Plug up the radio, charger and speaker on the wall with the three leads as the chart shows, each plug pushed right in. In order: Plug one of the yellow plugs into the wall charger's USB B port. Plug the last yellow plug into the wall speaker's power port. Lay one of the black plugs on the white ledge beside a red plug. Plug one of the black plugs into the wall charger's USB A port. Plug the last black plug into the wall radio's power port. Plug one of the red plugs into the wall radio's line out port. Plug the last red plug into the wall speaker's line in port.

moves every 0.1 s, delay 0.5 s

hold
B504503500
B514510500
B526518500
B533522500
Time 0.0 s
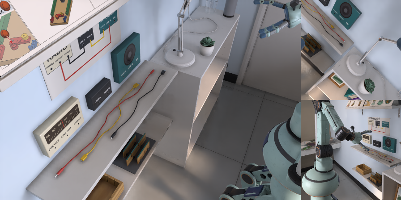C544 R609623491410541517514490598142t500418647i571541647m429541647e634551414

B532522500
B523516500
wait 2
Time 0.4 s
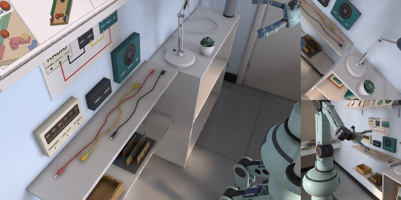C544 R603623492410540517514490598142t500418647i571541647m429541647e627551415

hold
hold
hold
hold
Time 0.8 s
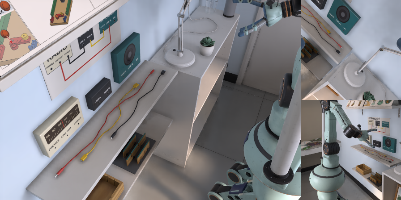C544 R588623494411541517514490598142t500418647i571541647m429541647e615551417

hold
hold
hold
hold
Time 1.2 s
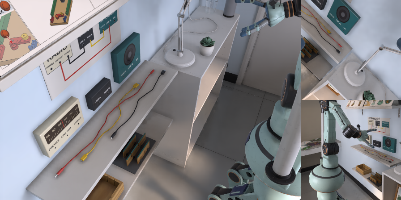C544 R590623494410541517514490598142t500418647i571541647m429541647e616551417

hold
hold
hold
hold
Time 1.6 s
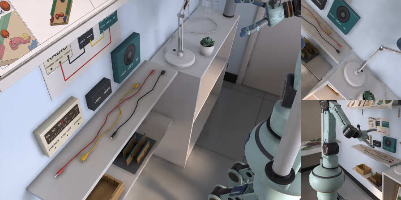C544 R590623494410541517514490598142t500418647i571541647m429541647e616551417

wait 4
R499501500500499500500t500501500i499500500m501500500
R494504498500495497500t500503501i496498502m504498502
R487508496500489494500t500511503i486492504m514492504
R477514493500479489500t500510500i492495500m508495500
R469520490500471485500t500504501i496498501m504498501
R466523489502467484500t500509501i488493502m512493502
R465524489504464483500t500503499i497498498m503498498
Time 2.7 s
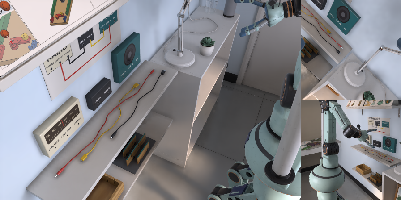C544 R590623494410541517513490599142t500418647i571541647m429541647e616551417

R465524490506463484500t500506498i497498497m503498497
R465524491508464485500t500505497i500500496m500500496
R466524492509464487500t500508499i494497498m506497498
R465523493510463488500t500508500i491495500m509495500
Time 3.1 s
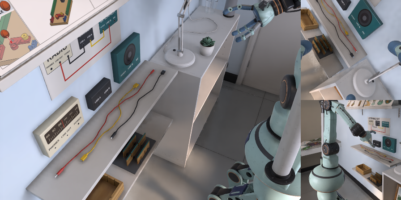C544 R579631489419557486476490597127t500428648i561536649m439536649e618551425

R465523494511463490500t500509500i490494500m510494500
R464524494512463491500t500508500i489494500m511494500
R462525495513463492500t500506500i490494500m510494500
R460525495514463494500t500505500i490494495m510494495
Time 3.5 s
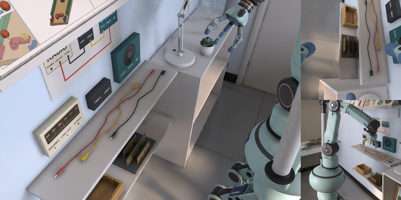C544 R566642484452576456427493568111t500436647i555532647m445532647e613554438

R459524495514462495500t500506500i490494491m510494491
R458524495515463497500t500508499i489493487m511493487
R455525494515462498500t500512493i490494490m510494490
R454524494515463499500t500512490i490495494m510495494
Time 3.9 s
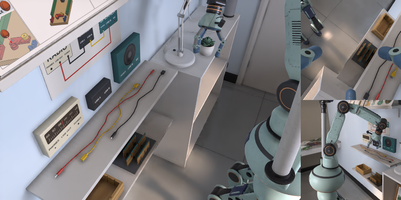C544 R552653481491588454401499517086t500447647i543525647m457525647e599560447

R452525492515463500500t500512488i491495498m509495498
R451525490515463501500t500511492i490494500m510494500
R449525489516463502500t500508496i496497500m504497500
R447525488516463502500t500506498i495497500m505497500
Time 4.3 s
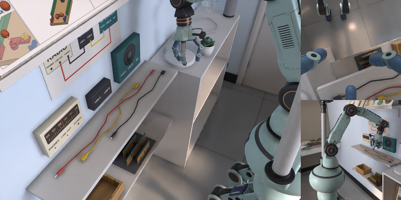C544 R534664480519595477408509462059t500454646i529517636m470517636e583567447

R449526488515466503500t500506499
R453528491512471503500t500507500
R463531497508481502500t500505500
R474531504505490502500t500505500
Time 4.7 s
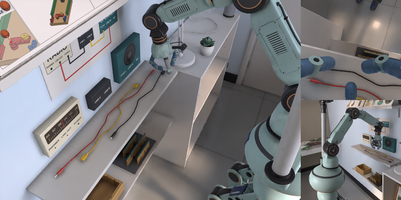C544 R513675477523597510443522421033t500470634i519511633m481511633e569575441

R485525506t500501499i497499498m503498498
R492517506t500504497i494497496m506497496
R497509504t500502500i501500500m499500500
hold
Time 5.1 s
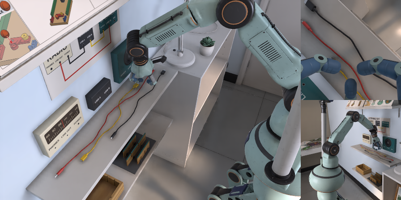C544 R491686473509592537483538409022t500478633i516509633m484509633e557585435

hold
hold
hold
R501502503499500500500
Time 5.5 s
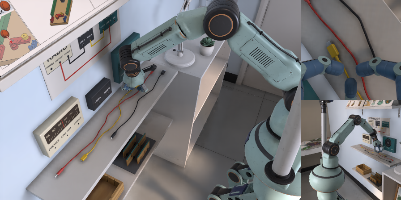C544 R484696475506591540488541409015t500482631i512507630m488507630e552591436

R503504507498500501500
R504507512495500501500
R505510515494500501500
R505512514495500501500
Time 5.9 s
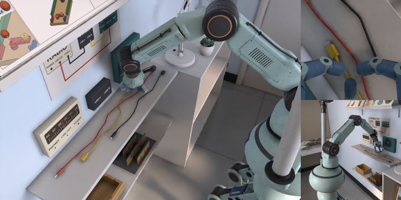C544 R484696475506591540488540409019t500483633i515508632m484508632e552591436

R504512510496500501500
R502511505
R500510502499500500500
R500507500
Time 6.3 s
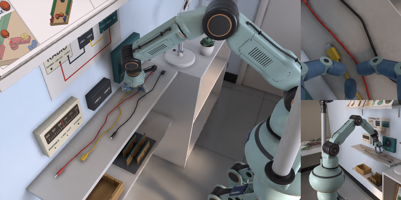C544 R486698479505593535487536407019t500483633i516509632m484508632e553592440

R500504500
R500502500
hold
hold
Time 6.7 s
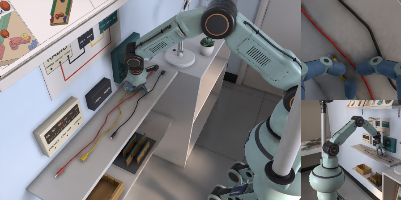C544 R487703482504595531487531406019t500483633i516508632m484508632e553593442

R500501500
R500502500
R500502500
hold
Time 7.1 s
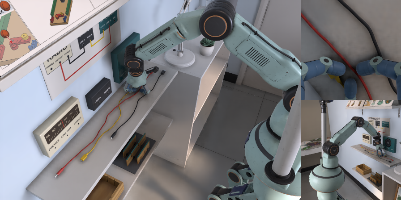C544 R487705482504595531487531406019t500483633i516509632m484508632e552595443

Rm500501500
Ri500501501
R501501500
R503500499
R506500497
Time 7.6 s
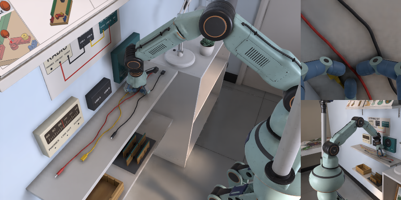C544 R487705482504595531487531406019t500483633i516508632m484508632e552595443

R511500494
R514499492
R515497492i501502501
R511495494
R500490499503500499500i501500500
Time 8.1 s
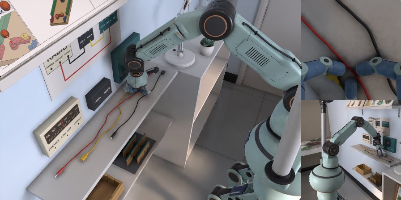C544 R488705482504595531487531406019t500483633i515508632m484509632e553594442

R489486504507500499500i500499500
R478487507513500498500
R473491508518500497500
R475497507518500498500
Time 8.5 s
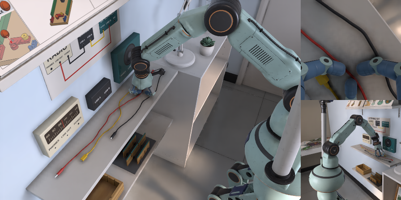C544 R494704479504595531487531406020t500483633i515510633m484509632e556589441

R480501506514500498500
R489502504508500499500
R497501501
hold
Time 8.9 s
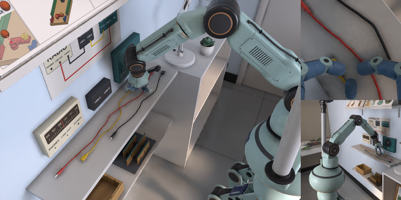C544 R486699482506588547488547413019t500483633i515509633m484509632e551593437

hold
R499502502
R499505504
R499508505501499500500
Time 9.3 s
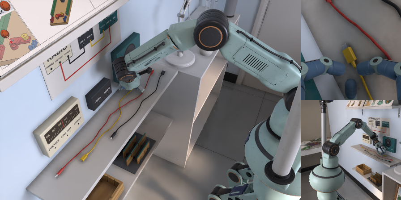C544 R481699484508581558489558420019t500483633i515509633m484509632e547599435

R499510505
R500510504
R500509504
R500506503
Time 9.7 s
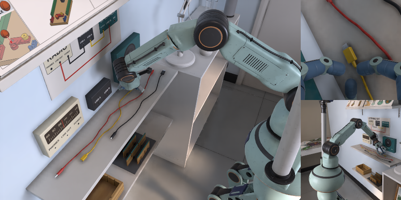C544 R481700484508581558489559420019t500483633i515509633m484509632e547600435

R500504501
Ri500501500
hold
R500503501500500500500
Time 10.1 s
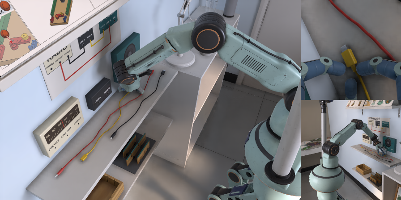C544 R480704486507581559490559420019t500483633i515509633m484509632e545602436

Ri500503501
hold
R501501501500501500500m501501501
R502501500500502500500i501504501
R505500498501504500500
R508500496501507500500
R509501495500510500500i502503502
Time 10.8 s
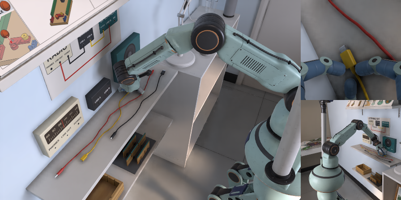C544 R480704486507581558490559420019t500483633i515507632m484508632e545603436

R509501495500512500500
R509501495500513500500
R509501495500513500500
R507501496500511500500
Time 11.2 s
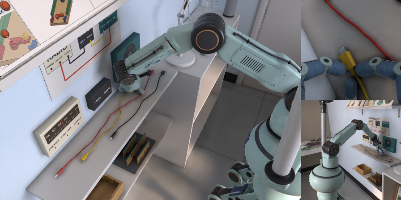C544 R482704486510581558486559420019t500483633i515509632m485509633e545603436

R505501497500508500500
hold
hold
hold
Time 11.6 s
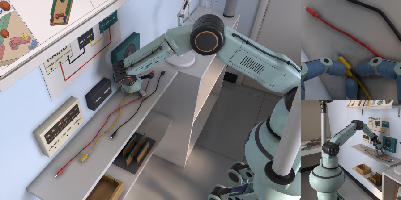C544 R486704484520581555472559424019t500483633i515509632m485509633e544604436

R498503504t500505500i496498500m505497499
R496505507i496497500
R497505507t500505500m504497500
R498504504t500504500i495499500m504497500
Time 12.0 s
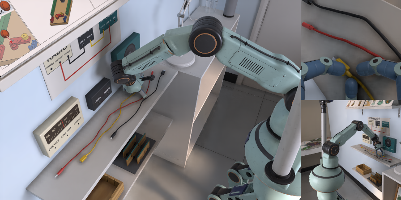C544 R488704483525581553465559427019t500483633i515509633m485509633e544605436

Rt500504500i495499500m503498501
Rt500504500m504498500
R500503501t500505500i495500500m504498500
Rt500505500i499502500m500501500
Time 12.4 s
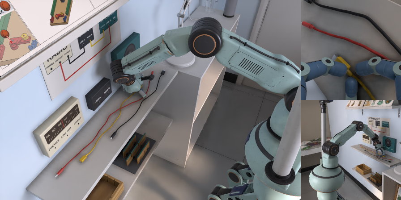C544 R487704484525581553465559427010t500487633i513505632m489507632e543607437

Rt500501499i497501499m503499498
Rt500501498i496500497m503498497
hold
hold
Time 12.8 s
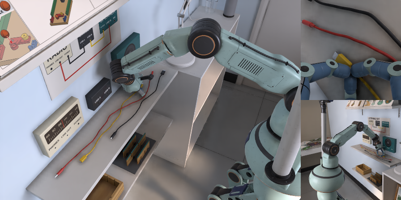C544 R487704485525581553465559427003t500491633i510503633m492504633e543607437

R500502501m504499498
R500500501
R500497500
R501494500m503499498
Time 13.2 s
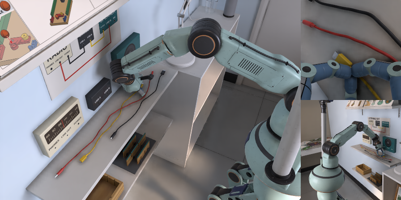C544 R487704485525581553465559427002t500492632i509503632m492504633e543607437

R502491499
R503490498
R503491498i498499499
R502495499
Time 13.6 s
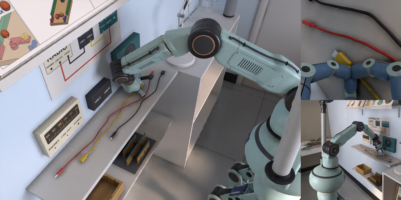C544 R487704485525581553465559427001t500492632i508503632m493504632e543607437

R501497500
R500499500
hold
hold
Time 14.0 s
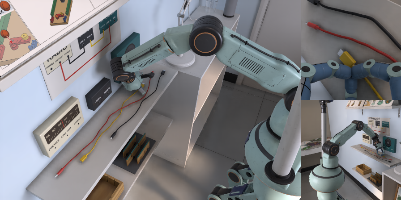C544 R488701484525581553465559427000t500492632i508504631m493504632e545604436

hold
Rt500499500i499500500m500500499
R500500500500501500500t500493501i505503501m494503500
R499501500500502500500t500492501i506504501m493504500
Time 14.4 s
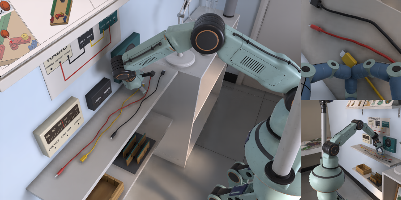C544 R488700484525581553465559427000t500492632i508504632m493504632e545603436

R499503501500503499500t500492501i507505501m492504501
R499506502500504499500t500495500
R499508502500504500500
R501509503500503500500
R501508503
R501507502
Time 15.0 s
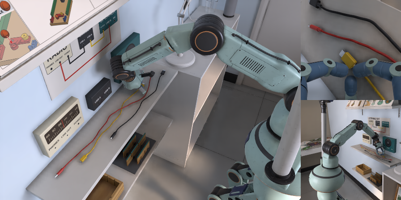C544 R488700484527581553464559428014t500485633i513507632m487507632e544605437

hold
R501503501
hold
hold
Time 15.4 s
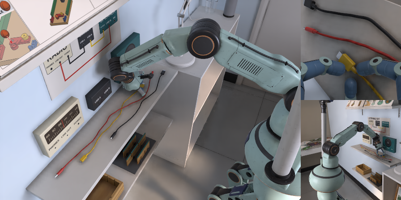C544 R488704485529581551461559430019t500482632i515509633m484509633e543609438

R500503501t500506500i496499501m505498500
R500504501
Ri496499500m505498500
Rt500504500i495499500m505498500
Rt500504500i495499500m505499500
Rt500504500m505499500
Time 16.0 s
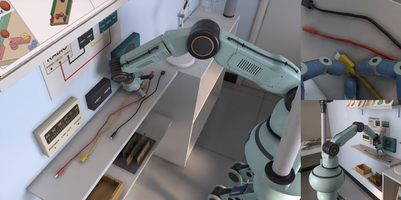C544 R488704485529581551461559429018t500483633i515507632m485508633e543609438

Rt500505500i495499500m505499500
R501503501t500501499i497500499m503499498
Ri497500497m504499496
hold
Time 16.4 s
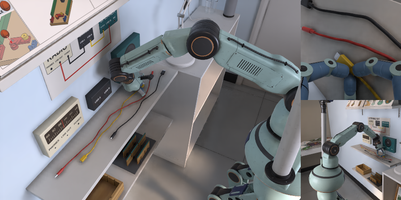C544 R488704485529581551461559429005t500490633i510504632m490504633e543609438

hold
Rt500502500i496500499m504499498
hold
hold
R500502501
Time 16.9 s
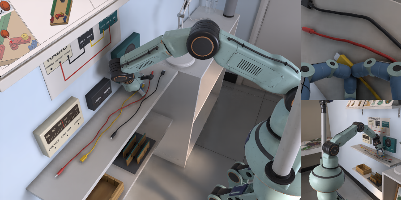C544 R488704485529581551461559429003t500491632i509504632m491504633e543609438

R500500501
R501497501
R501494500
R502491499
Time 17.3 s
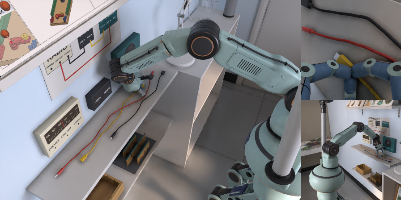C544 R488704485529581551461559429002t500492632i509504633m491504633e543609438

R503490498t500501499
R503492498
R502494499
hold
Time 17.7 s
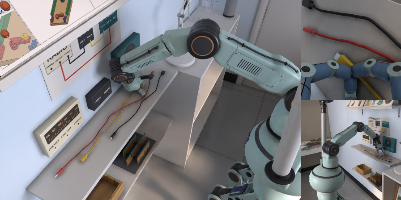C544 R488703486529581551461559430002t500492632i509504633m491504633e543608438

Ri496499498
R500500500
hold
R500499499
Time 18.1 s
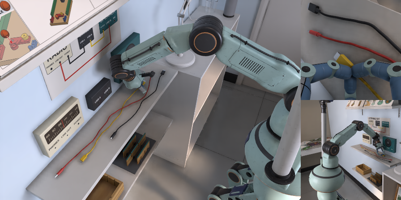C544 R489700485529581552461559430002t500493632i509504633m492504633e545605437

R499497497500496500500
R498493495500491499500
R496486490501485498500
R494482485502479498500
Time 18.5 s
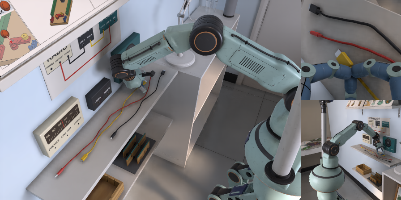C544 R489699485529581552461559430001t500493632i508504633m492504633e545605437

R493481481503476498500
R493482479503474498500
R492484477503474498500
R491486476503474499500
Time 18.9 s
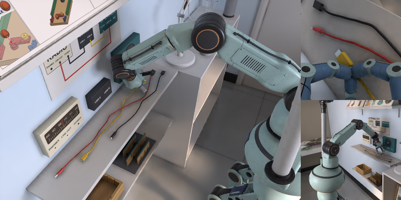C544 R488696483523580555471560425001t500493632i508504633m492504633e546600435

R490488475503474499500
R490490474503474499500
R490493475503474499500
R489495475504473500500
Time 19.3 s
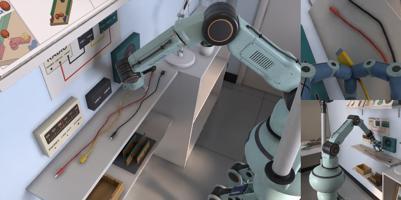C544 R485688474503577564502564423001t500493632i508504633m492504633e552588429

R489497476504473500500
R489499478503474500500
R488500480503474501500
R488502482503474501500
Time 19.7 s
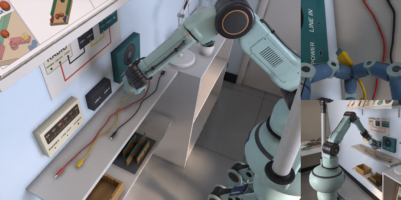C544 R479684463479574564532567433001t500493632i508504633m492504633e558580424

R487504484504474501500
R488505488503477501500
R491505492502482501500
R495503496501488501500
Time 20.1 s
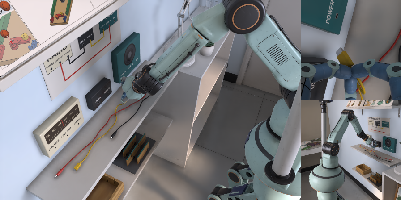C544 R474683453455571554555570454001t500493632i508504633m492504633e562576422

R498501498500494501500
R499500500
hold
hold
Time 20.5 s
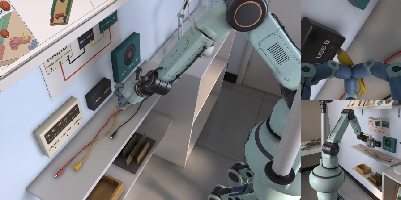C544 R469685447438568539566572478001t500493632i508504633m492504633e563575424

R498499502499498501500
R495499504498497502500
R494499504497496502500
R493500504497496501500
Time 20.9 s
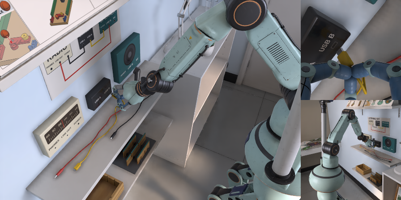C544 R468685446436568536566573482001t500493632i508504633m492504633e563575425

R494501503498497501500
R496502501
R497502500
R497502501501500501500
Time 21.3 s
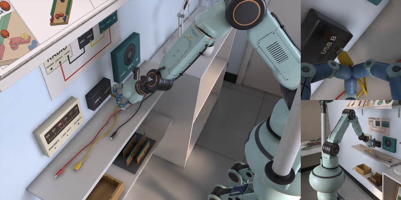C544 R466685447433567532565574483001t500493632i508504633m492504633e563576426

R498501501502502505500
R498500502504503509500
R499500502505503512500
R499500501505504514500
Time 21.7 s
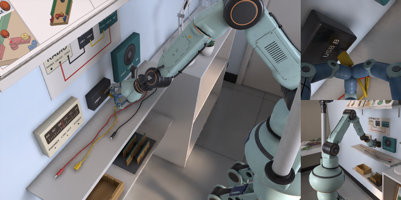C544 R464686448432567529565574483001t500493632i508504633m492504633e563576428

R498500501506504515500
R498499501506504515500
R499499502506504515500
R499500502506504514500
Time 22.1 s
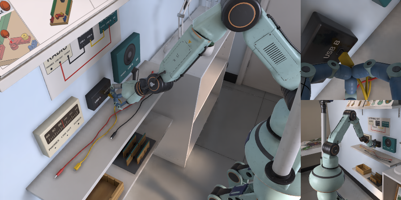C544 R464686448426558534556581485001t500493631i508505633m492505633e560579427

R498500501505503512500
R498500501504502509500
R499500502502501505500
R499500502501501502500
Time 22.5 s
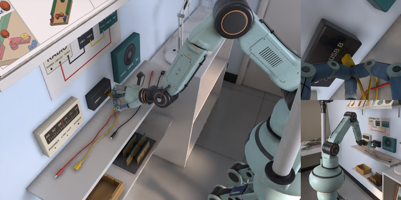C544 R464685449418538542537592489002t500493631i508505633m491505633e555584425

hold
hold
R497499502t500502499i496498497m505497497
R496499503t500503499i494497497m507496496
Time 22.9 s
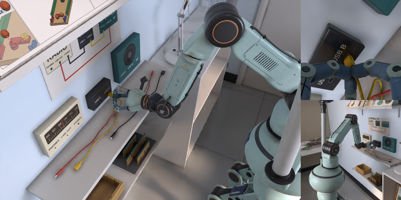C544 R464685449415525546524597493002t500493631i508504633m491505633e551589424

R495499504501500500500i494497497
R494499504t500502499i494498497
R492499505m507497496
R491499506
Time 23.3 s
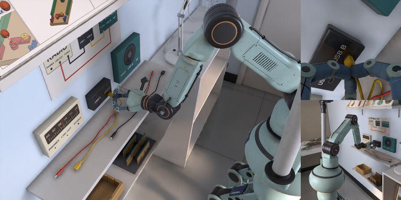C544 R464685449415525547524597493002t500493631i509504632m491505633e551589424

R491500506
R491499506
R491500505
R492500505
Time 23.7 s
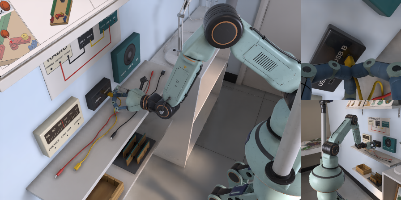C544 R462684449415524546524597494001t500494631i509504632m491504633e551590424

hold
hold
R494500503
R496500503
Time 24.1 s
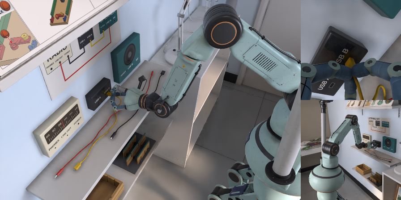C544 R461684450415524547524597494002t500494631i510504632m491504632e550590425

R498500502
R500500501
R500500500t500500499i495498497m505498497
R501499500t500495501i500502499m499501499
R501498500t500488501i506505500m493505500
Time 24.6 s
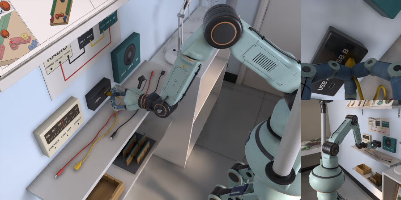C544 R461684450415524546524597494002t500494631i510504632m491504632e550590425

R501495499i507506500m492506500
R503489498i507505500m493505500
R505483496t500498500i503502500m497502500
R509478494499501500500
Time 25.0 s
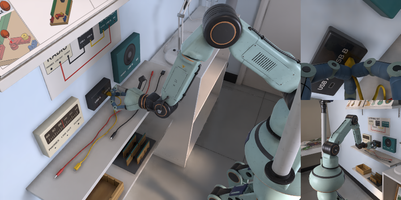C544 R461684450415524547524597494002t500492631i510504633m491504632e551590425

R512477492495501501500i499499500m501499500
R511479491486503504500
R508482492477505506500
R501486494468507508500
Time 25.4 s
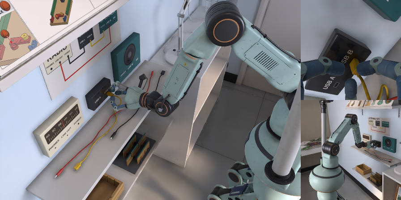C544 R463680449415524547524597494022t500482632i517510632m484510632e553586424

R496490495462509509500
R495492494459511509500
R495494492458511507500
R496496491459512506500
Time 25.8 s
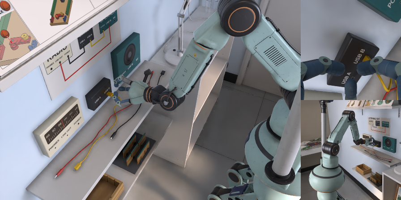C544 R467671446416529545518595474020t500482632i516509632m484509632e562576422

R497498489459513505500
R497499487459514503500
R497500486459515501500
R498502484460517500500
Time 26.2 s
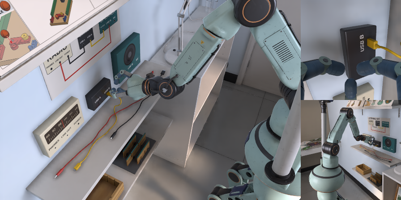C544 R465668442418543537499564423020t500482632i516509632m484509632e569571423

R499504484461517498500
R500505482461518496500
R501506483463518495500
R501504487472514495500
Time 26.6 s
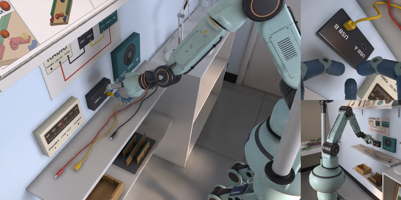C544 R464668437422558523477508403020t500482632i516509632m484509632e573568424

R501502492484508496500
R500501496493503498500
hold
hold
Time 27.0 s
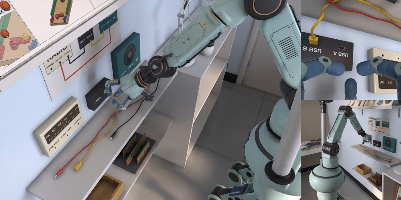C544 R465670429429570507451459423020t500482632i516509632m485509632e573567424

hold
R500500500500500500500
R500500498498501500500
R499501495493503499500
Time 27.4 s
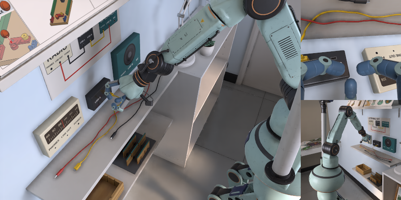C544 R465671427432573501444450434020t500482632i516509632m485509632e573568425

R499502491487506497500
R499503488482509496500
R499503485478511494500
R501503483475513491500
R503503482473516488500
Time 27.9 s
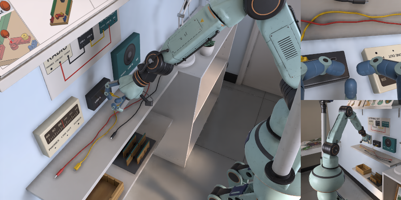C544 R465671425433574499443447438020t500482632i516509632m485509632e573568425

R504503483473517486500
R506502484474517485500
R507502486477517484500
R508502488480516484500
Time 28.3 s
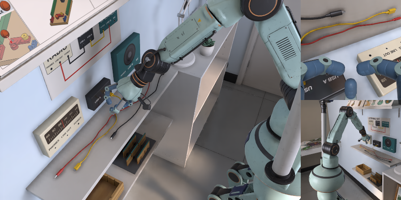C544 R465673419439578486429438467020t500482632i516509632m485509632e571569425

R507501491484514486500
R506500493488511488500
R505500495492507492500
R503501498496504496500
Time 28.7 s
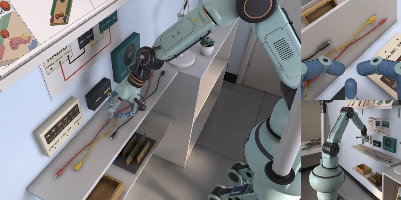C544 R468674411451582471413451510020t500482632i516509632m485509632e569571426

hold
R500500500
hold
hold
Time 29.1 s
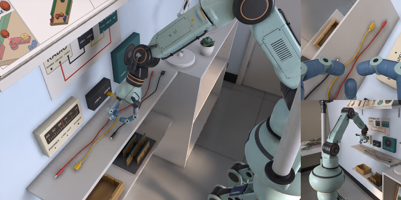C544 R471674408460584463410471532020t500482632i516509632m485509632e568572427

B500501500
B499505500
B499512500
R499500498500500499500 B499519500
B499526500
R499501499 B498531499
B498533499
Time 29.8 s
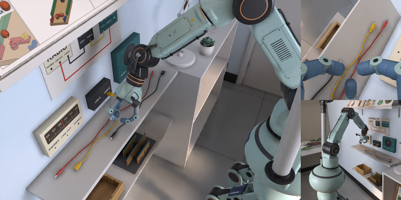C544 R471674408460584463410472534020t500482632i516509632m485509632e567572426

B498533500
B498532500
B498530500
B499526500
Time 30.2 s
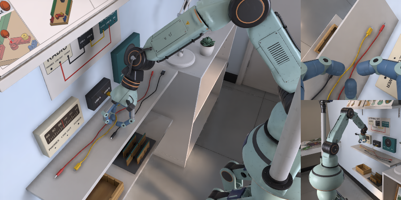C544 R465674401461584463410473534020t500482632i516509632m485509632e560572418

B499520500
B499514499
B499507499
hold
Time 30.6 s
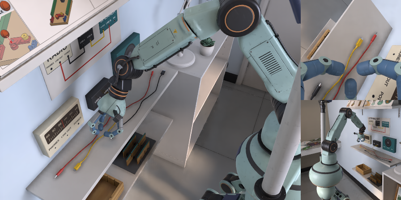C544 R456675390461584463410473534020t500482632i516509632m485509632e551572407

hold
hold
hold
hold
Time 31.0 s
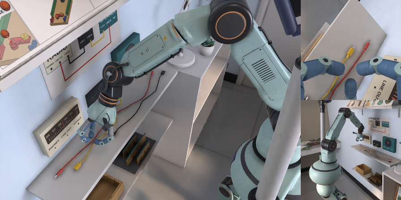C544 R451675383461584463410473534020t500482632i516509632m485509632e547572402

R497506501500499500500
R493513503500498500500
R488524505500497500500
R484533506500496500500
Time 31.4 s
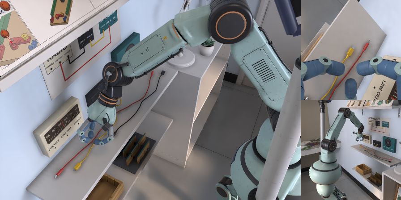C544 R451674384461584463410473534020t500482632i516509632m485509632e547572402

R484537506500496500500
R486536505500496501500
R491529504500497501500
R495519502
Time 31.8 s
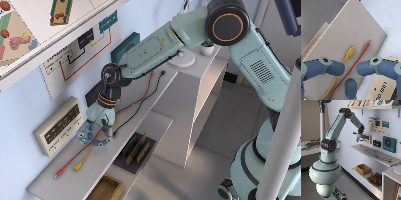C544 R449678384462584462409473532020t500482632i516509632m485509632e543576403

R498509501
hold
R500500500
hold
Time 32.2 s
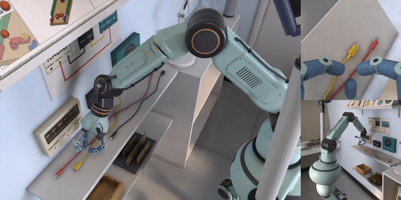C544 R443694386464584459407473526020t500482632i516509632m485509632e533588405

R500500499500499500500
R498502498500498500500t500502499i497499498m503499498
R496504496501497500500t500499500i500501500m500501500
R492506492501495500500t500502499i497499499m502499499
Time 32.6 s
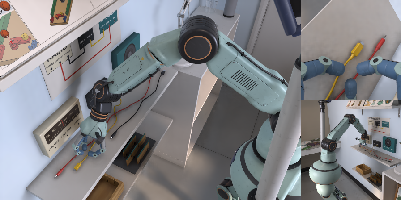C544 R442697387464584459407473526020t500482632i516509632m485509632e532589406

R490508489501493499500t500502501i499499501m501499501
R492510490501494499500t500502500i498499500m501499500
R494510493t500503499i496497498m504497498
R496509496500499500500t500500501i500500501m500500501
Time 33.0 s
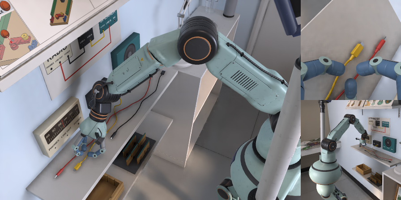C544 R441698386465584459407473523018t500482632i514508631m486508631e531591405

R498509497t500500501
R498506498t500499501
R499504499
hold
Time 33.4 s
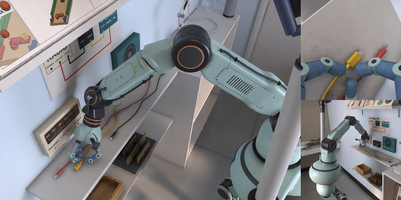C544 R438702382469585457405474516014t500484632i513507632m487507631e527596404

hold
hold
Rt500505500i495497500m504497500
R500503499
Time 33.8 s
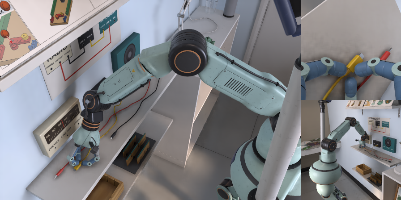C544 R437705381469585457405474515014t500484633i513508633m487508632e525599403

Rt500505500
Rt500504500m504497500
R499502500t500500499i498499498m501499499
Rt500501498i497498497m502498497
Rt500503498i496497497m503498497
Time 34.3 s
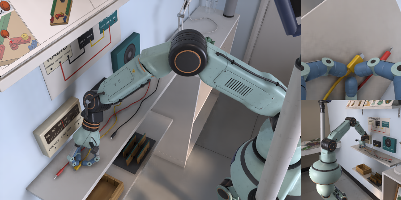C544 R437705381469585457405473515008t500488632i510506633m490506633e525599403

Rt500503499i496498499
hold
hold
hold
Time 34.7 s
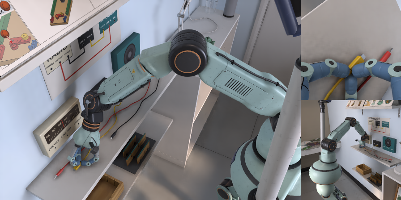C544 R437705381469585457405474515005t500489632i509505632m491505633e525599403

hold
R500501500
R500500500
R500497500
R500494500
R500491500
R500489500
R500491500
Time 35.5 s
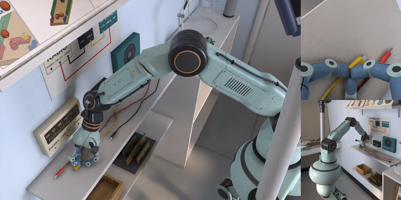C544 R437705381469585457405473515004t500489633i507504631m491505633e525599403

R500494499
hold
R500499500
hold
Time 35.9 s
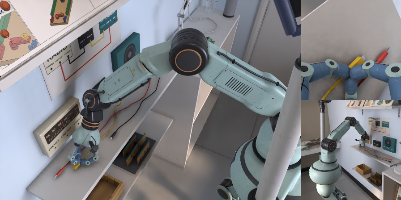C544 R437702381469585457405474516002t500490633i506504631m491505633e527597403

hold
R504497504498503502500
R510493509496506504500
R519488517493511506500
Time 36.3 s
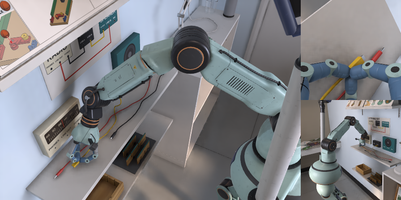C544 R437700381469585457405474515002t500490633i506504631m491505633e527596403

R526485524490516508500
R530484530490519509500
R531486534491519510500
R530488536493518509500
R528489538494518509500
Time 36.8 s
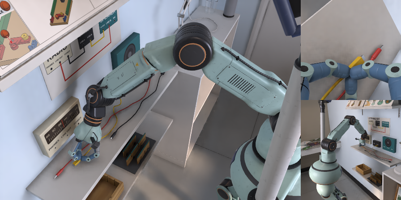C544 R440698383463582456407471523002t500490633i506504631m491505633e532590406

R527491539495517508500
R526492540497516507500
R525493540498516505500
R524494540498517504500
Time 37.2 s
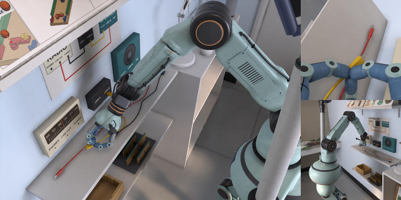C544 R452691397441569458422464551002t500490632i506504631m491505633e544578413

R522495541498517504500
R521497542499516502500
R520498542500516501500
R519498543500517500500
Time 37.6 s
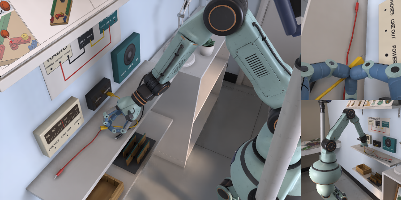C544 R464687414425559471442460571002t500490632i506504631m491505633e552573418

R517499543500518498500
R514499545500518497500
R512501545499518496500
R509502544499519494500
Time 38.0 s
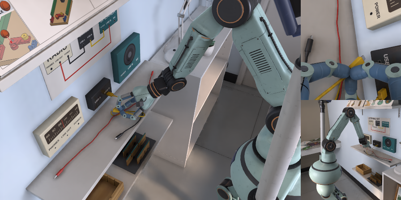C544 R473685433417555489462460584002t500490632i506504631m491505633e558571422

R505504544498520493500
R501504540498519493500
R499504531498515495500
R498503520499511496500
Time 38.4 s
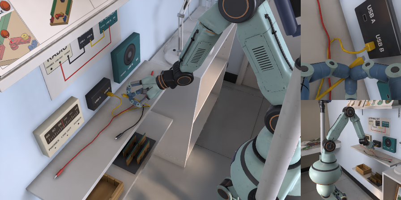C544 R480684452419557510484461591002t500490632i506504631m491505633e562570425

R498501510499506498500
hold
hold
hold
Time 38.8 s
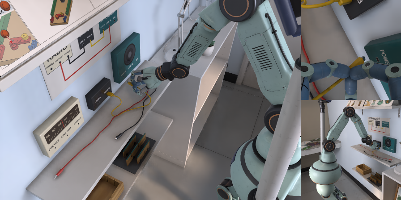C544 R482686471430565529506464593002t500490632i506504631m491505633e561570426

R498499500504499498500
R495498501507498496500
R492497501509498495500
R492497502510498494500
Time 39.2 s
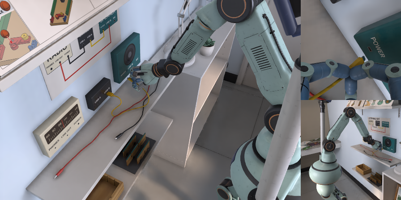C544 R482687475434567533512465593002t500490632i506504631m491505633e561571426

R494499503508498495500
R496501503
R497502503
R497502503501500501500
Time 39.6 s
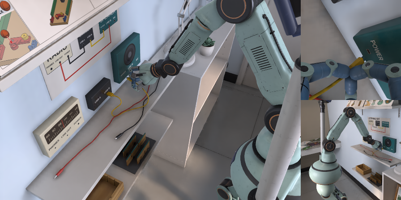C544 R480686475436567538508457590002t500490632i506504631m491505633e559571425

R498501503502499503500
R499500502504499506500
R499499501505499510500
R499499501507499513500
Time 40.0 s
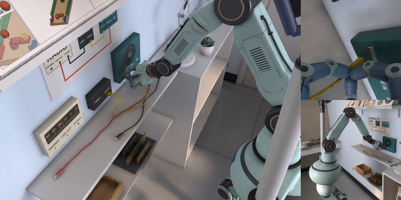C544 R478686477438567541504450587002t500490632i506504631m491505633e558572424

R499499501507499515500
R499499501507499515500
R500499500508499515500
R500500500508499514500
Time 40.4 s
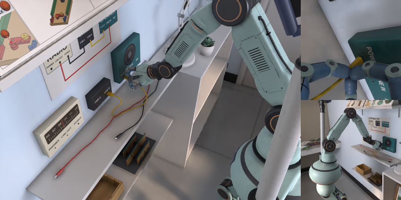C544 R477686477432559544508447584002t500490632i505504631m491505633e556574426

R499500500506499512500
R499500501505499509500
R500500501503499505500
hold
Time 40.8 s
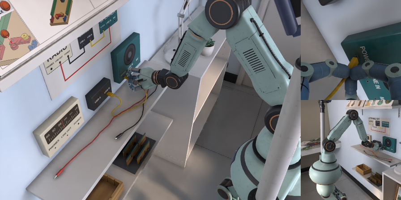C544 R477685477421538548519441579002t500490632i505504631m491506632e552579430

hold
R499500500502500499500
R499500500504500498500
R498500500507500497500
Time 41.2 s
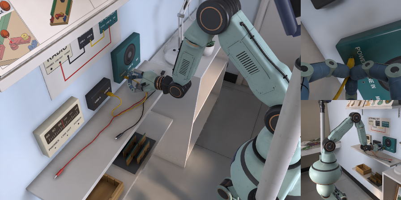C544 R477684477416524549526439575003t500489632i505504631m491506633e549585434

R498500500509500495500i499499499m504497498
R498500500509501495500t500503498m505496497
R498500500509500495500t500504498i498498498
R498500500508500496500m506496497
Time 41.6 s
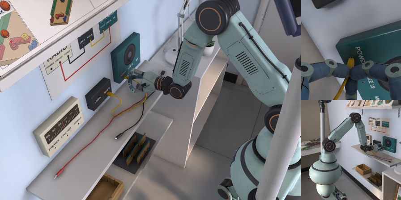C544 R477684477416524549525436573003t500490632i505504631m491506633e549585434

R498500500506500497500i497498498m506496496
hold
hold
R499500501501500500500t500505497i497498498m507495496
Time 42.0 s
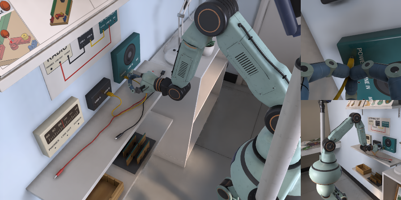C544 R477684477418523552520426564002t500490632i505503631m491506632e547586433

R500500500502500499500t500506496i495497496m509494494
R500501500504500497500
R500501500507500496500i496498497m508495494
R500501499510500495500t500505497i497499498m507495496
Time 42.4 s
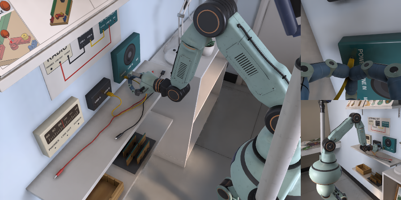C544 R477684477419522554518422560002t500490632i505503630m491506632e547586432

R499501499510500495500
R499501499509500495500
R499500500506500497500
R499500500503500498500
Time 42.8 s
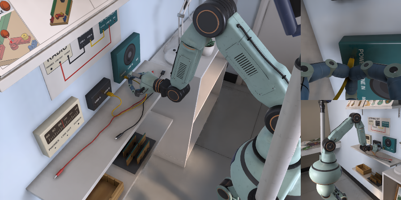C544 R477684477419522555515418555001t500490633i504502630m491506633e546586432

hold
Rt500506496i496498497m508495494
Rt500505497i497498498m507495495
R500500500501500500500t500506496i496498497m508495494
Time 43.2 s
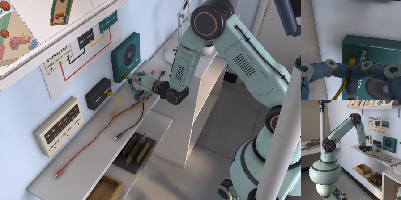C544 R477684477421520557509410544001t500490633i504503631m491506633e545587432

R500500500502500499500m507495495
R499501500504500498500t500505497i497499498
R499500500507500497500m506496496
R498500500508500496500
R497500501506500497500i497498498m507495495
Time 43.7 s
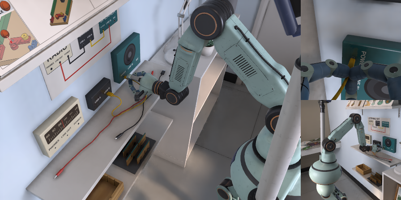C544 R477684477421520558509410543001t500490633i504503631m491506633e545587431

R496500502503500498500t500506496i496498497
R494501502i496497497m508494494
R493500503501500500500
R492500504
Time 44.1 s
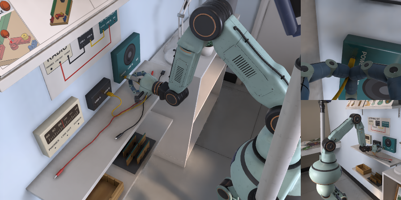C544 R477684477422518559505407535001t500490633i504503631m491506633e543588431

R491500504
R492500504
hold
R493500504
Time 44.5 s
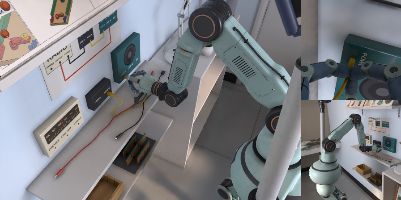C544 R476684477422518560503405531001t500490632i504503630m491506633e543589431

hold
hold
R494500503
R496500502
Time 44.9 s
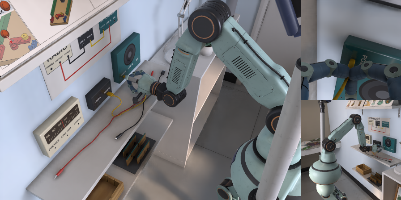C544 R475684478422517560503405531001t500489632i504502630m491506633e543589431

R498500501
R500500500i496498497
R501500500t500504498i498499499m506496496
R501500499t500498499i505503501m500500498
R501499498t500492501i511507502m493503500
R500497497t500491501i512507502m492504500
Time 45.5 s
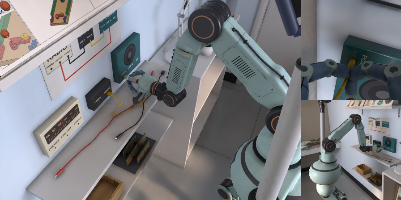C544 R475684478422517560503405531001t500490632i504502630m491506633e543589431

R499492492t500493500m492504500
R499489487499499500500m497502500
R499489484496496499500t500500499
R499491483493492498500
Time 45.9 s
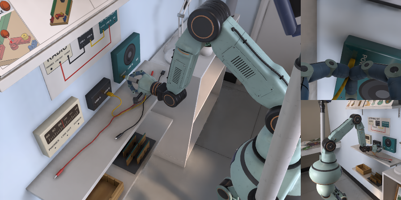C544 R475684477422517560503405531006t500487632i508505631m490506632e543589431

R499496482490488497500
R500502481487483495500i499499500
R502505478485481493500
R502506476484481492500
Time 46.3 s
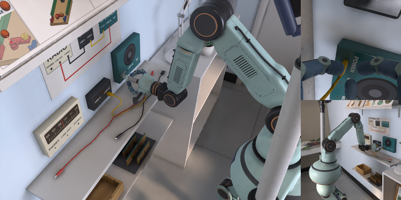C544 R475680472421519558502406533022t500481632i516510633m483510632e545584427

R501507473485481490500
R501508471486480488500
R502509469487480487500t500502499i497498498m503498498
R502510467488481485500t500500501i499500500m500499500
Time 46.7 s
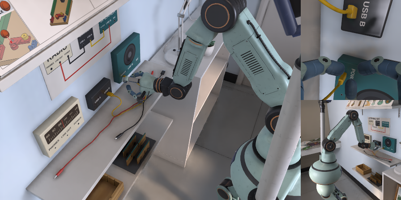C544 R475681463412533534486414548021t500481632i516509633m484510632e553577428

R501511466490481484500t500502500i497499499m502498499
R500512466492481483500t500500501i501501501m500500501
R500514466494482482500
R500515467496482481500
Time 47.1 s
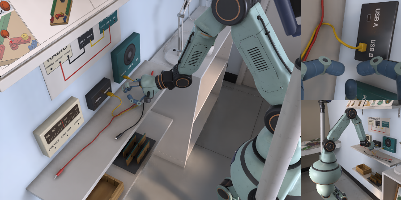C544 R476685449414551501459429557020t500482632i515509632m484509632e558573428

R500515469499482481500
R499515474501484482500
R499511481501488487500
R500508488501493491500
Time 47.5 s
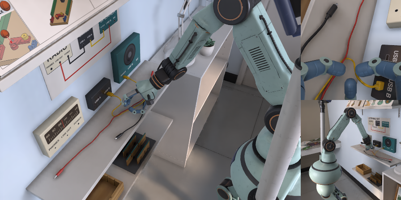C544 R477690434432569474429450550018t500483633i514508632m485508632e557573425

hold
R500501498
R500500500500499500500
hold
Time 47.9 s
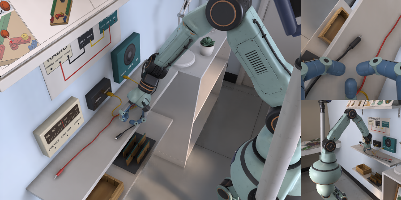C544 R478696422458582461410469531019t500482633i515509632m485509632e551576423

hold
R498502498
R495504495
R491506491500499500500
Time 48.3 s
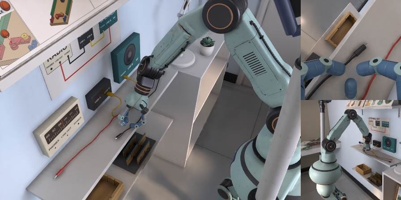C544 R478697421463584461408473528019t500482633i515509632m485509632e550577422

R489508489500498500500
R490510489
R492510492499499500500
R495509495
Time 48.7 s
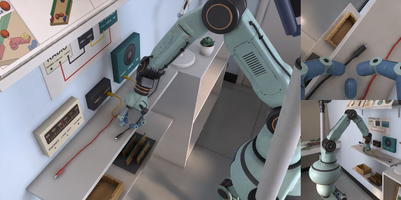C544 R477698420463584461408473528019t500482633i515509632m485509632e549577422

R497508497
R499506498
R499504499
hold
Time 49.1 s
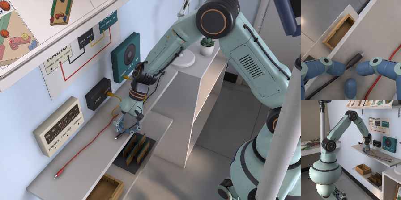C544 R473702416464584459407473526019t500482633i515509632m485509632e545581421

hold
R499503499t500504500i496497500m503497500
R499504499
R500504499t500504501i496497500m503497501
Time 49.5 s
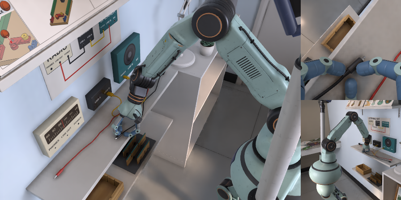C544 R472705415464584459407473526018t500483632i515509632m485509632e543582421

Rt500504501i495498500m503497501
R499503500500500500500i500501500m503497501
R499504500t500504500m504497500
Rt500499500m504497500
Rt500500499i499499499m500499499
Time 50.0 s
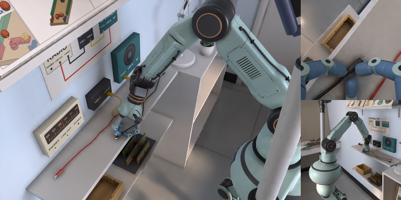C544 R472705415464584459407473526012t500486632i512507633m488508632e543583421

Rt500502498i496497498m503497497
hold
hold
hold
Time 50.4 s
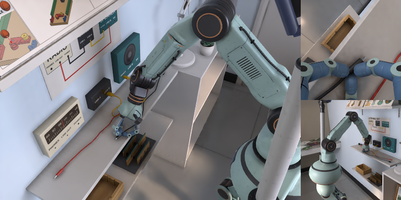C544 R472705414464584459407473526008t500489633i512508633m492506633e543582421

R499502500
R499501500
R499498500
R499495500i499500500
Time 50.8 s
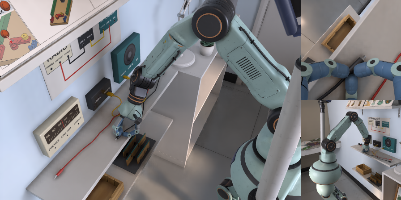C544 R472705414464584459407473526006t500489632i511506631m492506633e543583421

R500491500
R500489500t500502499
R500491500
R500495500i499500500
R500497501
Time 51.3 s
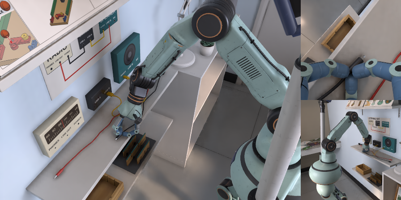C544 R472704414464584459407473526005t500489632i509505631m492506633e543582421

hold
hold
hold
R499500494500498500500
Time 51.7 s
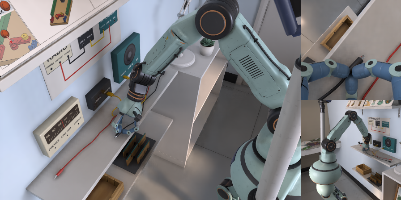C544 R472700414464584459407473526005t500489632i509505631m492506633e545580420

R498500488500496500500
R495500479500493500500
R492500471500491500500
R489500466500493500500
R486500463499494500500
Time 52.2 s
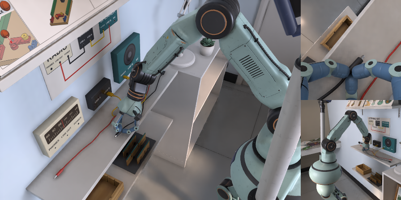C544 R472700414464584459407473526005t500489632i509506631m492506633e545580420

R484500462499496500500
R482500462500498500500
R480500462
R480501461500501501500
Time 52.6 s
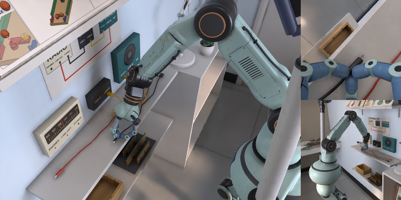C544 R469700404469584456405473516005t500489632i509506631m492506633e542581415

R479501463499503501500
R478500464499504500500
R477500467500505500500
R476501470500506501500
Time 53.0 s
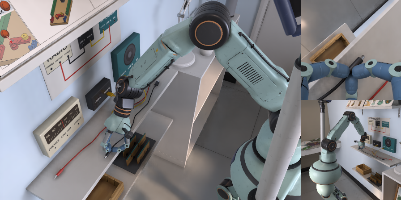C544 R462700388471584454404473511005t500489632i509506631m492506633e537583407

R475501473500508501500
R474501477500509500500
R475501481499508500500
R478501486499507501500
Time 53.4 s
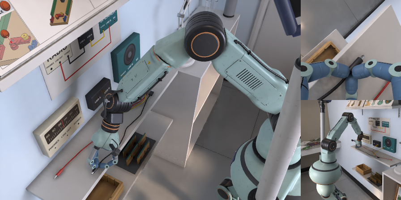C544 R453700372469584455405473515005t500489632i509506631m492506633e533586399

R484501491500506501500
R489500495
R494500498
R498500500500501500500
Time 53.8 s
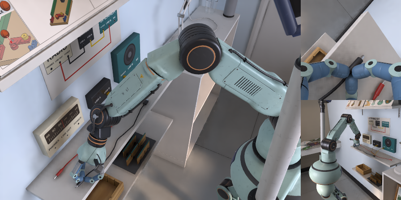C544 R442701361464584459407473526005t500489632i509506631m492506633e529592392

hold
hold
R498502498500500501500
R495504497499500501500
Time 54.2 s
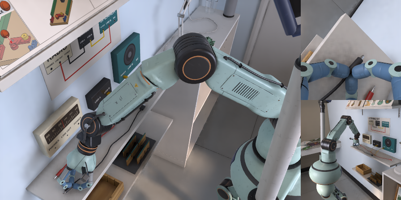C544 R435701357461584462409473532005t500489632i509506631m492506633e527594390

R494505496499500501500
R494507496
R496506496
R498504498
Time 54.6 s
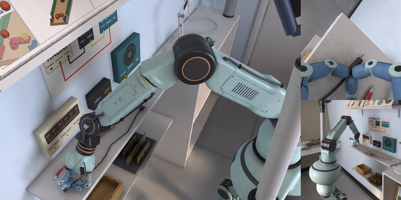C544 R435701357461584462410473533005t500489632i509506631m492506633e527595390

hold
hold
hold
Rm502498498
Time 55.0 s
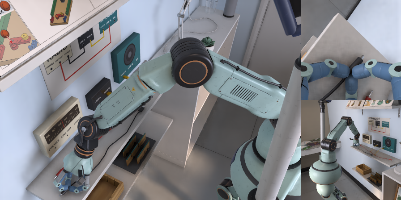C544 R432704355460583461410472533005t500489632i509506631m492506633e525598389

Rt500500499i501500501m500499499
Rt500498500i502501501m497501499
Ri503501502m496501500
Rt500498501
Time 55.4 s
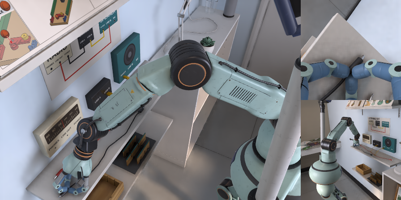C544 R432705355460583461410472533005t500489632i509506631m492506633e525598389

hold
Rt500494500i505503500m495503500
Rm495503500
R501497500
R501493501499501501500m497502500
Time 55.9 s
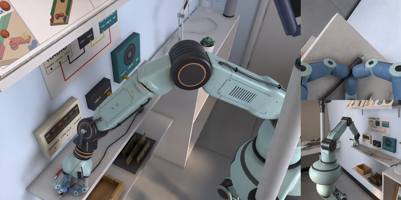C544 R432705355460583461410472533009t500487632i511506632m489506632e525598389

R503489503498503502500m499501500
R506488507497507504500
R508489510495510506500
R510492512495512506500m500499500
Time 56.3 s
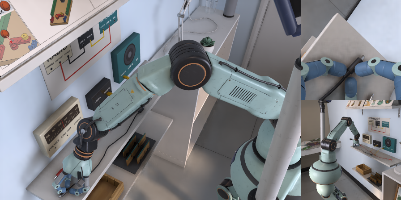C544 R432704355460583461410472533019t500482632i515509632m485509632e525598389

R511494514496513506500
R511495513496513505500
R510496513497512505500
R510496513498512505500
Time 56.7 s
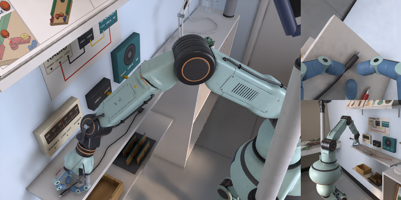C544 R434700357453579461414469541022t500481632i516509633m484510632e529591391

R511496513498514505500t500501500i498499499m502499499
R512494515498516505500t500502499i497498498m503499498
R514494518499519505500t500501500i498499500m501500500
R517493523499523506500t500502499i498499499m502499499
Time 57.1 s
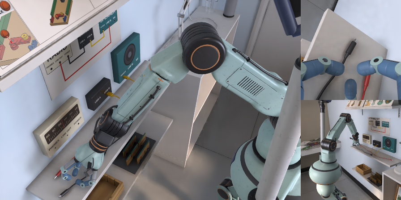C544 R438697363440573466426466558021t500481632i516509633m484509632e533585392

R520493527499527506500t500500501i500500501m500500501
R522493530500531505500t500501499i498499499m502499499
R523494531501533503500t500500501i499500500m500500501
R524494532501534502500t500501499i498499499m502499499
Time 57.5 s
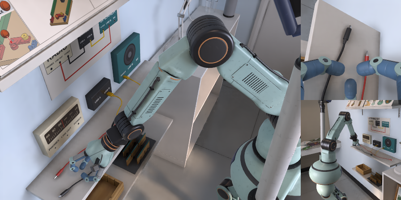C544 R443695369429567478443463573018t500482632i514508631m485508631e537581392

R523496532500534500500t500500501i500499500m500500501
R523497533499535498500t500502499i498499499m502499499
R521499532499534497500t500499501i501501501m499501501
R520500532498533497500t500500501m499500501
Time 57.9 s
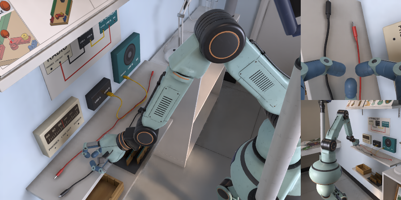C544 R451691382421561508479461590016t500483632i513508632m486508631e541576388

R519501532496533496500t500500501
R519503533494534496500
R518505533493533496500
R517505534492533497500
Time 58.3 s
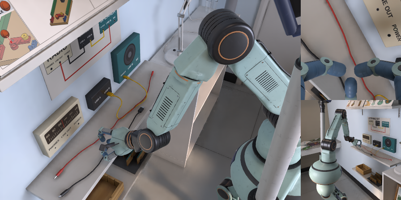C544 R462690397435562544524461589014t500484632i512507631m487507631e543575385

R516506534491532498500
R517507535490532499500
R517509535490532499500
R516509533490529500500
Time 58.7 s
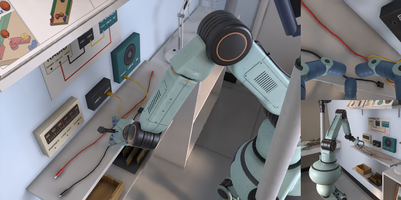C544 R472691412466569564562464570015t500484633i513508632m486508632e541577387

R513508528492524501500
R510506520494518501500
R506504511497510501500
R502501505499504501500
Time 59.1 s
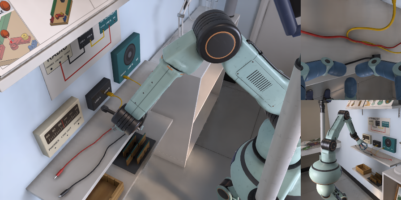C544 R480694427500578562587470539015t500484633i513508632m486508632e538580396

R500500501500501500500
hold
hold
R501501503500498500500
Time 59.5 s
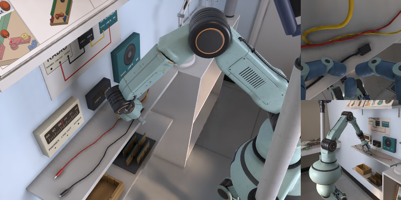C544 R486697437517585550596473512015t500484633i513508632m486508632e537583403

R502503506500497500500
R504506511500496500500
R505509515500494500500
R504510514500494500500
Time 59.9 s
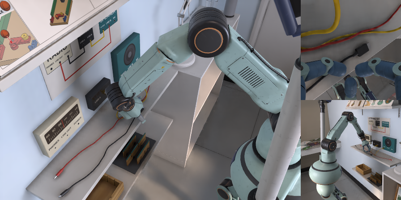C544 R486697438518585550596474510015t500484633i513508632m486508632e537583403

R503509510500496500500
R502509507
R501509504
R501507502
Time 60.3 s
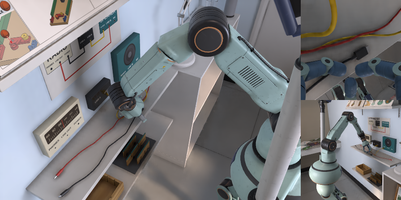C544 R487699441515585551595474515015t500484633i513508632m486508632e537583405

R501504501
hold
hold
R500502501500503499500
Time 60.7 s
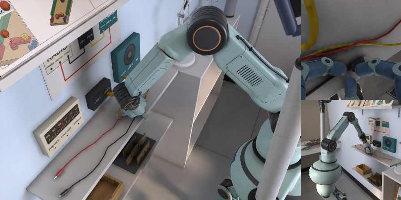C544 R488704446513585551594473520015t500484633i513508632m486508632e536584407

R500502501500506499500
R501501501500510500500
R501500501500513500500t500499501m499500501
R500500501500511500500m499501502
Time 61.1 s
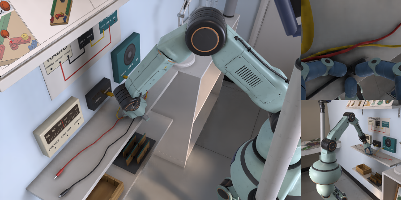C544 R489704446513585551594474520015t500484632i513508632m487508632e536584408

R500500500500508499500t500499501
R500500500501505499500
Rm499500501
R500501500500500500500
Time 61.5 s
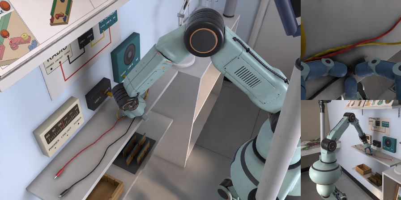C544 R489704446518585549596474510014t500485632i513508632m487508632e535586408

hold
Rt500505500i496498501m504497500
R500502500
R500504501i496497500m505497499
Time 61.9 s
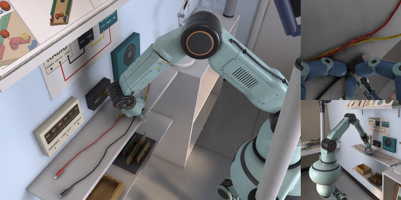C544 R489704446524585548596473499015t500484633i513508632m487508633e533588408

Rt500505500i495497500m504497500
Rt500505500i499499500m500499500
Rt500500499i499499499m501498499
Rt500503498i495497497m504496497
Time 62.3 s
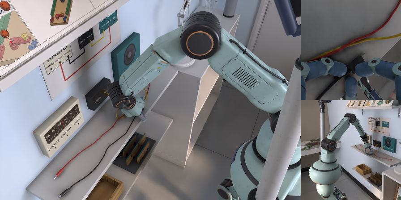C544 R489704446524585547596473500011t500486633i512507633m488507633e533588408

R501503501
hold
hold
hold
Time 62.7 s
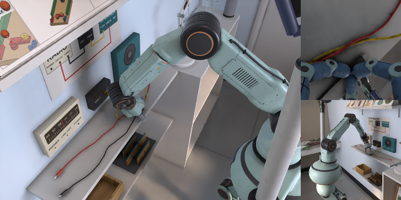C544 R489705446524585547596473500006t500490634i510507634m491507634e533588408

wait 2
R500502501
R500500501
R501498501
R501495501
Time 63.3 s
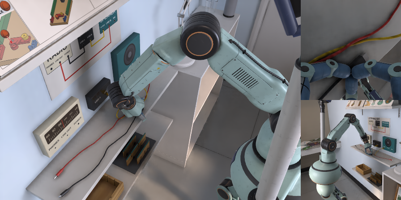C544 R489705446524585547596473500003t500490633i508505631m492506633e533588408

R500491500
R500490499
R500491499
R500494500
R500497501
hold
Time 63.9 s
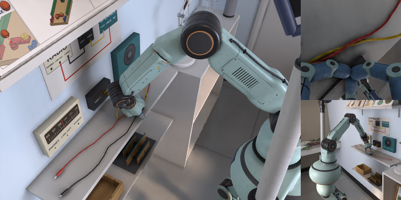C544 R489703446524585547596473500002t500491633i506504631m492506633e534587408

hold
hold
R499497497501496500500
R497494493503492499500
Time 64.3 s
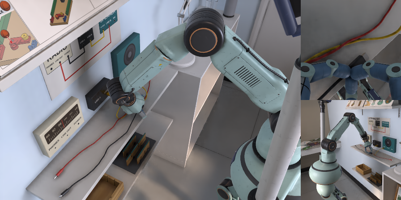C544 R489700446524585547596473500002t500491633i506504631m492506633e536585408

R496490487505485499500
R493486483507479499500
R491484481507476499500
R490484481508475500500
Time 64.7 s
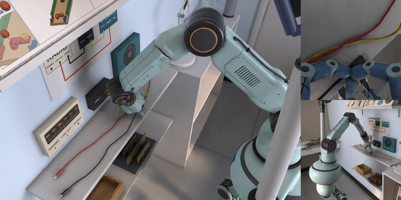C544 R489700446524585547596473500002t500491633i506504631m492506633e536585408

R488486482507474501500
R487487484507473501500
R486489487506473502500
R484491488505473503500
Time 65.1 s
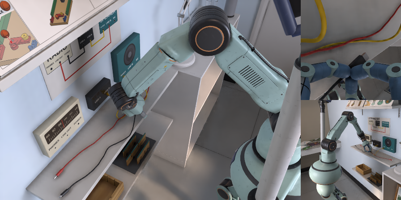C544 R486694441511580559593471522002t500491633i506504631m492506633e539580401

R482492492504474503500
R481494495503473502500
R480497499502473502500
R479500502501472503500
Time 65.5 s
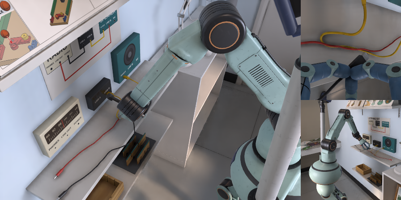C544 R480688433485573566578468553002t500491633i506504631m492506633e545574396

R479502506500473503500
R480503509500475502500
R485503509500482501500
R490503507499488501500
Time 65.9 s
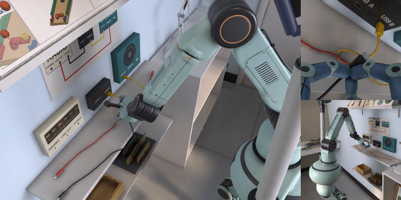C544 R471685430457569558552466578002t500491633i506504631m492506633e548571398

R494501504499494501500
R498500502
hold
hold
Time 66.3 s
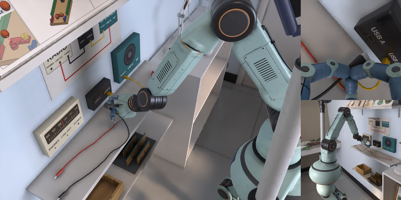C544 R462686431437567539521467592002t500491633i506504631m492505633e549571405

R497500501
R494500502
R493500504499500499500
R492500505
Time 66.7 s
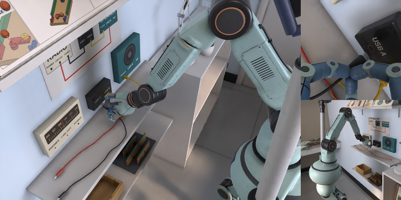C544 R460687432434567533514468594002t500491633i506504631m492505633e549572407

R494501504499500499500
R496502503
R498502503
R498502503501500501500
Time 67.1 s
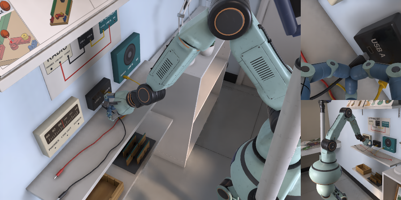C544 R459687433434567533514468594002t500491633i506504631m492505633e548572407

R498500503503500505500
R499499502504500508500
R499498501506500511500
R499497501508500514500
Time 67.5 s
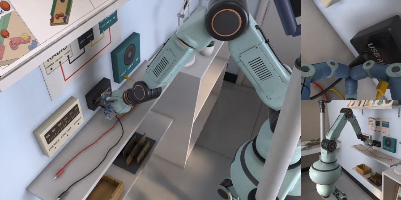C544 R456687435435569532514469594002t500491633i506504631m492505633e547573408

R499497501508500515500
R498497501508501515500
R498497501508501515500
R498498501508500514500
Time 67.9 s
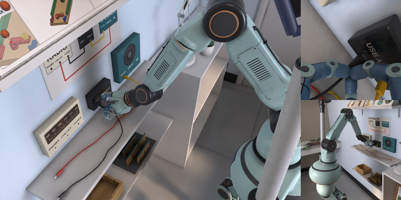C544 R456687436429562535516466593002t500490633i506504631m492505633e545575408

R498499501507500511500
R499499501505500509500
R498499500503500506500
R498500501
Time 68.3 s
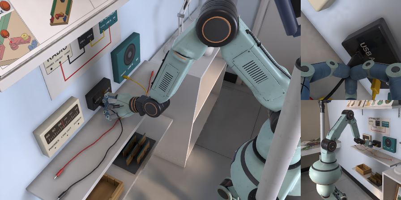C544 R456686436419541541524460588002t500490633i506504631m491505633e540581408

hold
hold
hold
R498499501t500505497i497498498m506495496
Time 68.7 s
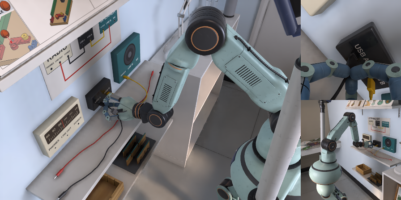C544 R456685436414525543530457585002t500490633i506504631m491506633e535586409

R497499502m507495496
R495498503
R493498503m507495495
R493499504
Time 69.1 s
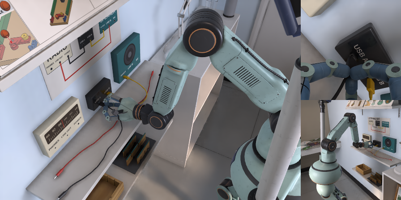C544 R456685436413524544531457585002t500490633i506504631m491506633e535586409

R492500504
R491500505
R492500505
R492499505
R491499506
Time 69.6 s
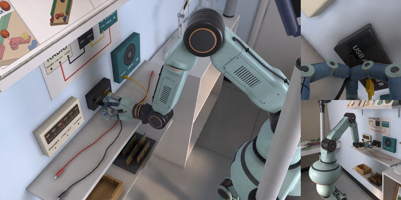C544 R455684436413524544531457585001t500491632i505503630m492507633e535586409

hold
hold
R492500505
R493500504
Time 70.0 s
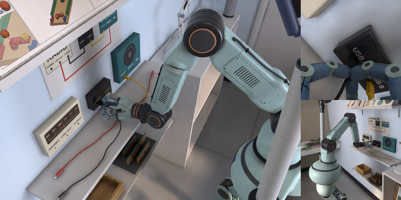C544 R454684436413524543530457585002t500490632i505503630m492507632e535587409

R494500503
R494500502
R493500503
R492500504
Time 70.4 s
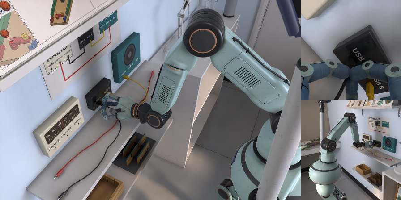C544 R454684436413524544531457585002t500490632i505503630m491506632e535587409

R491500505
R490500505
hold
hold
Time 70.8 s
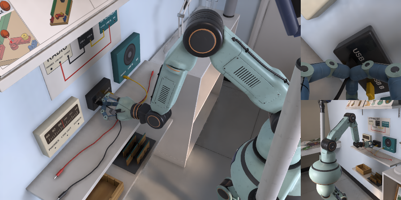C544 R454684436413524544531457585002t500490632i505503630m492507632e535587409

R492500505
R494500504
R496500502
R499500501
R500500500t500503499i499499500m505495498
R500500500t500497499i505503501m498499499
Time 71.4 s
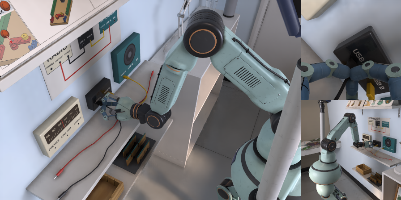C544 R454684436413524544531457585002t500490631i505503630m491507632e535587409

R500499500t500492501i510506502m493502500
R501497500t500494500i508504502m495501500
R503492499t500493500i508504501m492503500
R504486497500499499500t500496500m496502501
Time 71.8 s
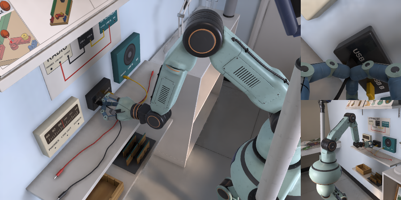C544 R454684436413524544531457585002t500490632i505503630m492507633e535586409

R505483490499496497500i503502500m497502500
R505483480499492495500t500500501i501501500m500501500
R505489464498484491500t500501500
R503496451497478488500
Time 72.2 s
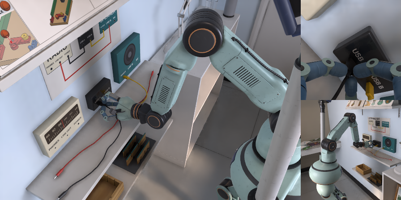C544 R454683436413524544531457585015t500484633i513508632m487508632e536585408

R500501444498474485500
R496505442499472483500m500499500
R491509442500470483500i499499500m501499500
R489512445501471483500
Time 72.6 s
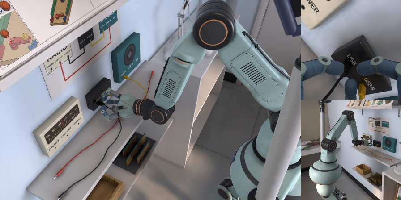C544 R456677429411529536521456588022t500481633i516509632m484510633e544576406

R487514452502474484500
R485514457503476486500
R485514463504478489500
R485514469505481491500
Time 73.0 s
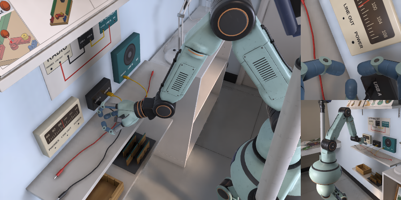C544 R456678404413550501477458588021t500482633i516510632m484509633e550570403

R484515472505483491500
R483515473505483492500
R482517472505482492500
R481518472506482492500
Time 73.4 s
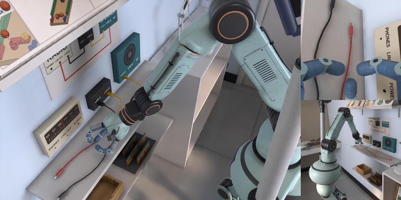C544 R451684383431567474438464570020t500482633i515509632m485509632e545573400

R484516478506486493500
R488512485505490496500
R494506492502494498500
hold
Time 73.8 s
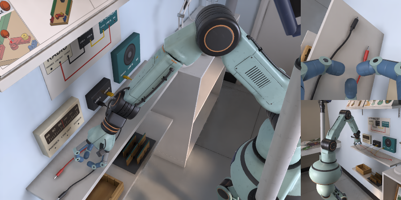C544 R444691370448577463419468549020t500482633i515509632m485509632e536582396

R500500500500500500500
hold
hold
R497501497
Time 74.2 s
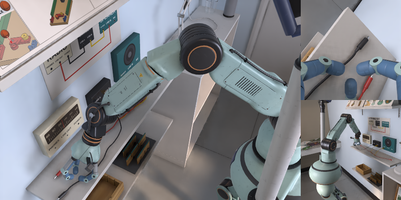C544 R438698362462584461409472530020t500482633i515509632m485509632e529590393

R494503494
R490506490500499500500
R487507486
R488509486
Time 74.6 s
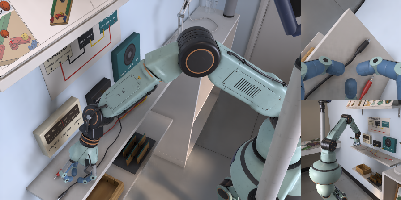C544 R438698362463584461408473529020t500482633i515509632m485509632e529591393

R489509489
R493510493
R496509495
R498507497
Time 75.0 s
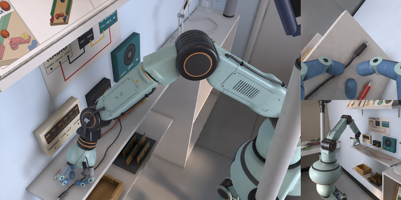C544 R435699358463584461408473529020t500482633i515509632m485509632e526595390

R499504499
R499503500
hold
hold
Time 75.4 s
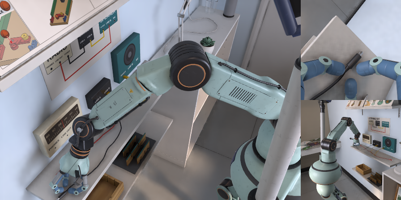C544 R431704354463584461408473528020t500482633i515509632m485509632e524600388

Rt500505500i496498500m504498500
R500504499
Rm504497500
Rt500504500i496498500m504497500
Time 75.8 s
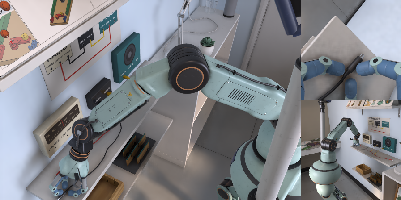C544 R431705354463584461408473529019t500482632i515509632m485509632e523601388

R499503500t500504500i496498500m504497500
Ri496498500m504497500
Rt500499500i501500500m504497500
Rt500501499i499499499m501499499
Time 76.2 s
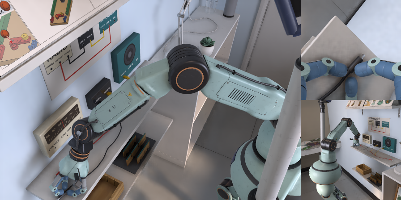C544 R431705354463584461408473529012t500486632i512507632m488508632e523601388

Rt500502498i497498498m502498497
Rt500502499
hold
R500502500
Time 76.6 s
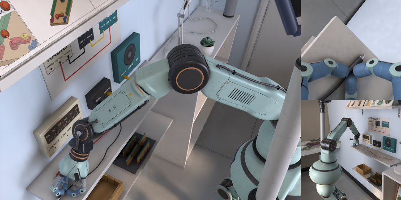C544 R431705354463584461408473528007t500488633i511506633m492505633e523601388

R500501500
R500500500i499500500
R500497500
R500494500i500500501
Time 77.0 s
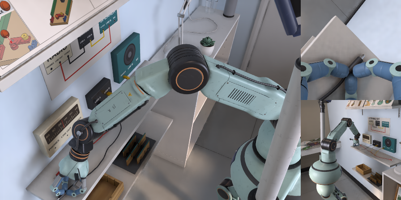C544 R430705354463584460408473528006t500488632i510506631m492505633e523601388

R500491500t500502499i499499500
R500490500
R500491500
R500494500
R500497500
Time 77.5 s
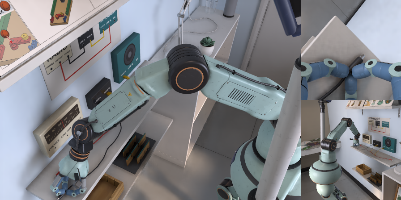C544 R430704354463584461408473529005t500488632i509506631m492505632e524600388

hold
hold
hold
R501498502498501502500
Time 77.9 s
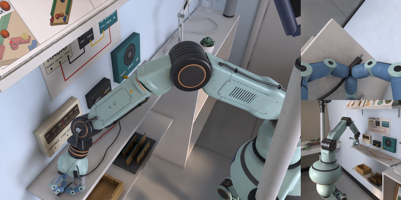C544 R430700354463584461408473529005t500488632i509505631m492505632e525598388

R502495504497504503500
R503490508495508505500
R505486511493512507500
R506486515493513508500
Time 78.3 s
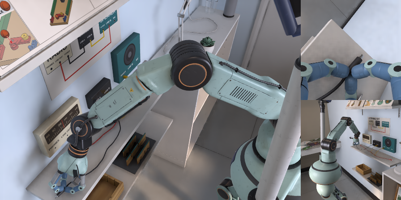C544 R430700353463584461408473528005t500488632i509505631m492505632e525598388

R507488516494513509500
R507489517495514508500
R507490517495514508500
R508490517496513508500
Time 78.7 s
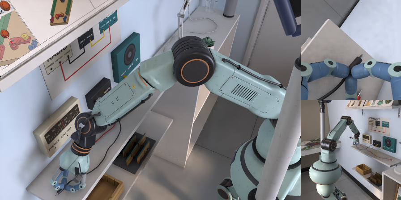C544 R431697356455579459413469538005t500488632i509505631m492505632e528592391

R509490521496515508500
R509490524497517508500
R509491526498518507500
R510493527499518506500
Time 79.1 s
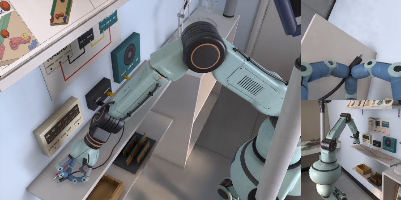C544 R434691363438569464426464557005t500488632i509505631m492505632e534585393

R511494528499519505500
R510495528500519503500
R509496527500519500500
R508498527500519498500
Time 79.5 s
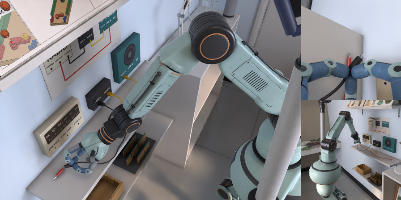C544 R437687372423559476446460574005t500488632i509505631m492505632e538580394

R507500526500519497500
R506501525499519496500
R504502522499519495500
R502503520498518494500
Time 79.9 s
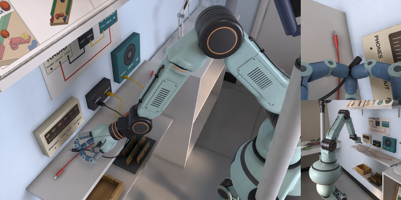C544 R442684385416555497470458586005t500488632i509505631m492505632e541576394

R500504518497517494500
R500504515498515495500
R500503510498510496500
R500502506499506497500
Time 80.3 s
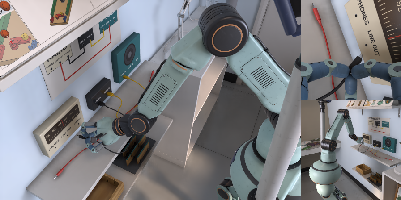C544 R445684397421559520493460591005t500488632i509505631m492505632e542575393

hold
hold
hold
R497498501500501500500
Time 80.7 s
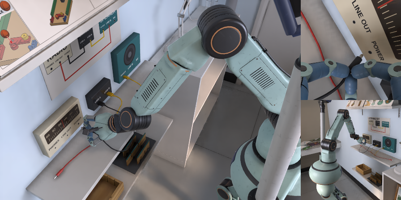C544 R446686405433565534511463592004t500488632i509505631m492505632e541577392

R494497502
R493497502
R492498503
R494500503
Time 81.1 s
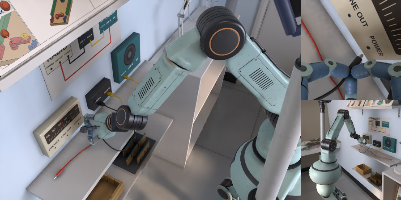C544 R446686406435567536513463592004t500488632i509505631m492505632e541577392

R496501504
R497502504
R498502503500501501500
R498501502502500503500
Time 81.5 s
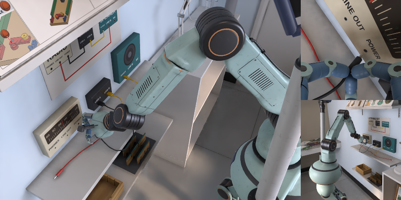C544 R443685407436567537514463592004t500488632i509505631m492505632e540578393

R498500501504499506500
R499500501506499510500
R499500501507500513500
R499500500508499514500
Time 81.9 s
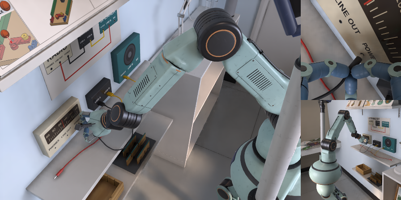C544 R441686408436567537514463592004t500488632i509505631m492505632e539579393

R499499500508499515500
R499500501508499515500
R499500501508499514500
R499500500507499511500
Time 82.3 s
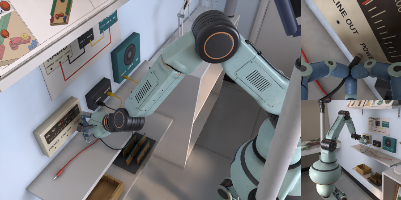C544 R441686409428557541518459589004t500488632i508505631m492505632e537581392

R499500500505500509500
R499500501503500505500
R499500501
hold
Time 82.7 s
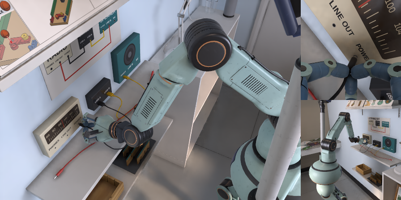C544 R441685409418536544526454585005t500488632i508505631m492505632e532587390

hold
hold
R498500501t500504498i497499498m505496497
R497500501
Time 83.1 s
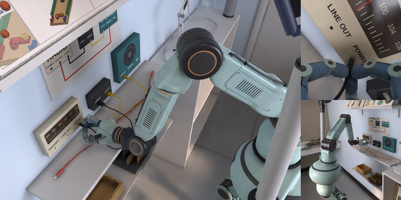C544 R441684408414524545530452582005t500488632i508505631m492506632e529590390

R496501502
R494501502
R493500503i499499499
R493500504
R492500505
R492501505
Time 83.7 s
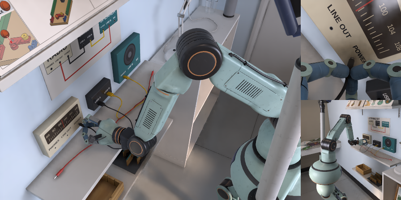C544 R440684408414524545530452582003t500489632i506504630m492506632e529590390

R493500504
R493500505
hold
hold
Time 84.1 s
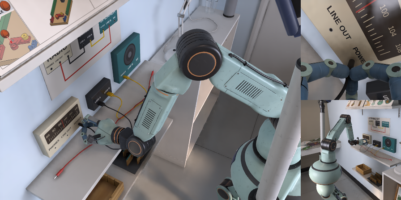C544 R439684409414524545530452582003t500489631i506503629m492506632e529591390

hold
R494501504
R496501503
R498501502
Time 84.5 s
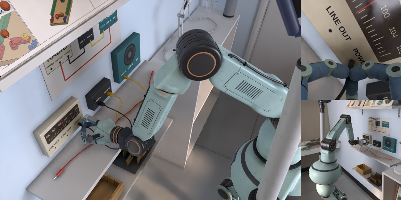C544 R439684409414524545530452582003t500489631i506503629m492506631e529591390

R500501501
R501501501t500502499i501501501m503497498
R501500500t500497501i506504503m497500500
R501498500t500493501i510506503m492503500
R502494499t500492501m491504500
R504487498i506504501m493503501
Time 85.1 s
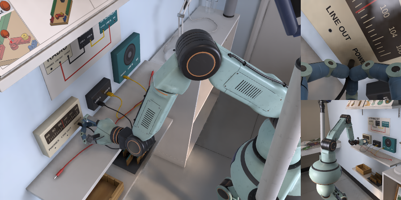C544 R439684409414524545530452582003t500489632i506503629m492506632e529591390

R506481496499498499500t500498500m497502501
R509480492498494497500
R513482488498491495500t500501500m501500500
R514487484497488493500
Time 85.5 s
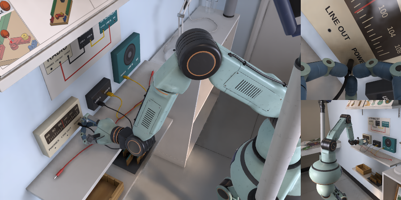C544 R439684409414524546530452582013t500484632i512507632m488507632e529590390

R514492482497485491500
R512497482497484491500
R509499482498484490500i500499500
R506502482498484490500
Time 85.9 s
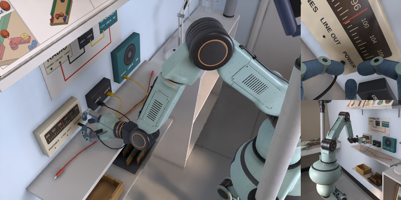C544 R443675405412528538522452585022t500481633i516510632m484510633e537580391

R503503482498484490500
R500506483499484490500i499500500
R498507484500483490500
R496510485500483490500
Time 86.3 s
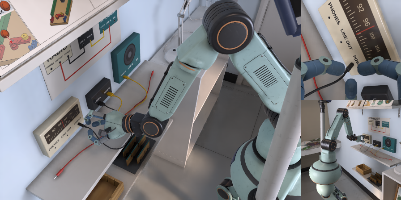C544 R449674396411541517496454589021t500482633i516510632m484509632e547572394

R493511486501484490500
R490513488501484490500
R488513489502484490500
R488514492503485491500
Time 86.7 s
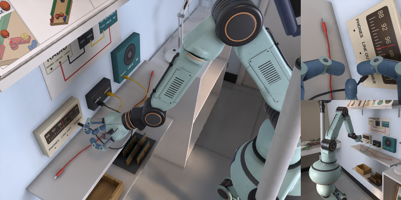C544 R450676388416554496469458585020t500482633i516509632m484509632e550570397

R487514493503486492500
R486515494502487493500
R484517495503486493500
R482518497504486492500
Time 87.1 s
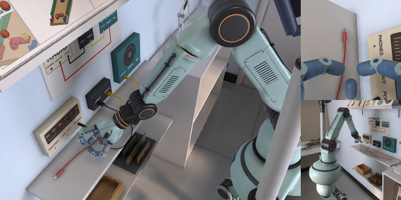C544 R446682382428566479444463574020t500482633i515509632m484509632e546573398

R480519500505486492500
R481518501505487493500
R486514501504490495500
R491509501502494497500
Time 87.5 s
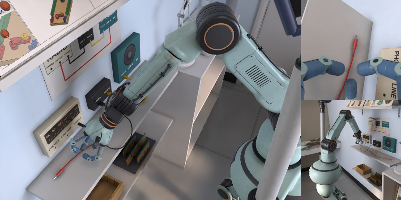C544 R440689379441574469427466559020t500482633i515509632m484509632e538580400

R496503501501497499500
hold
R500500500500500500500
hold
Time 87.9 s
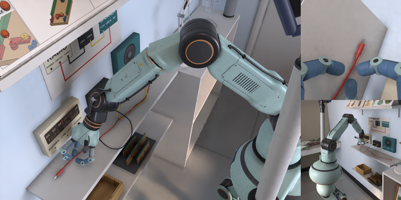C544 R433696379455582464414471542020t500482633i515509632m484509632e529591400

R499501499
R497502498
R493503496
R487506494
R483509493
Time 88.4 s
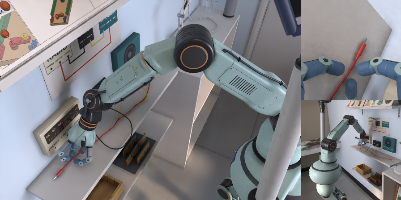C544 R432697380457583464413472540020t500482633i515509632m484509632e528593401

R484510493
R488510494
R493509496
R496509497
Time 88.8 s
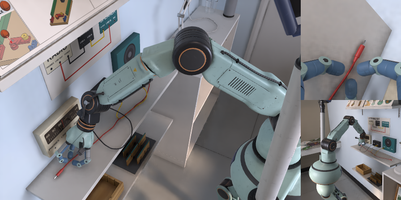C544 R428699378457583464413472540020t500482633i515509632m484509632e526596400

R498506498
R499504499
Rm500499500
hold
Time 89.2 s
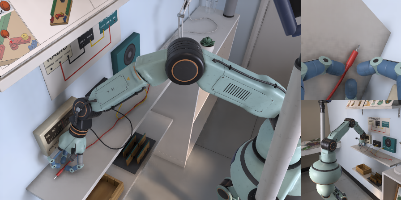C544 R423703376457583464413472540020t500482633i515509632m484509632e522603398

hold
R500503500t500505500i496498500m504497500
R500504500
Ri496498500
Rt500504500i496497500m504497500
Rt500504500i496497500m504497500
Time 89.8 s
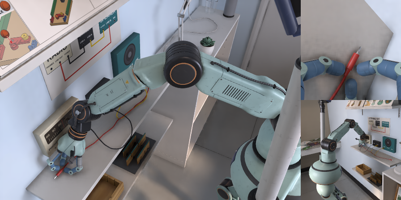C544 R422704375457583464413472540020t500482632i515509632m484509632e522604398

Rt500504500i496497500
Rt500504500i496498500m504497500
Rt500499500i499500500m500499500
Rt500502498i497498498m503497497
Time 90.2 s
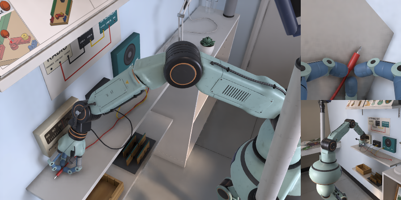C544 R423705375457583464413472540010t500487632i511507632m489507632e522604398

Rt500503498i496498498
hold
hold
R500501499
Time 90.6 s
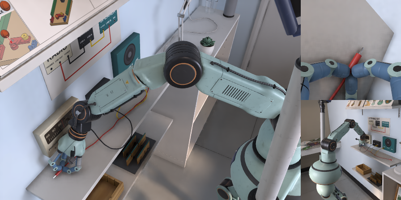C544 R423705375457583464413472540005t500490633i509505633m491506633e522604398

R500499499
R500497499
R502493499
R505490498
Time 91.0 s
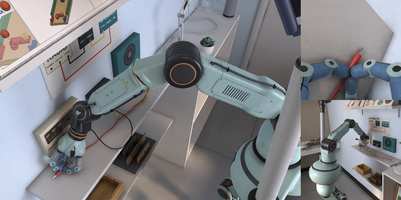C544 R423705375457583464413472540002t500490633i507504631m492506632e522605398

R506490497
R505492497
R503495498
hold
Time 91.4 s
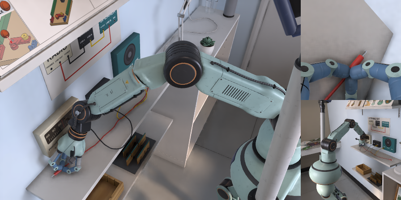C544 R423704375457583464413472540002t500490633i506504631m492505632e522603398

R501499500
hold
hold
R500498501499501501500
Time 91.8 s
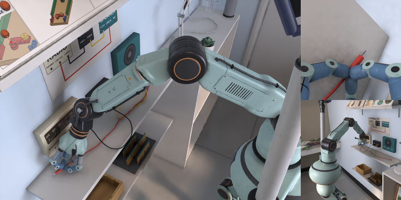C544 R425700374457583464413472540002t500490633i506504631m492505632e524600397

R501495501498504503500
R503491502496508506500
R506488503494511508500
R506487505494512509500
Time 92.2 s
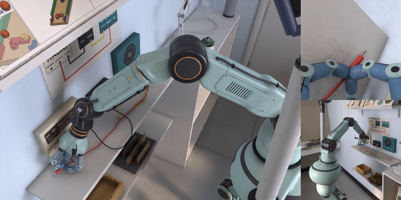C544 R425700374457583464413472540002t500490633i506504631m492505632e524599397

R507487505495513509500
R507489505496513508500
R508490505496512508500
R508491505496512508500
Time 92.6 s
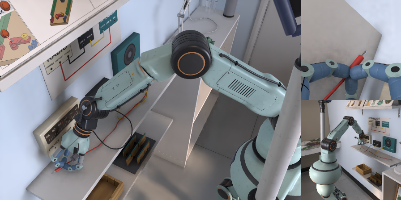C544 R426696374447577464420468551002t500490633i506504631m492505632e528594398

R508491506497514508500
R508491506498515508500
R509492507499516507500
R510493508500517506500
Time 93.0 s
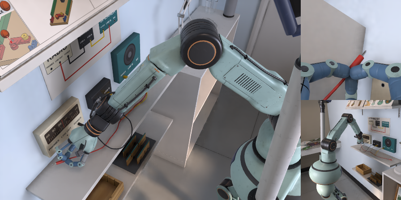C544 R428691376434568470433463565002t500490633i506504631m492505632e532588398

R511494509500518504500
R511495509500518502500
R509496509500519501500
R508498509500519499500
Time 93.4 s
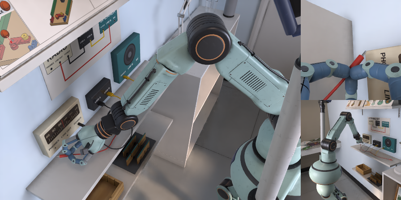C544 R432687379420558484455460579002t500490633i506504631m492505632e536582395

R508500508500518497500
R506501507499517496500
R504502507498518495500
R503503507498517494500
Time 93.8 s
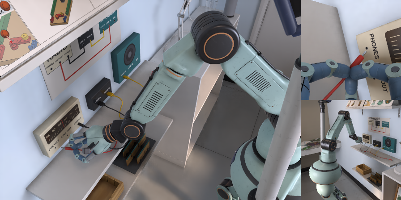C544 R437684384416554506479458588002t500490633i506504631m492505632e538579391

R502504507497516493500
R501504506497514494500
R500503504498510496500
R500502502499506497500
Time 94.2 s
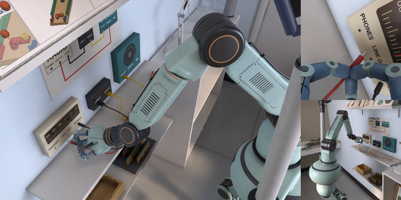C544 R440685388424559526500460592002t500490633i506504631m492505632e539579386

R500501501
hold
hold
R497499501
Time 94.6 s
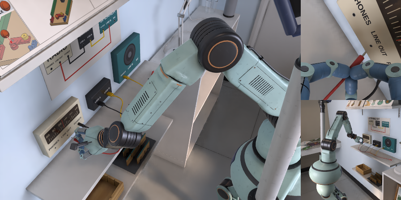C544 R440686391435566538515462591002t500490633i506504631m492505632e537581384

R494498501
R492497502
R492497502499499501500
R494499503
R496501504
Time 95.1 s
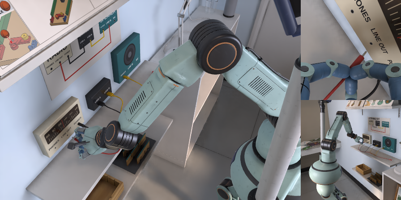C544 R440687391437567539516462591002t500490633i506504631m492505632e537581384

R497503503
R497503503
R498501503501500502500
R498500502503500505500
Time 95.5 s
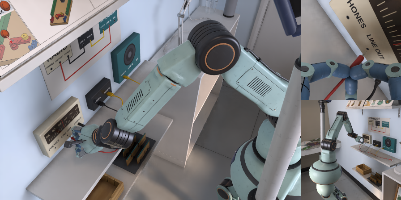C544 R437686392436567538516463592002t500490633i506504631m492505632e536582385

R498499501506499509500
R498499501508499512500
R498498500508499514500
R498498500508498515500
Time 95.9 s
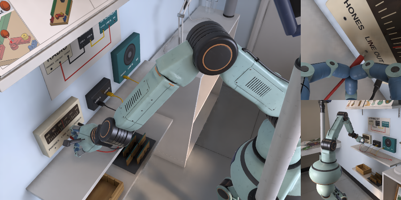C544 R436687394436567538516463592002t500490633i506503631m492505632e535583385

R499499500509498516500
R499499500509499516500
R499500500507499512500
R499499500505499509500
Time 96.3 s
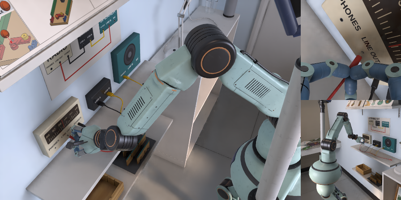C544 R435686394427553542520458588002t500490633i506503631m491505632e533585383

R499499501503500505500
hold
hold
R498500502t500504498i498499499m505497498
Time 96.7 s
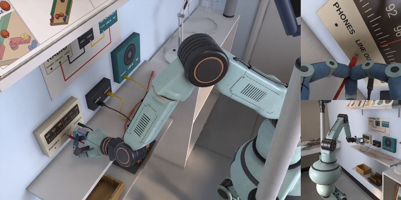C544 R435685394416531545528453584002t500490633i506503631m491506632e529591381

R497499502t500505497i497498498m506496497
R495499502
R494499502m506495496
R494499503
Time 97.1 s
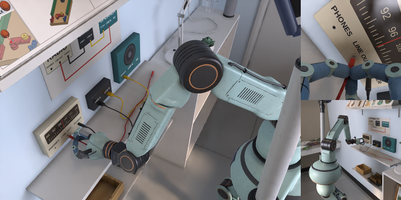C544 R435684393415525546530452582002t500490633i506503631m491506632e528593380

R494499504
R493500505
R492500506
R492500506
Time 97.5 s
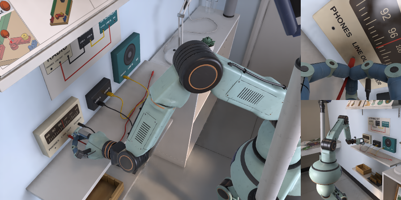C544 R434684394415525546530452582001t500490633i505503631m491506633e528593381

R492500505
R493500504
R492500505500500501500
hold
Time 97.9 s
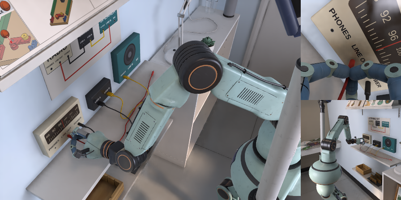C544 R433684394414525546530452582002t500490632i505503631m491506633e527594381

hold
R494500504
R495500503
R498500502
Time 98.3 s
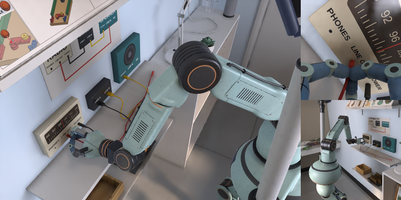C544 R432684395414525546530452582002t500490632i505503630m491506632e527594381

R500500501
R500500501t500503498i499500499m505496497
R501500500t500498500i505503501m499500499
R501497500t500494500i509506502m495502500
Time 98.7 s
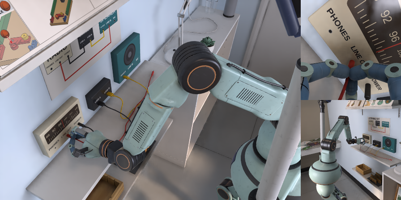C544 R432684395414524545530452582002t500490632i505503630m491506632e527594381

R502494500t500493500i509506502m494503500
R504487500499501500500m494502500
R507482501498502500500m497501500
R514481508493506501500i501500500
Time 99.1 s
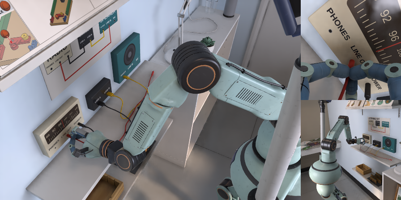C544 R432684395414524546530452582002t500489632i505503630m491506633e527594381

R521482516488511502500
R528486527483516504500
R533490534479520506500t500501500
R535492539478522507500
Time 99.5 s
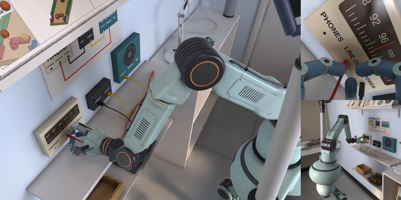C544 R434679395415525546531453583018t500483632i514509632m485508632e530590382

R535493542478523507500t500500501i501500500
R535493545479524508500t500499500
R534494545480524509500
R533496546481525510500
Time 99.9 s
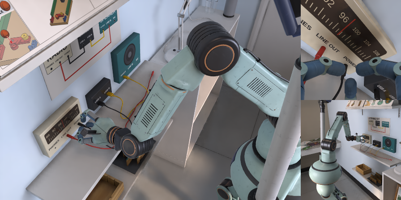C544 R445673406424532557552476582018t500483632i514508632m485508632e538580385

R533497547482525510500
R532498547483525511500
R531499547484526512500
R529501547485526512500
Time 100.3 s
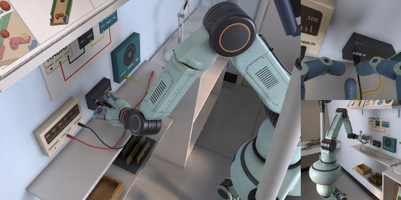C544 R461670425441544568578508563019t500482633i515508632m485508632e547571392

R527502546486526512500
R526505545487526512500
R525506544487526513500
R523508542488527513500
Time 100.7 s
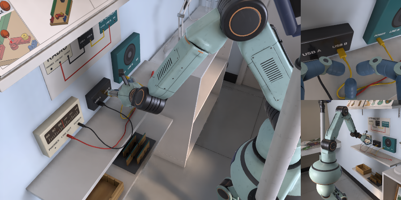C544 R475670445460554574591534525019t500482632i515508632m485508632e554567400

R521510541489527513500
R518513539490527513500
R517515537491527513500
R515518535492528513500
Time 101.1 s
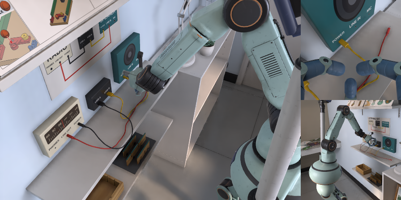C544 R487672465477564573583552481019t500482632i515508632m485508632e557566408

R512520531493528513500
R509523528493528513500
R507525526493528513500
R505527522495527512500
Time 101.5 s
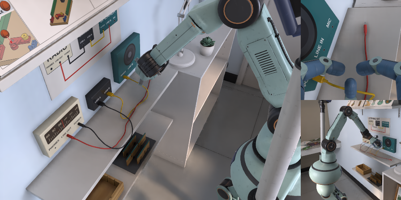C544 R496678482493572569556560442019t500482632i515508632m485508632e556569416

R503527518496525511500
R501521512497519509500
R501513507498512505500
R501507503499505503500
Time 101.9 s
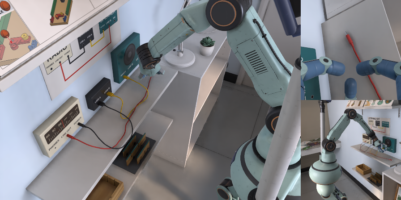C544 R501688495506580560514559420019t500482632i515508632m485508632e551577426

R500502501499501501500
R500500500500500500500
R500500500
hold
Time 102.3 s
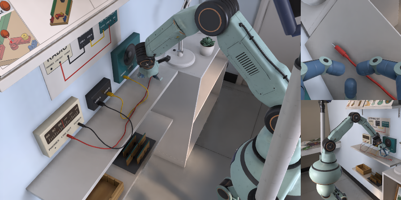C544 R502697500512584553482555418019t500482632i515508632m485508632e547585432

hold
R500501503
R500503507500499500500
R501506513500498500500
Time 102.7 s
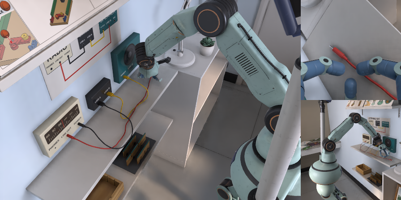C544 R502698501512584553481554418019t500482632i515508632m485508632e547585432

R501507516500497500500
R501508515
R501509511500499500500
R500510507
R500508504
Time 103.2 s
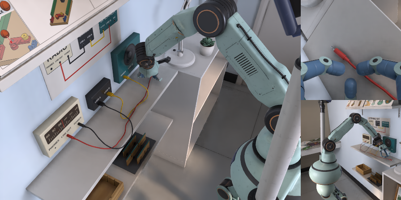C544 R502699504512584553482554418019t500482632i515508632m485508632e547587434

R500506502
R501504501
R501502501
hold
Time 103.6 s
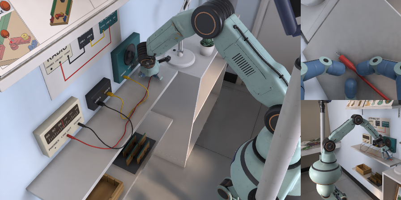C544 R502703509511584553484554417019t500482632i515508632m485508632e546590437

Ri500501501
Rm500501500
Rt500505500i496499501m504498500
R500503501
Rt500505500i496498500m504498500
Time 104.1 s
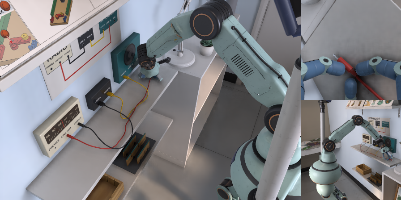C544 R502704509511584553484554417019t500482632i515508632m485508632e546592438

R500503501t500504500i495498500m504498500
Rt500504500i495499500m504498500
Rt500499500i495499500m504498500
Ri499501500m504498500
Rt500501500i498500499m501500499
Rt500503499i497500498m502500498
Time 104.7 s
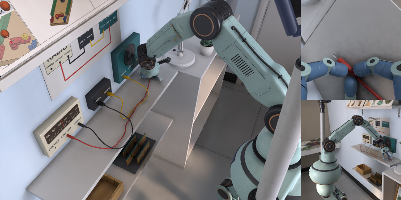C544 R503705509511584553484554417010t500487632i512505632m488506632e546592438

Ri496500498m502500498
Rt500502499
Rm503499498
hold
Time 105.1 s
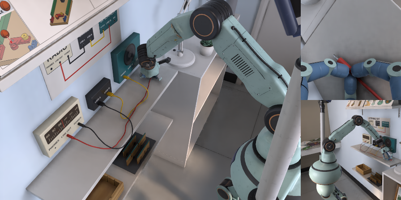C544 R503705509511584553484554417005t500487632i509504633m491504633e546592438

R500501500
R500500500
R500497500
R500494500
R500491500
R500490500
R500491500
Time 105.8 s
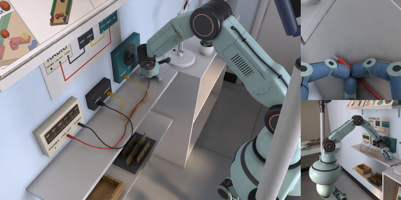C544 R503705509511584553484554417004t500489631i509504633m491504633e546592438

R500494500
R500497500
hold
Ri497499498
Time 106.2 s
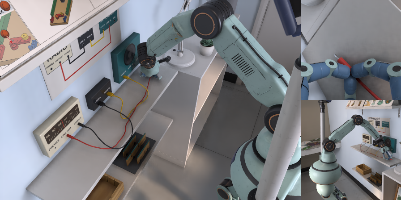C544 R503702509511584553484554417004t500490631i509504633m491504633e547590437

hold
R499500500500499500500
R499496499501496499500
R499492497502493498500
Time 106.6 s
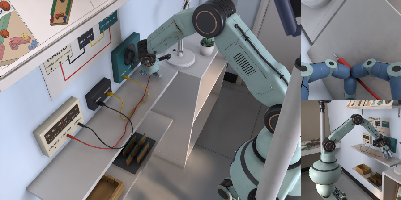C544 R503700509511584553484554418004t500490631i509504633m491504633e547589437

R498486493503487496500
R497481490505481495500
R497480487506478494500
R497481486506477494500
R496484485506477494500
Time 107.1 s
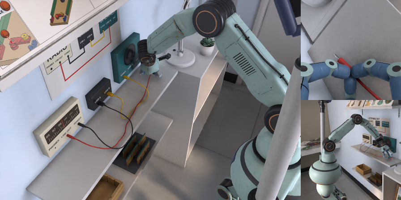C544 R502699509509583554488555417004t500490631i509504633m491504632e548587436

R495486484507477494500
R495489484508477494500
R495492485508477495500
R494495485508477495500
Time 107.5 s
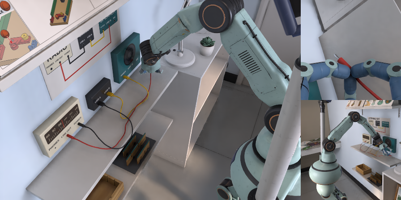C544 R501691505499579561515561422004t500490631i509504633m491504633e553579430

R494497485508477495500
R492499486509476496500
R492502488509477496500
R491504491509478496500
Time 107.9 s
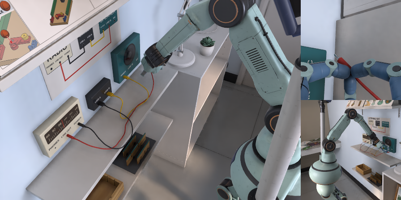C544 R498685498483573567545566440004t500490631i509504633m491504633e557573425

R491505493509479497500
R493505495507484498500
R495504497504490499500
R497502499502495500500
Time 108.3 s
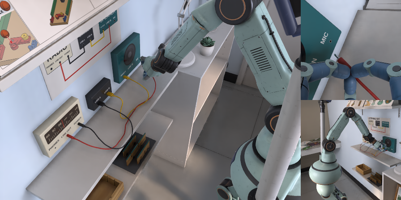C544 R495684492464566566566568468004t500490631i509504633m491504633e559571424

hold
hold
R500499500500499500500
hold
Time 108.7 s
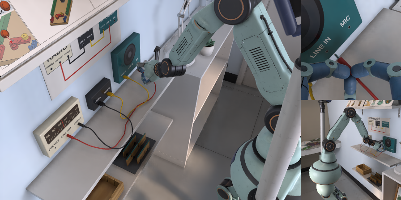C544 R491686489450561562574567494004t500490631i509504633m491504633e558572426

R500500500
hold
R497500501
R494499503500501501500
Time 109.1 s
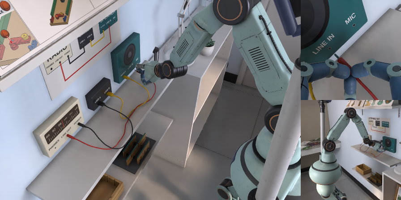C544 R491686489448560561574567497004t500490631i509504633m491504633e558572426

R492500504
R491501503
R493502502
R495502502
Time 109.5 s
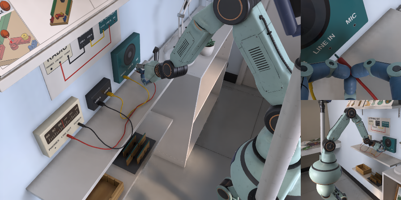C544 R490686489448560561574567498004t500490631i509504633m491504633e558573426

R496503501
R496503501
R497501502501499502500
R498500502503498504500
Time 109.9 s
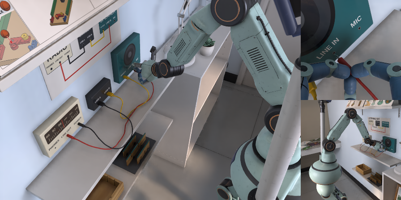C544 R487686490448560561574567497004t500490631i509504633m491504633e557574427

R498499501505496508500
R498498501507493511500
R498498501507492513500
R498499500507492514500
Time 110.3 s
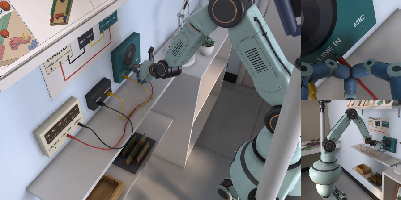C544 R485687491447559561573568498004t500490631i509505633m491505633e555575428

R498499500508492514500
R498499500508492513500
R498500501506493511500
R498500501505495509500
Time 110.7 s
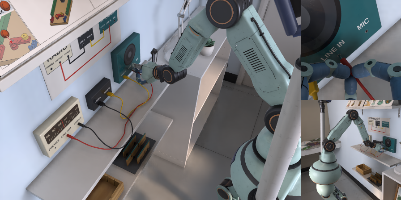C544 R485686491437548561564576508004t500490631i509505633m491505633e554577430

R498499501503497505500
hold
hold
hold
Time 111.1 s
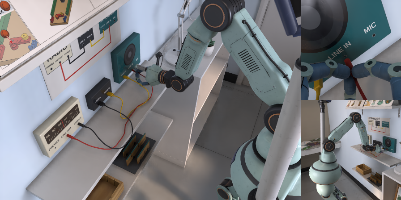C544 R484686490422527556546586523005t500490631i509505632m490504633e552585438

hold
hold
hold
hold
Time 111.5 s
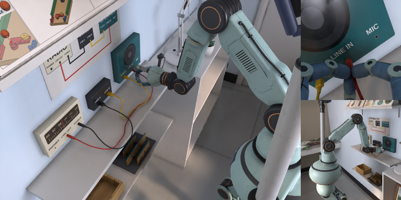C544 R484685490420522555542587526005t500490631i509505632m490504633e552588440

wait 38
R497499502t500502499i494497497m506498496
R495498503m507498496
R494498503t500502499
R493499503
R492499504
R491499504
R491499504
R491500504m506499498
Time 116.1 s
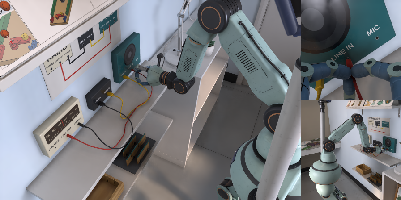C544 R484685491420522555542587526003t500492630i509504632m490503632e552587440

R492500504m507499497
Ri494498498m506499498
hold
hold
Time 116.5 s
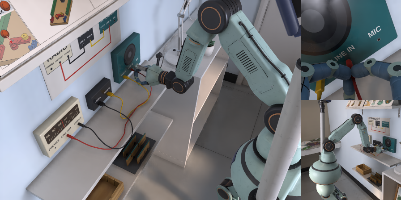C544 R482685491420522555542587526003t500492630i509504631m490503631e551588440

R494500502
R495500502
R498500501
R500500499
R500500499t500499501i496500499m504500499
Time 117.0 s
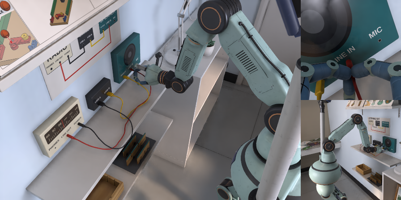C544 R482685492420522555542587526003t500492630i510504631m490503631e551588440

R500499499t500494502i501503500m498503500
R501498499t500490502i506506500m493506500
R501496498i507506500m493506500
R503489497t500494501i507504501
R506483494t500495501i505503501m495503501
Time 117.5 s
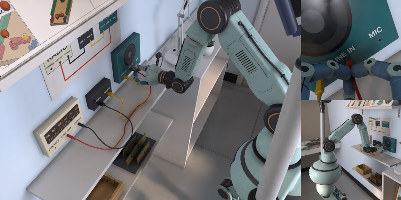C544 R482685491419522555542587526003t500492630i510504632m491503632e551588440

R513478491499499496500t500496500
R521475489498499492500t500495500i504502500m496503500
R531473487498499488500t500496500i504502500m496503500
R538473485498498485500t500496500i504502500m496502500
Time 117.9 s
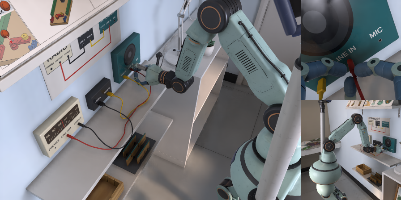C544 R483683491419522555542587526018t500483632i515509632m485508632e552585439

R540474485497497484500
R538476485497497484500
R530482489498497487500
R519489494498498491500
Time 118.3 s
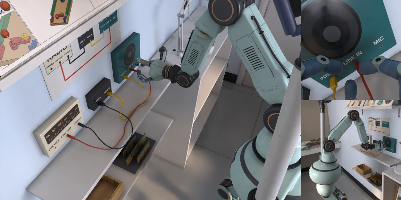C544 R490674487421529554548584525029t500477633i519511633m481511633e564571431

R509495498498499495500
R502498500499500498500
hold
R500500500
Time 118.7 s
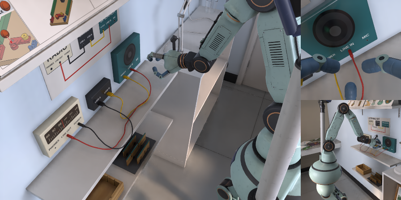C544 R507663480427548550565572526035t500474633i522513633m478512633e582557416

hold
hold
hold
hold
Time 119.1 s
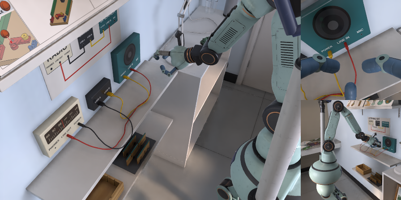C544 R510662479430553548569568525036t500474633i523513633m477513633e585556413

hold
hold
hold
hold
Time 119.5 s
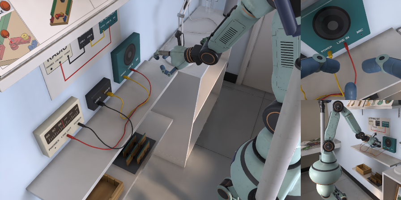C544 R510662479430553548569568525036t500474633i523513633m477513633e585556413

hold
hold
hold
hold
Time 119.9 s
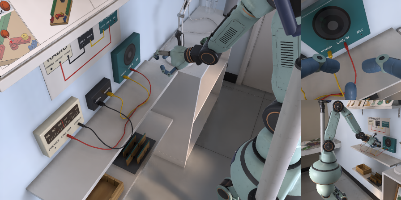C544 R510662479430553548569568525036t500474633i523513633m477513633e585556413

done
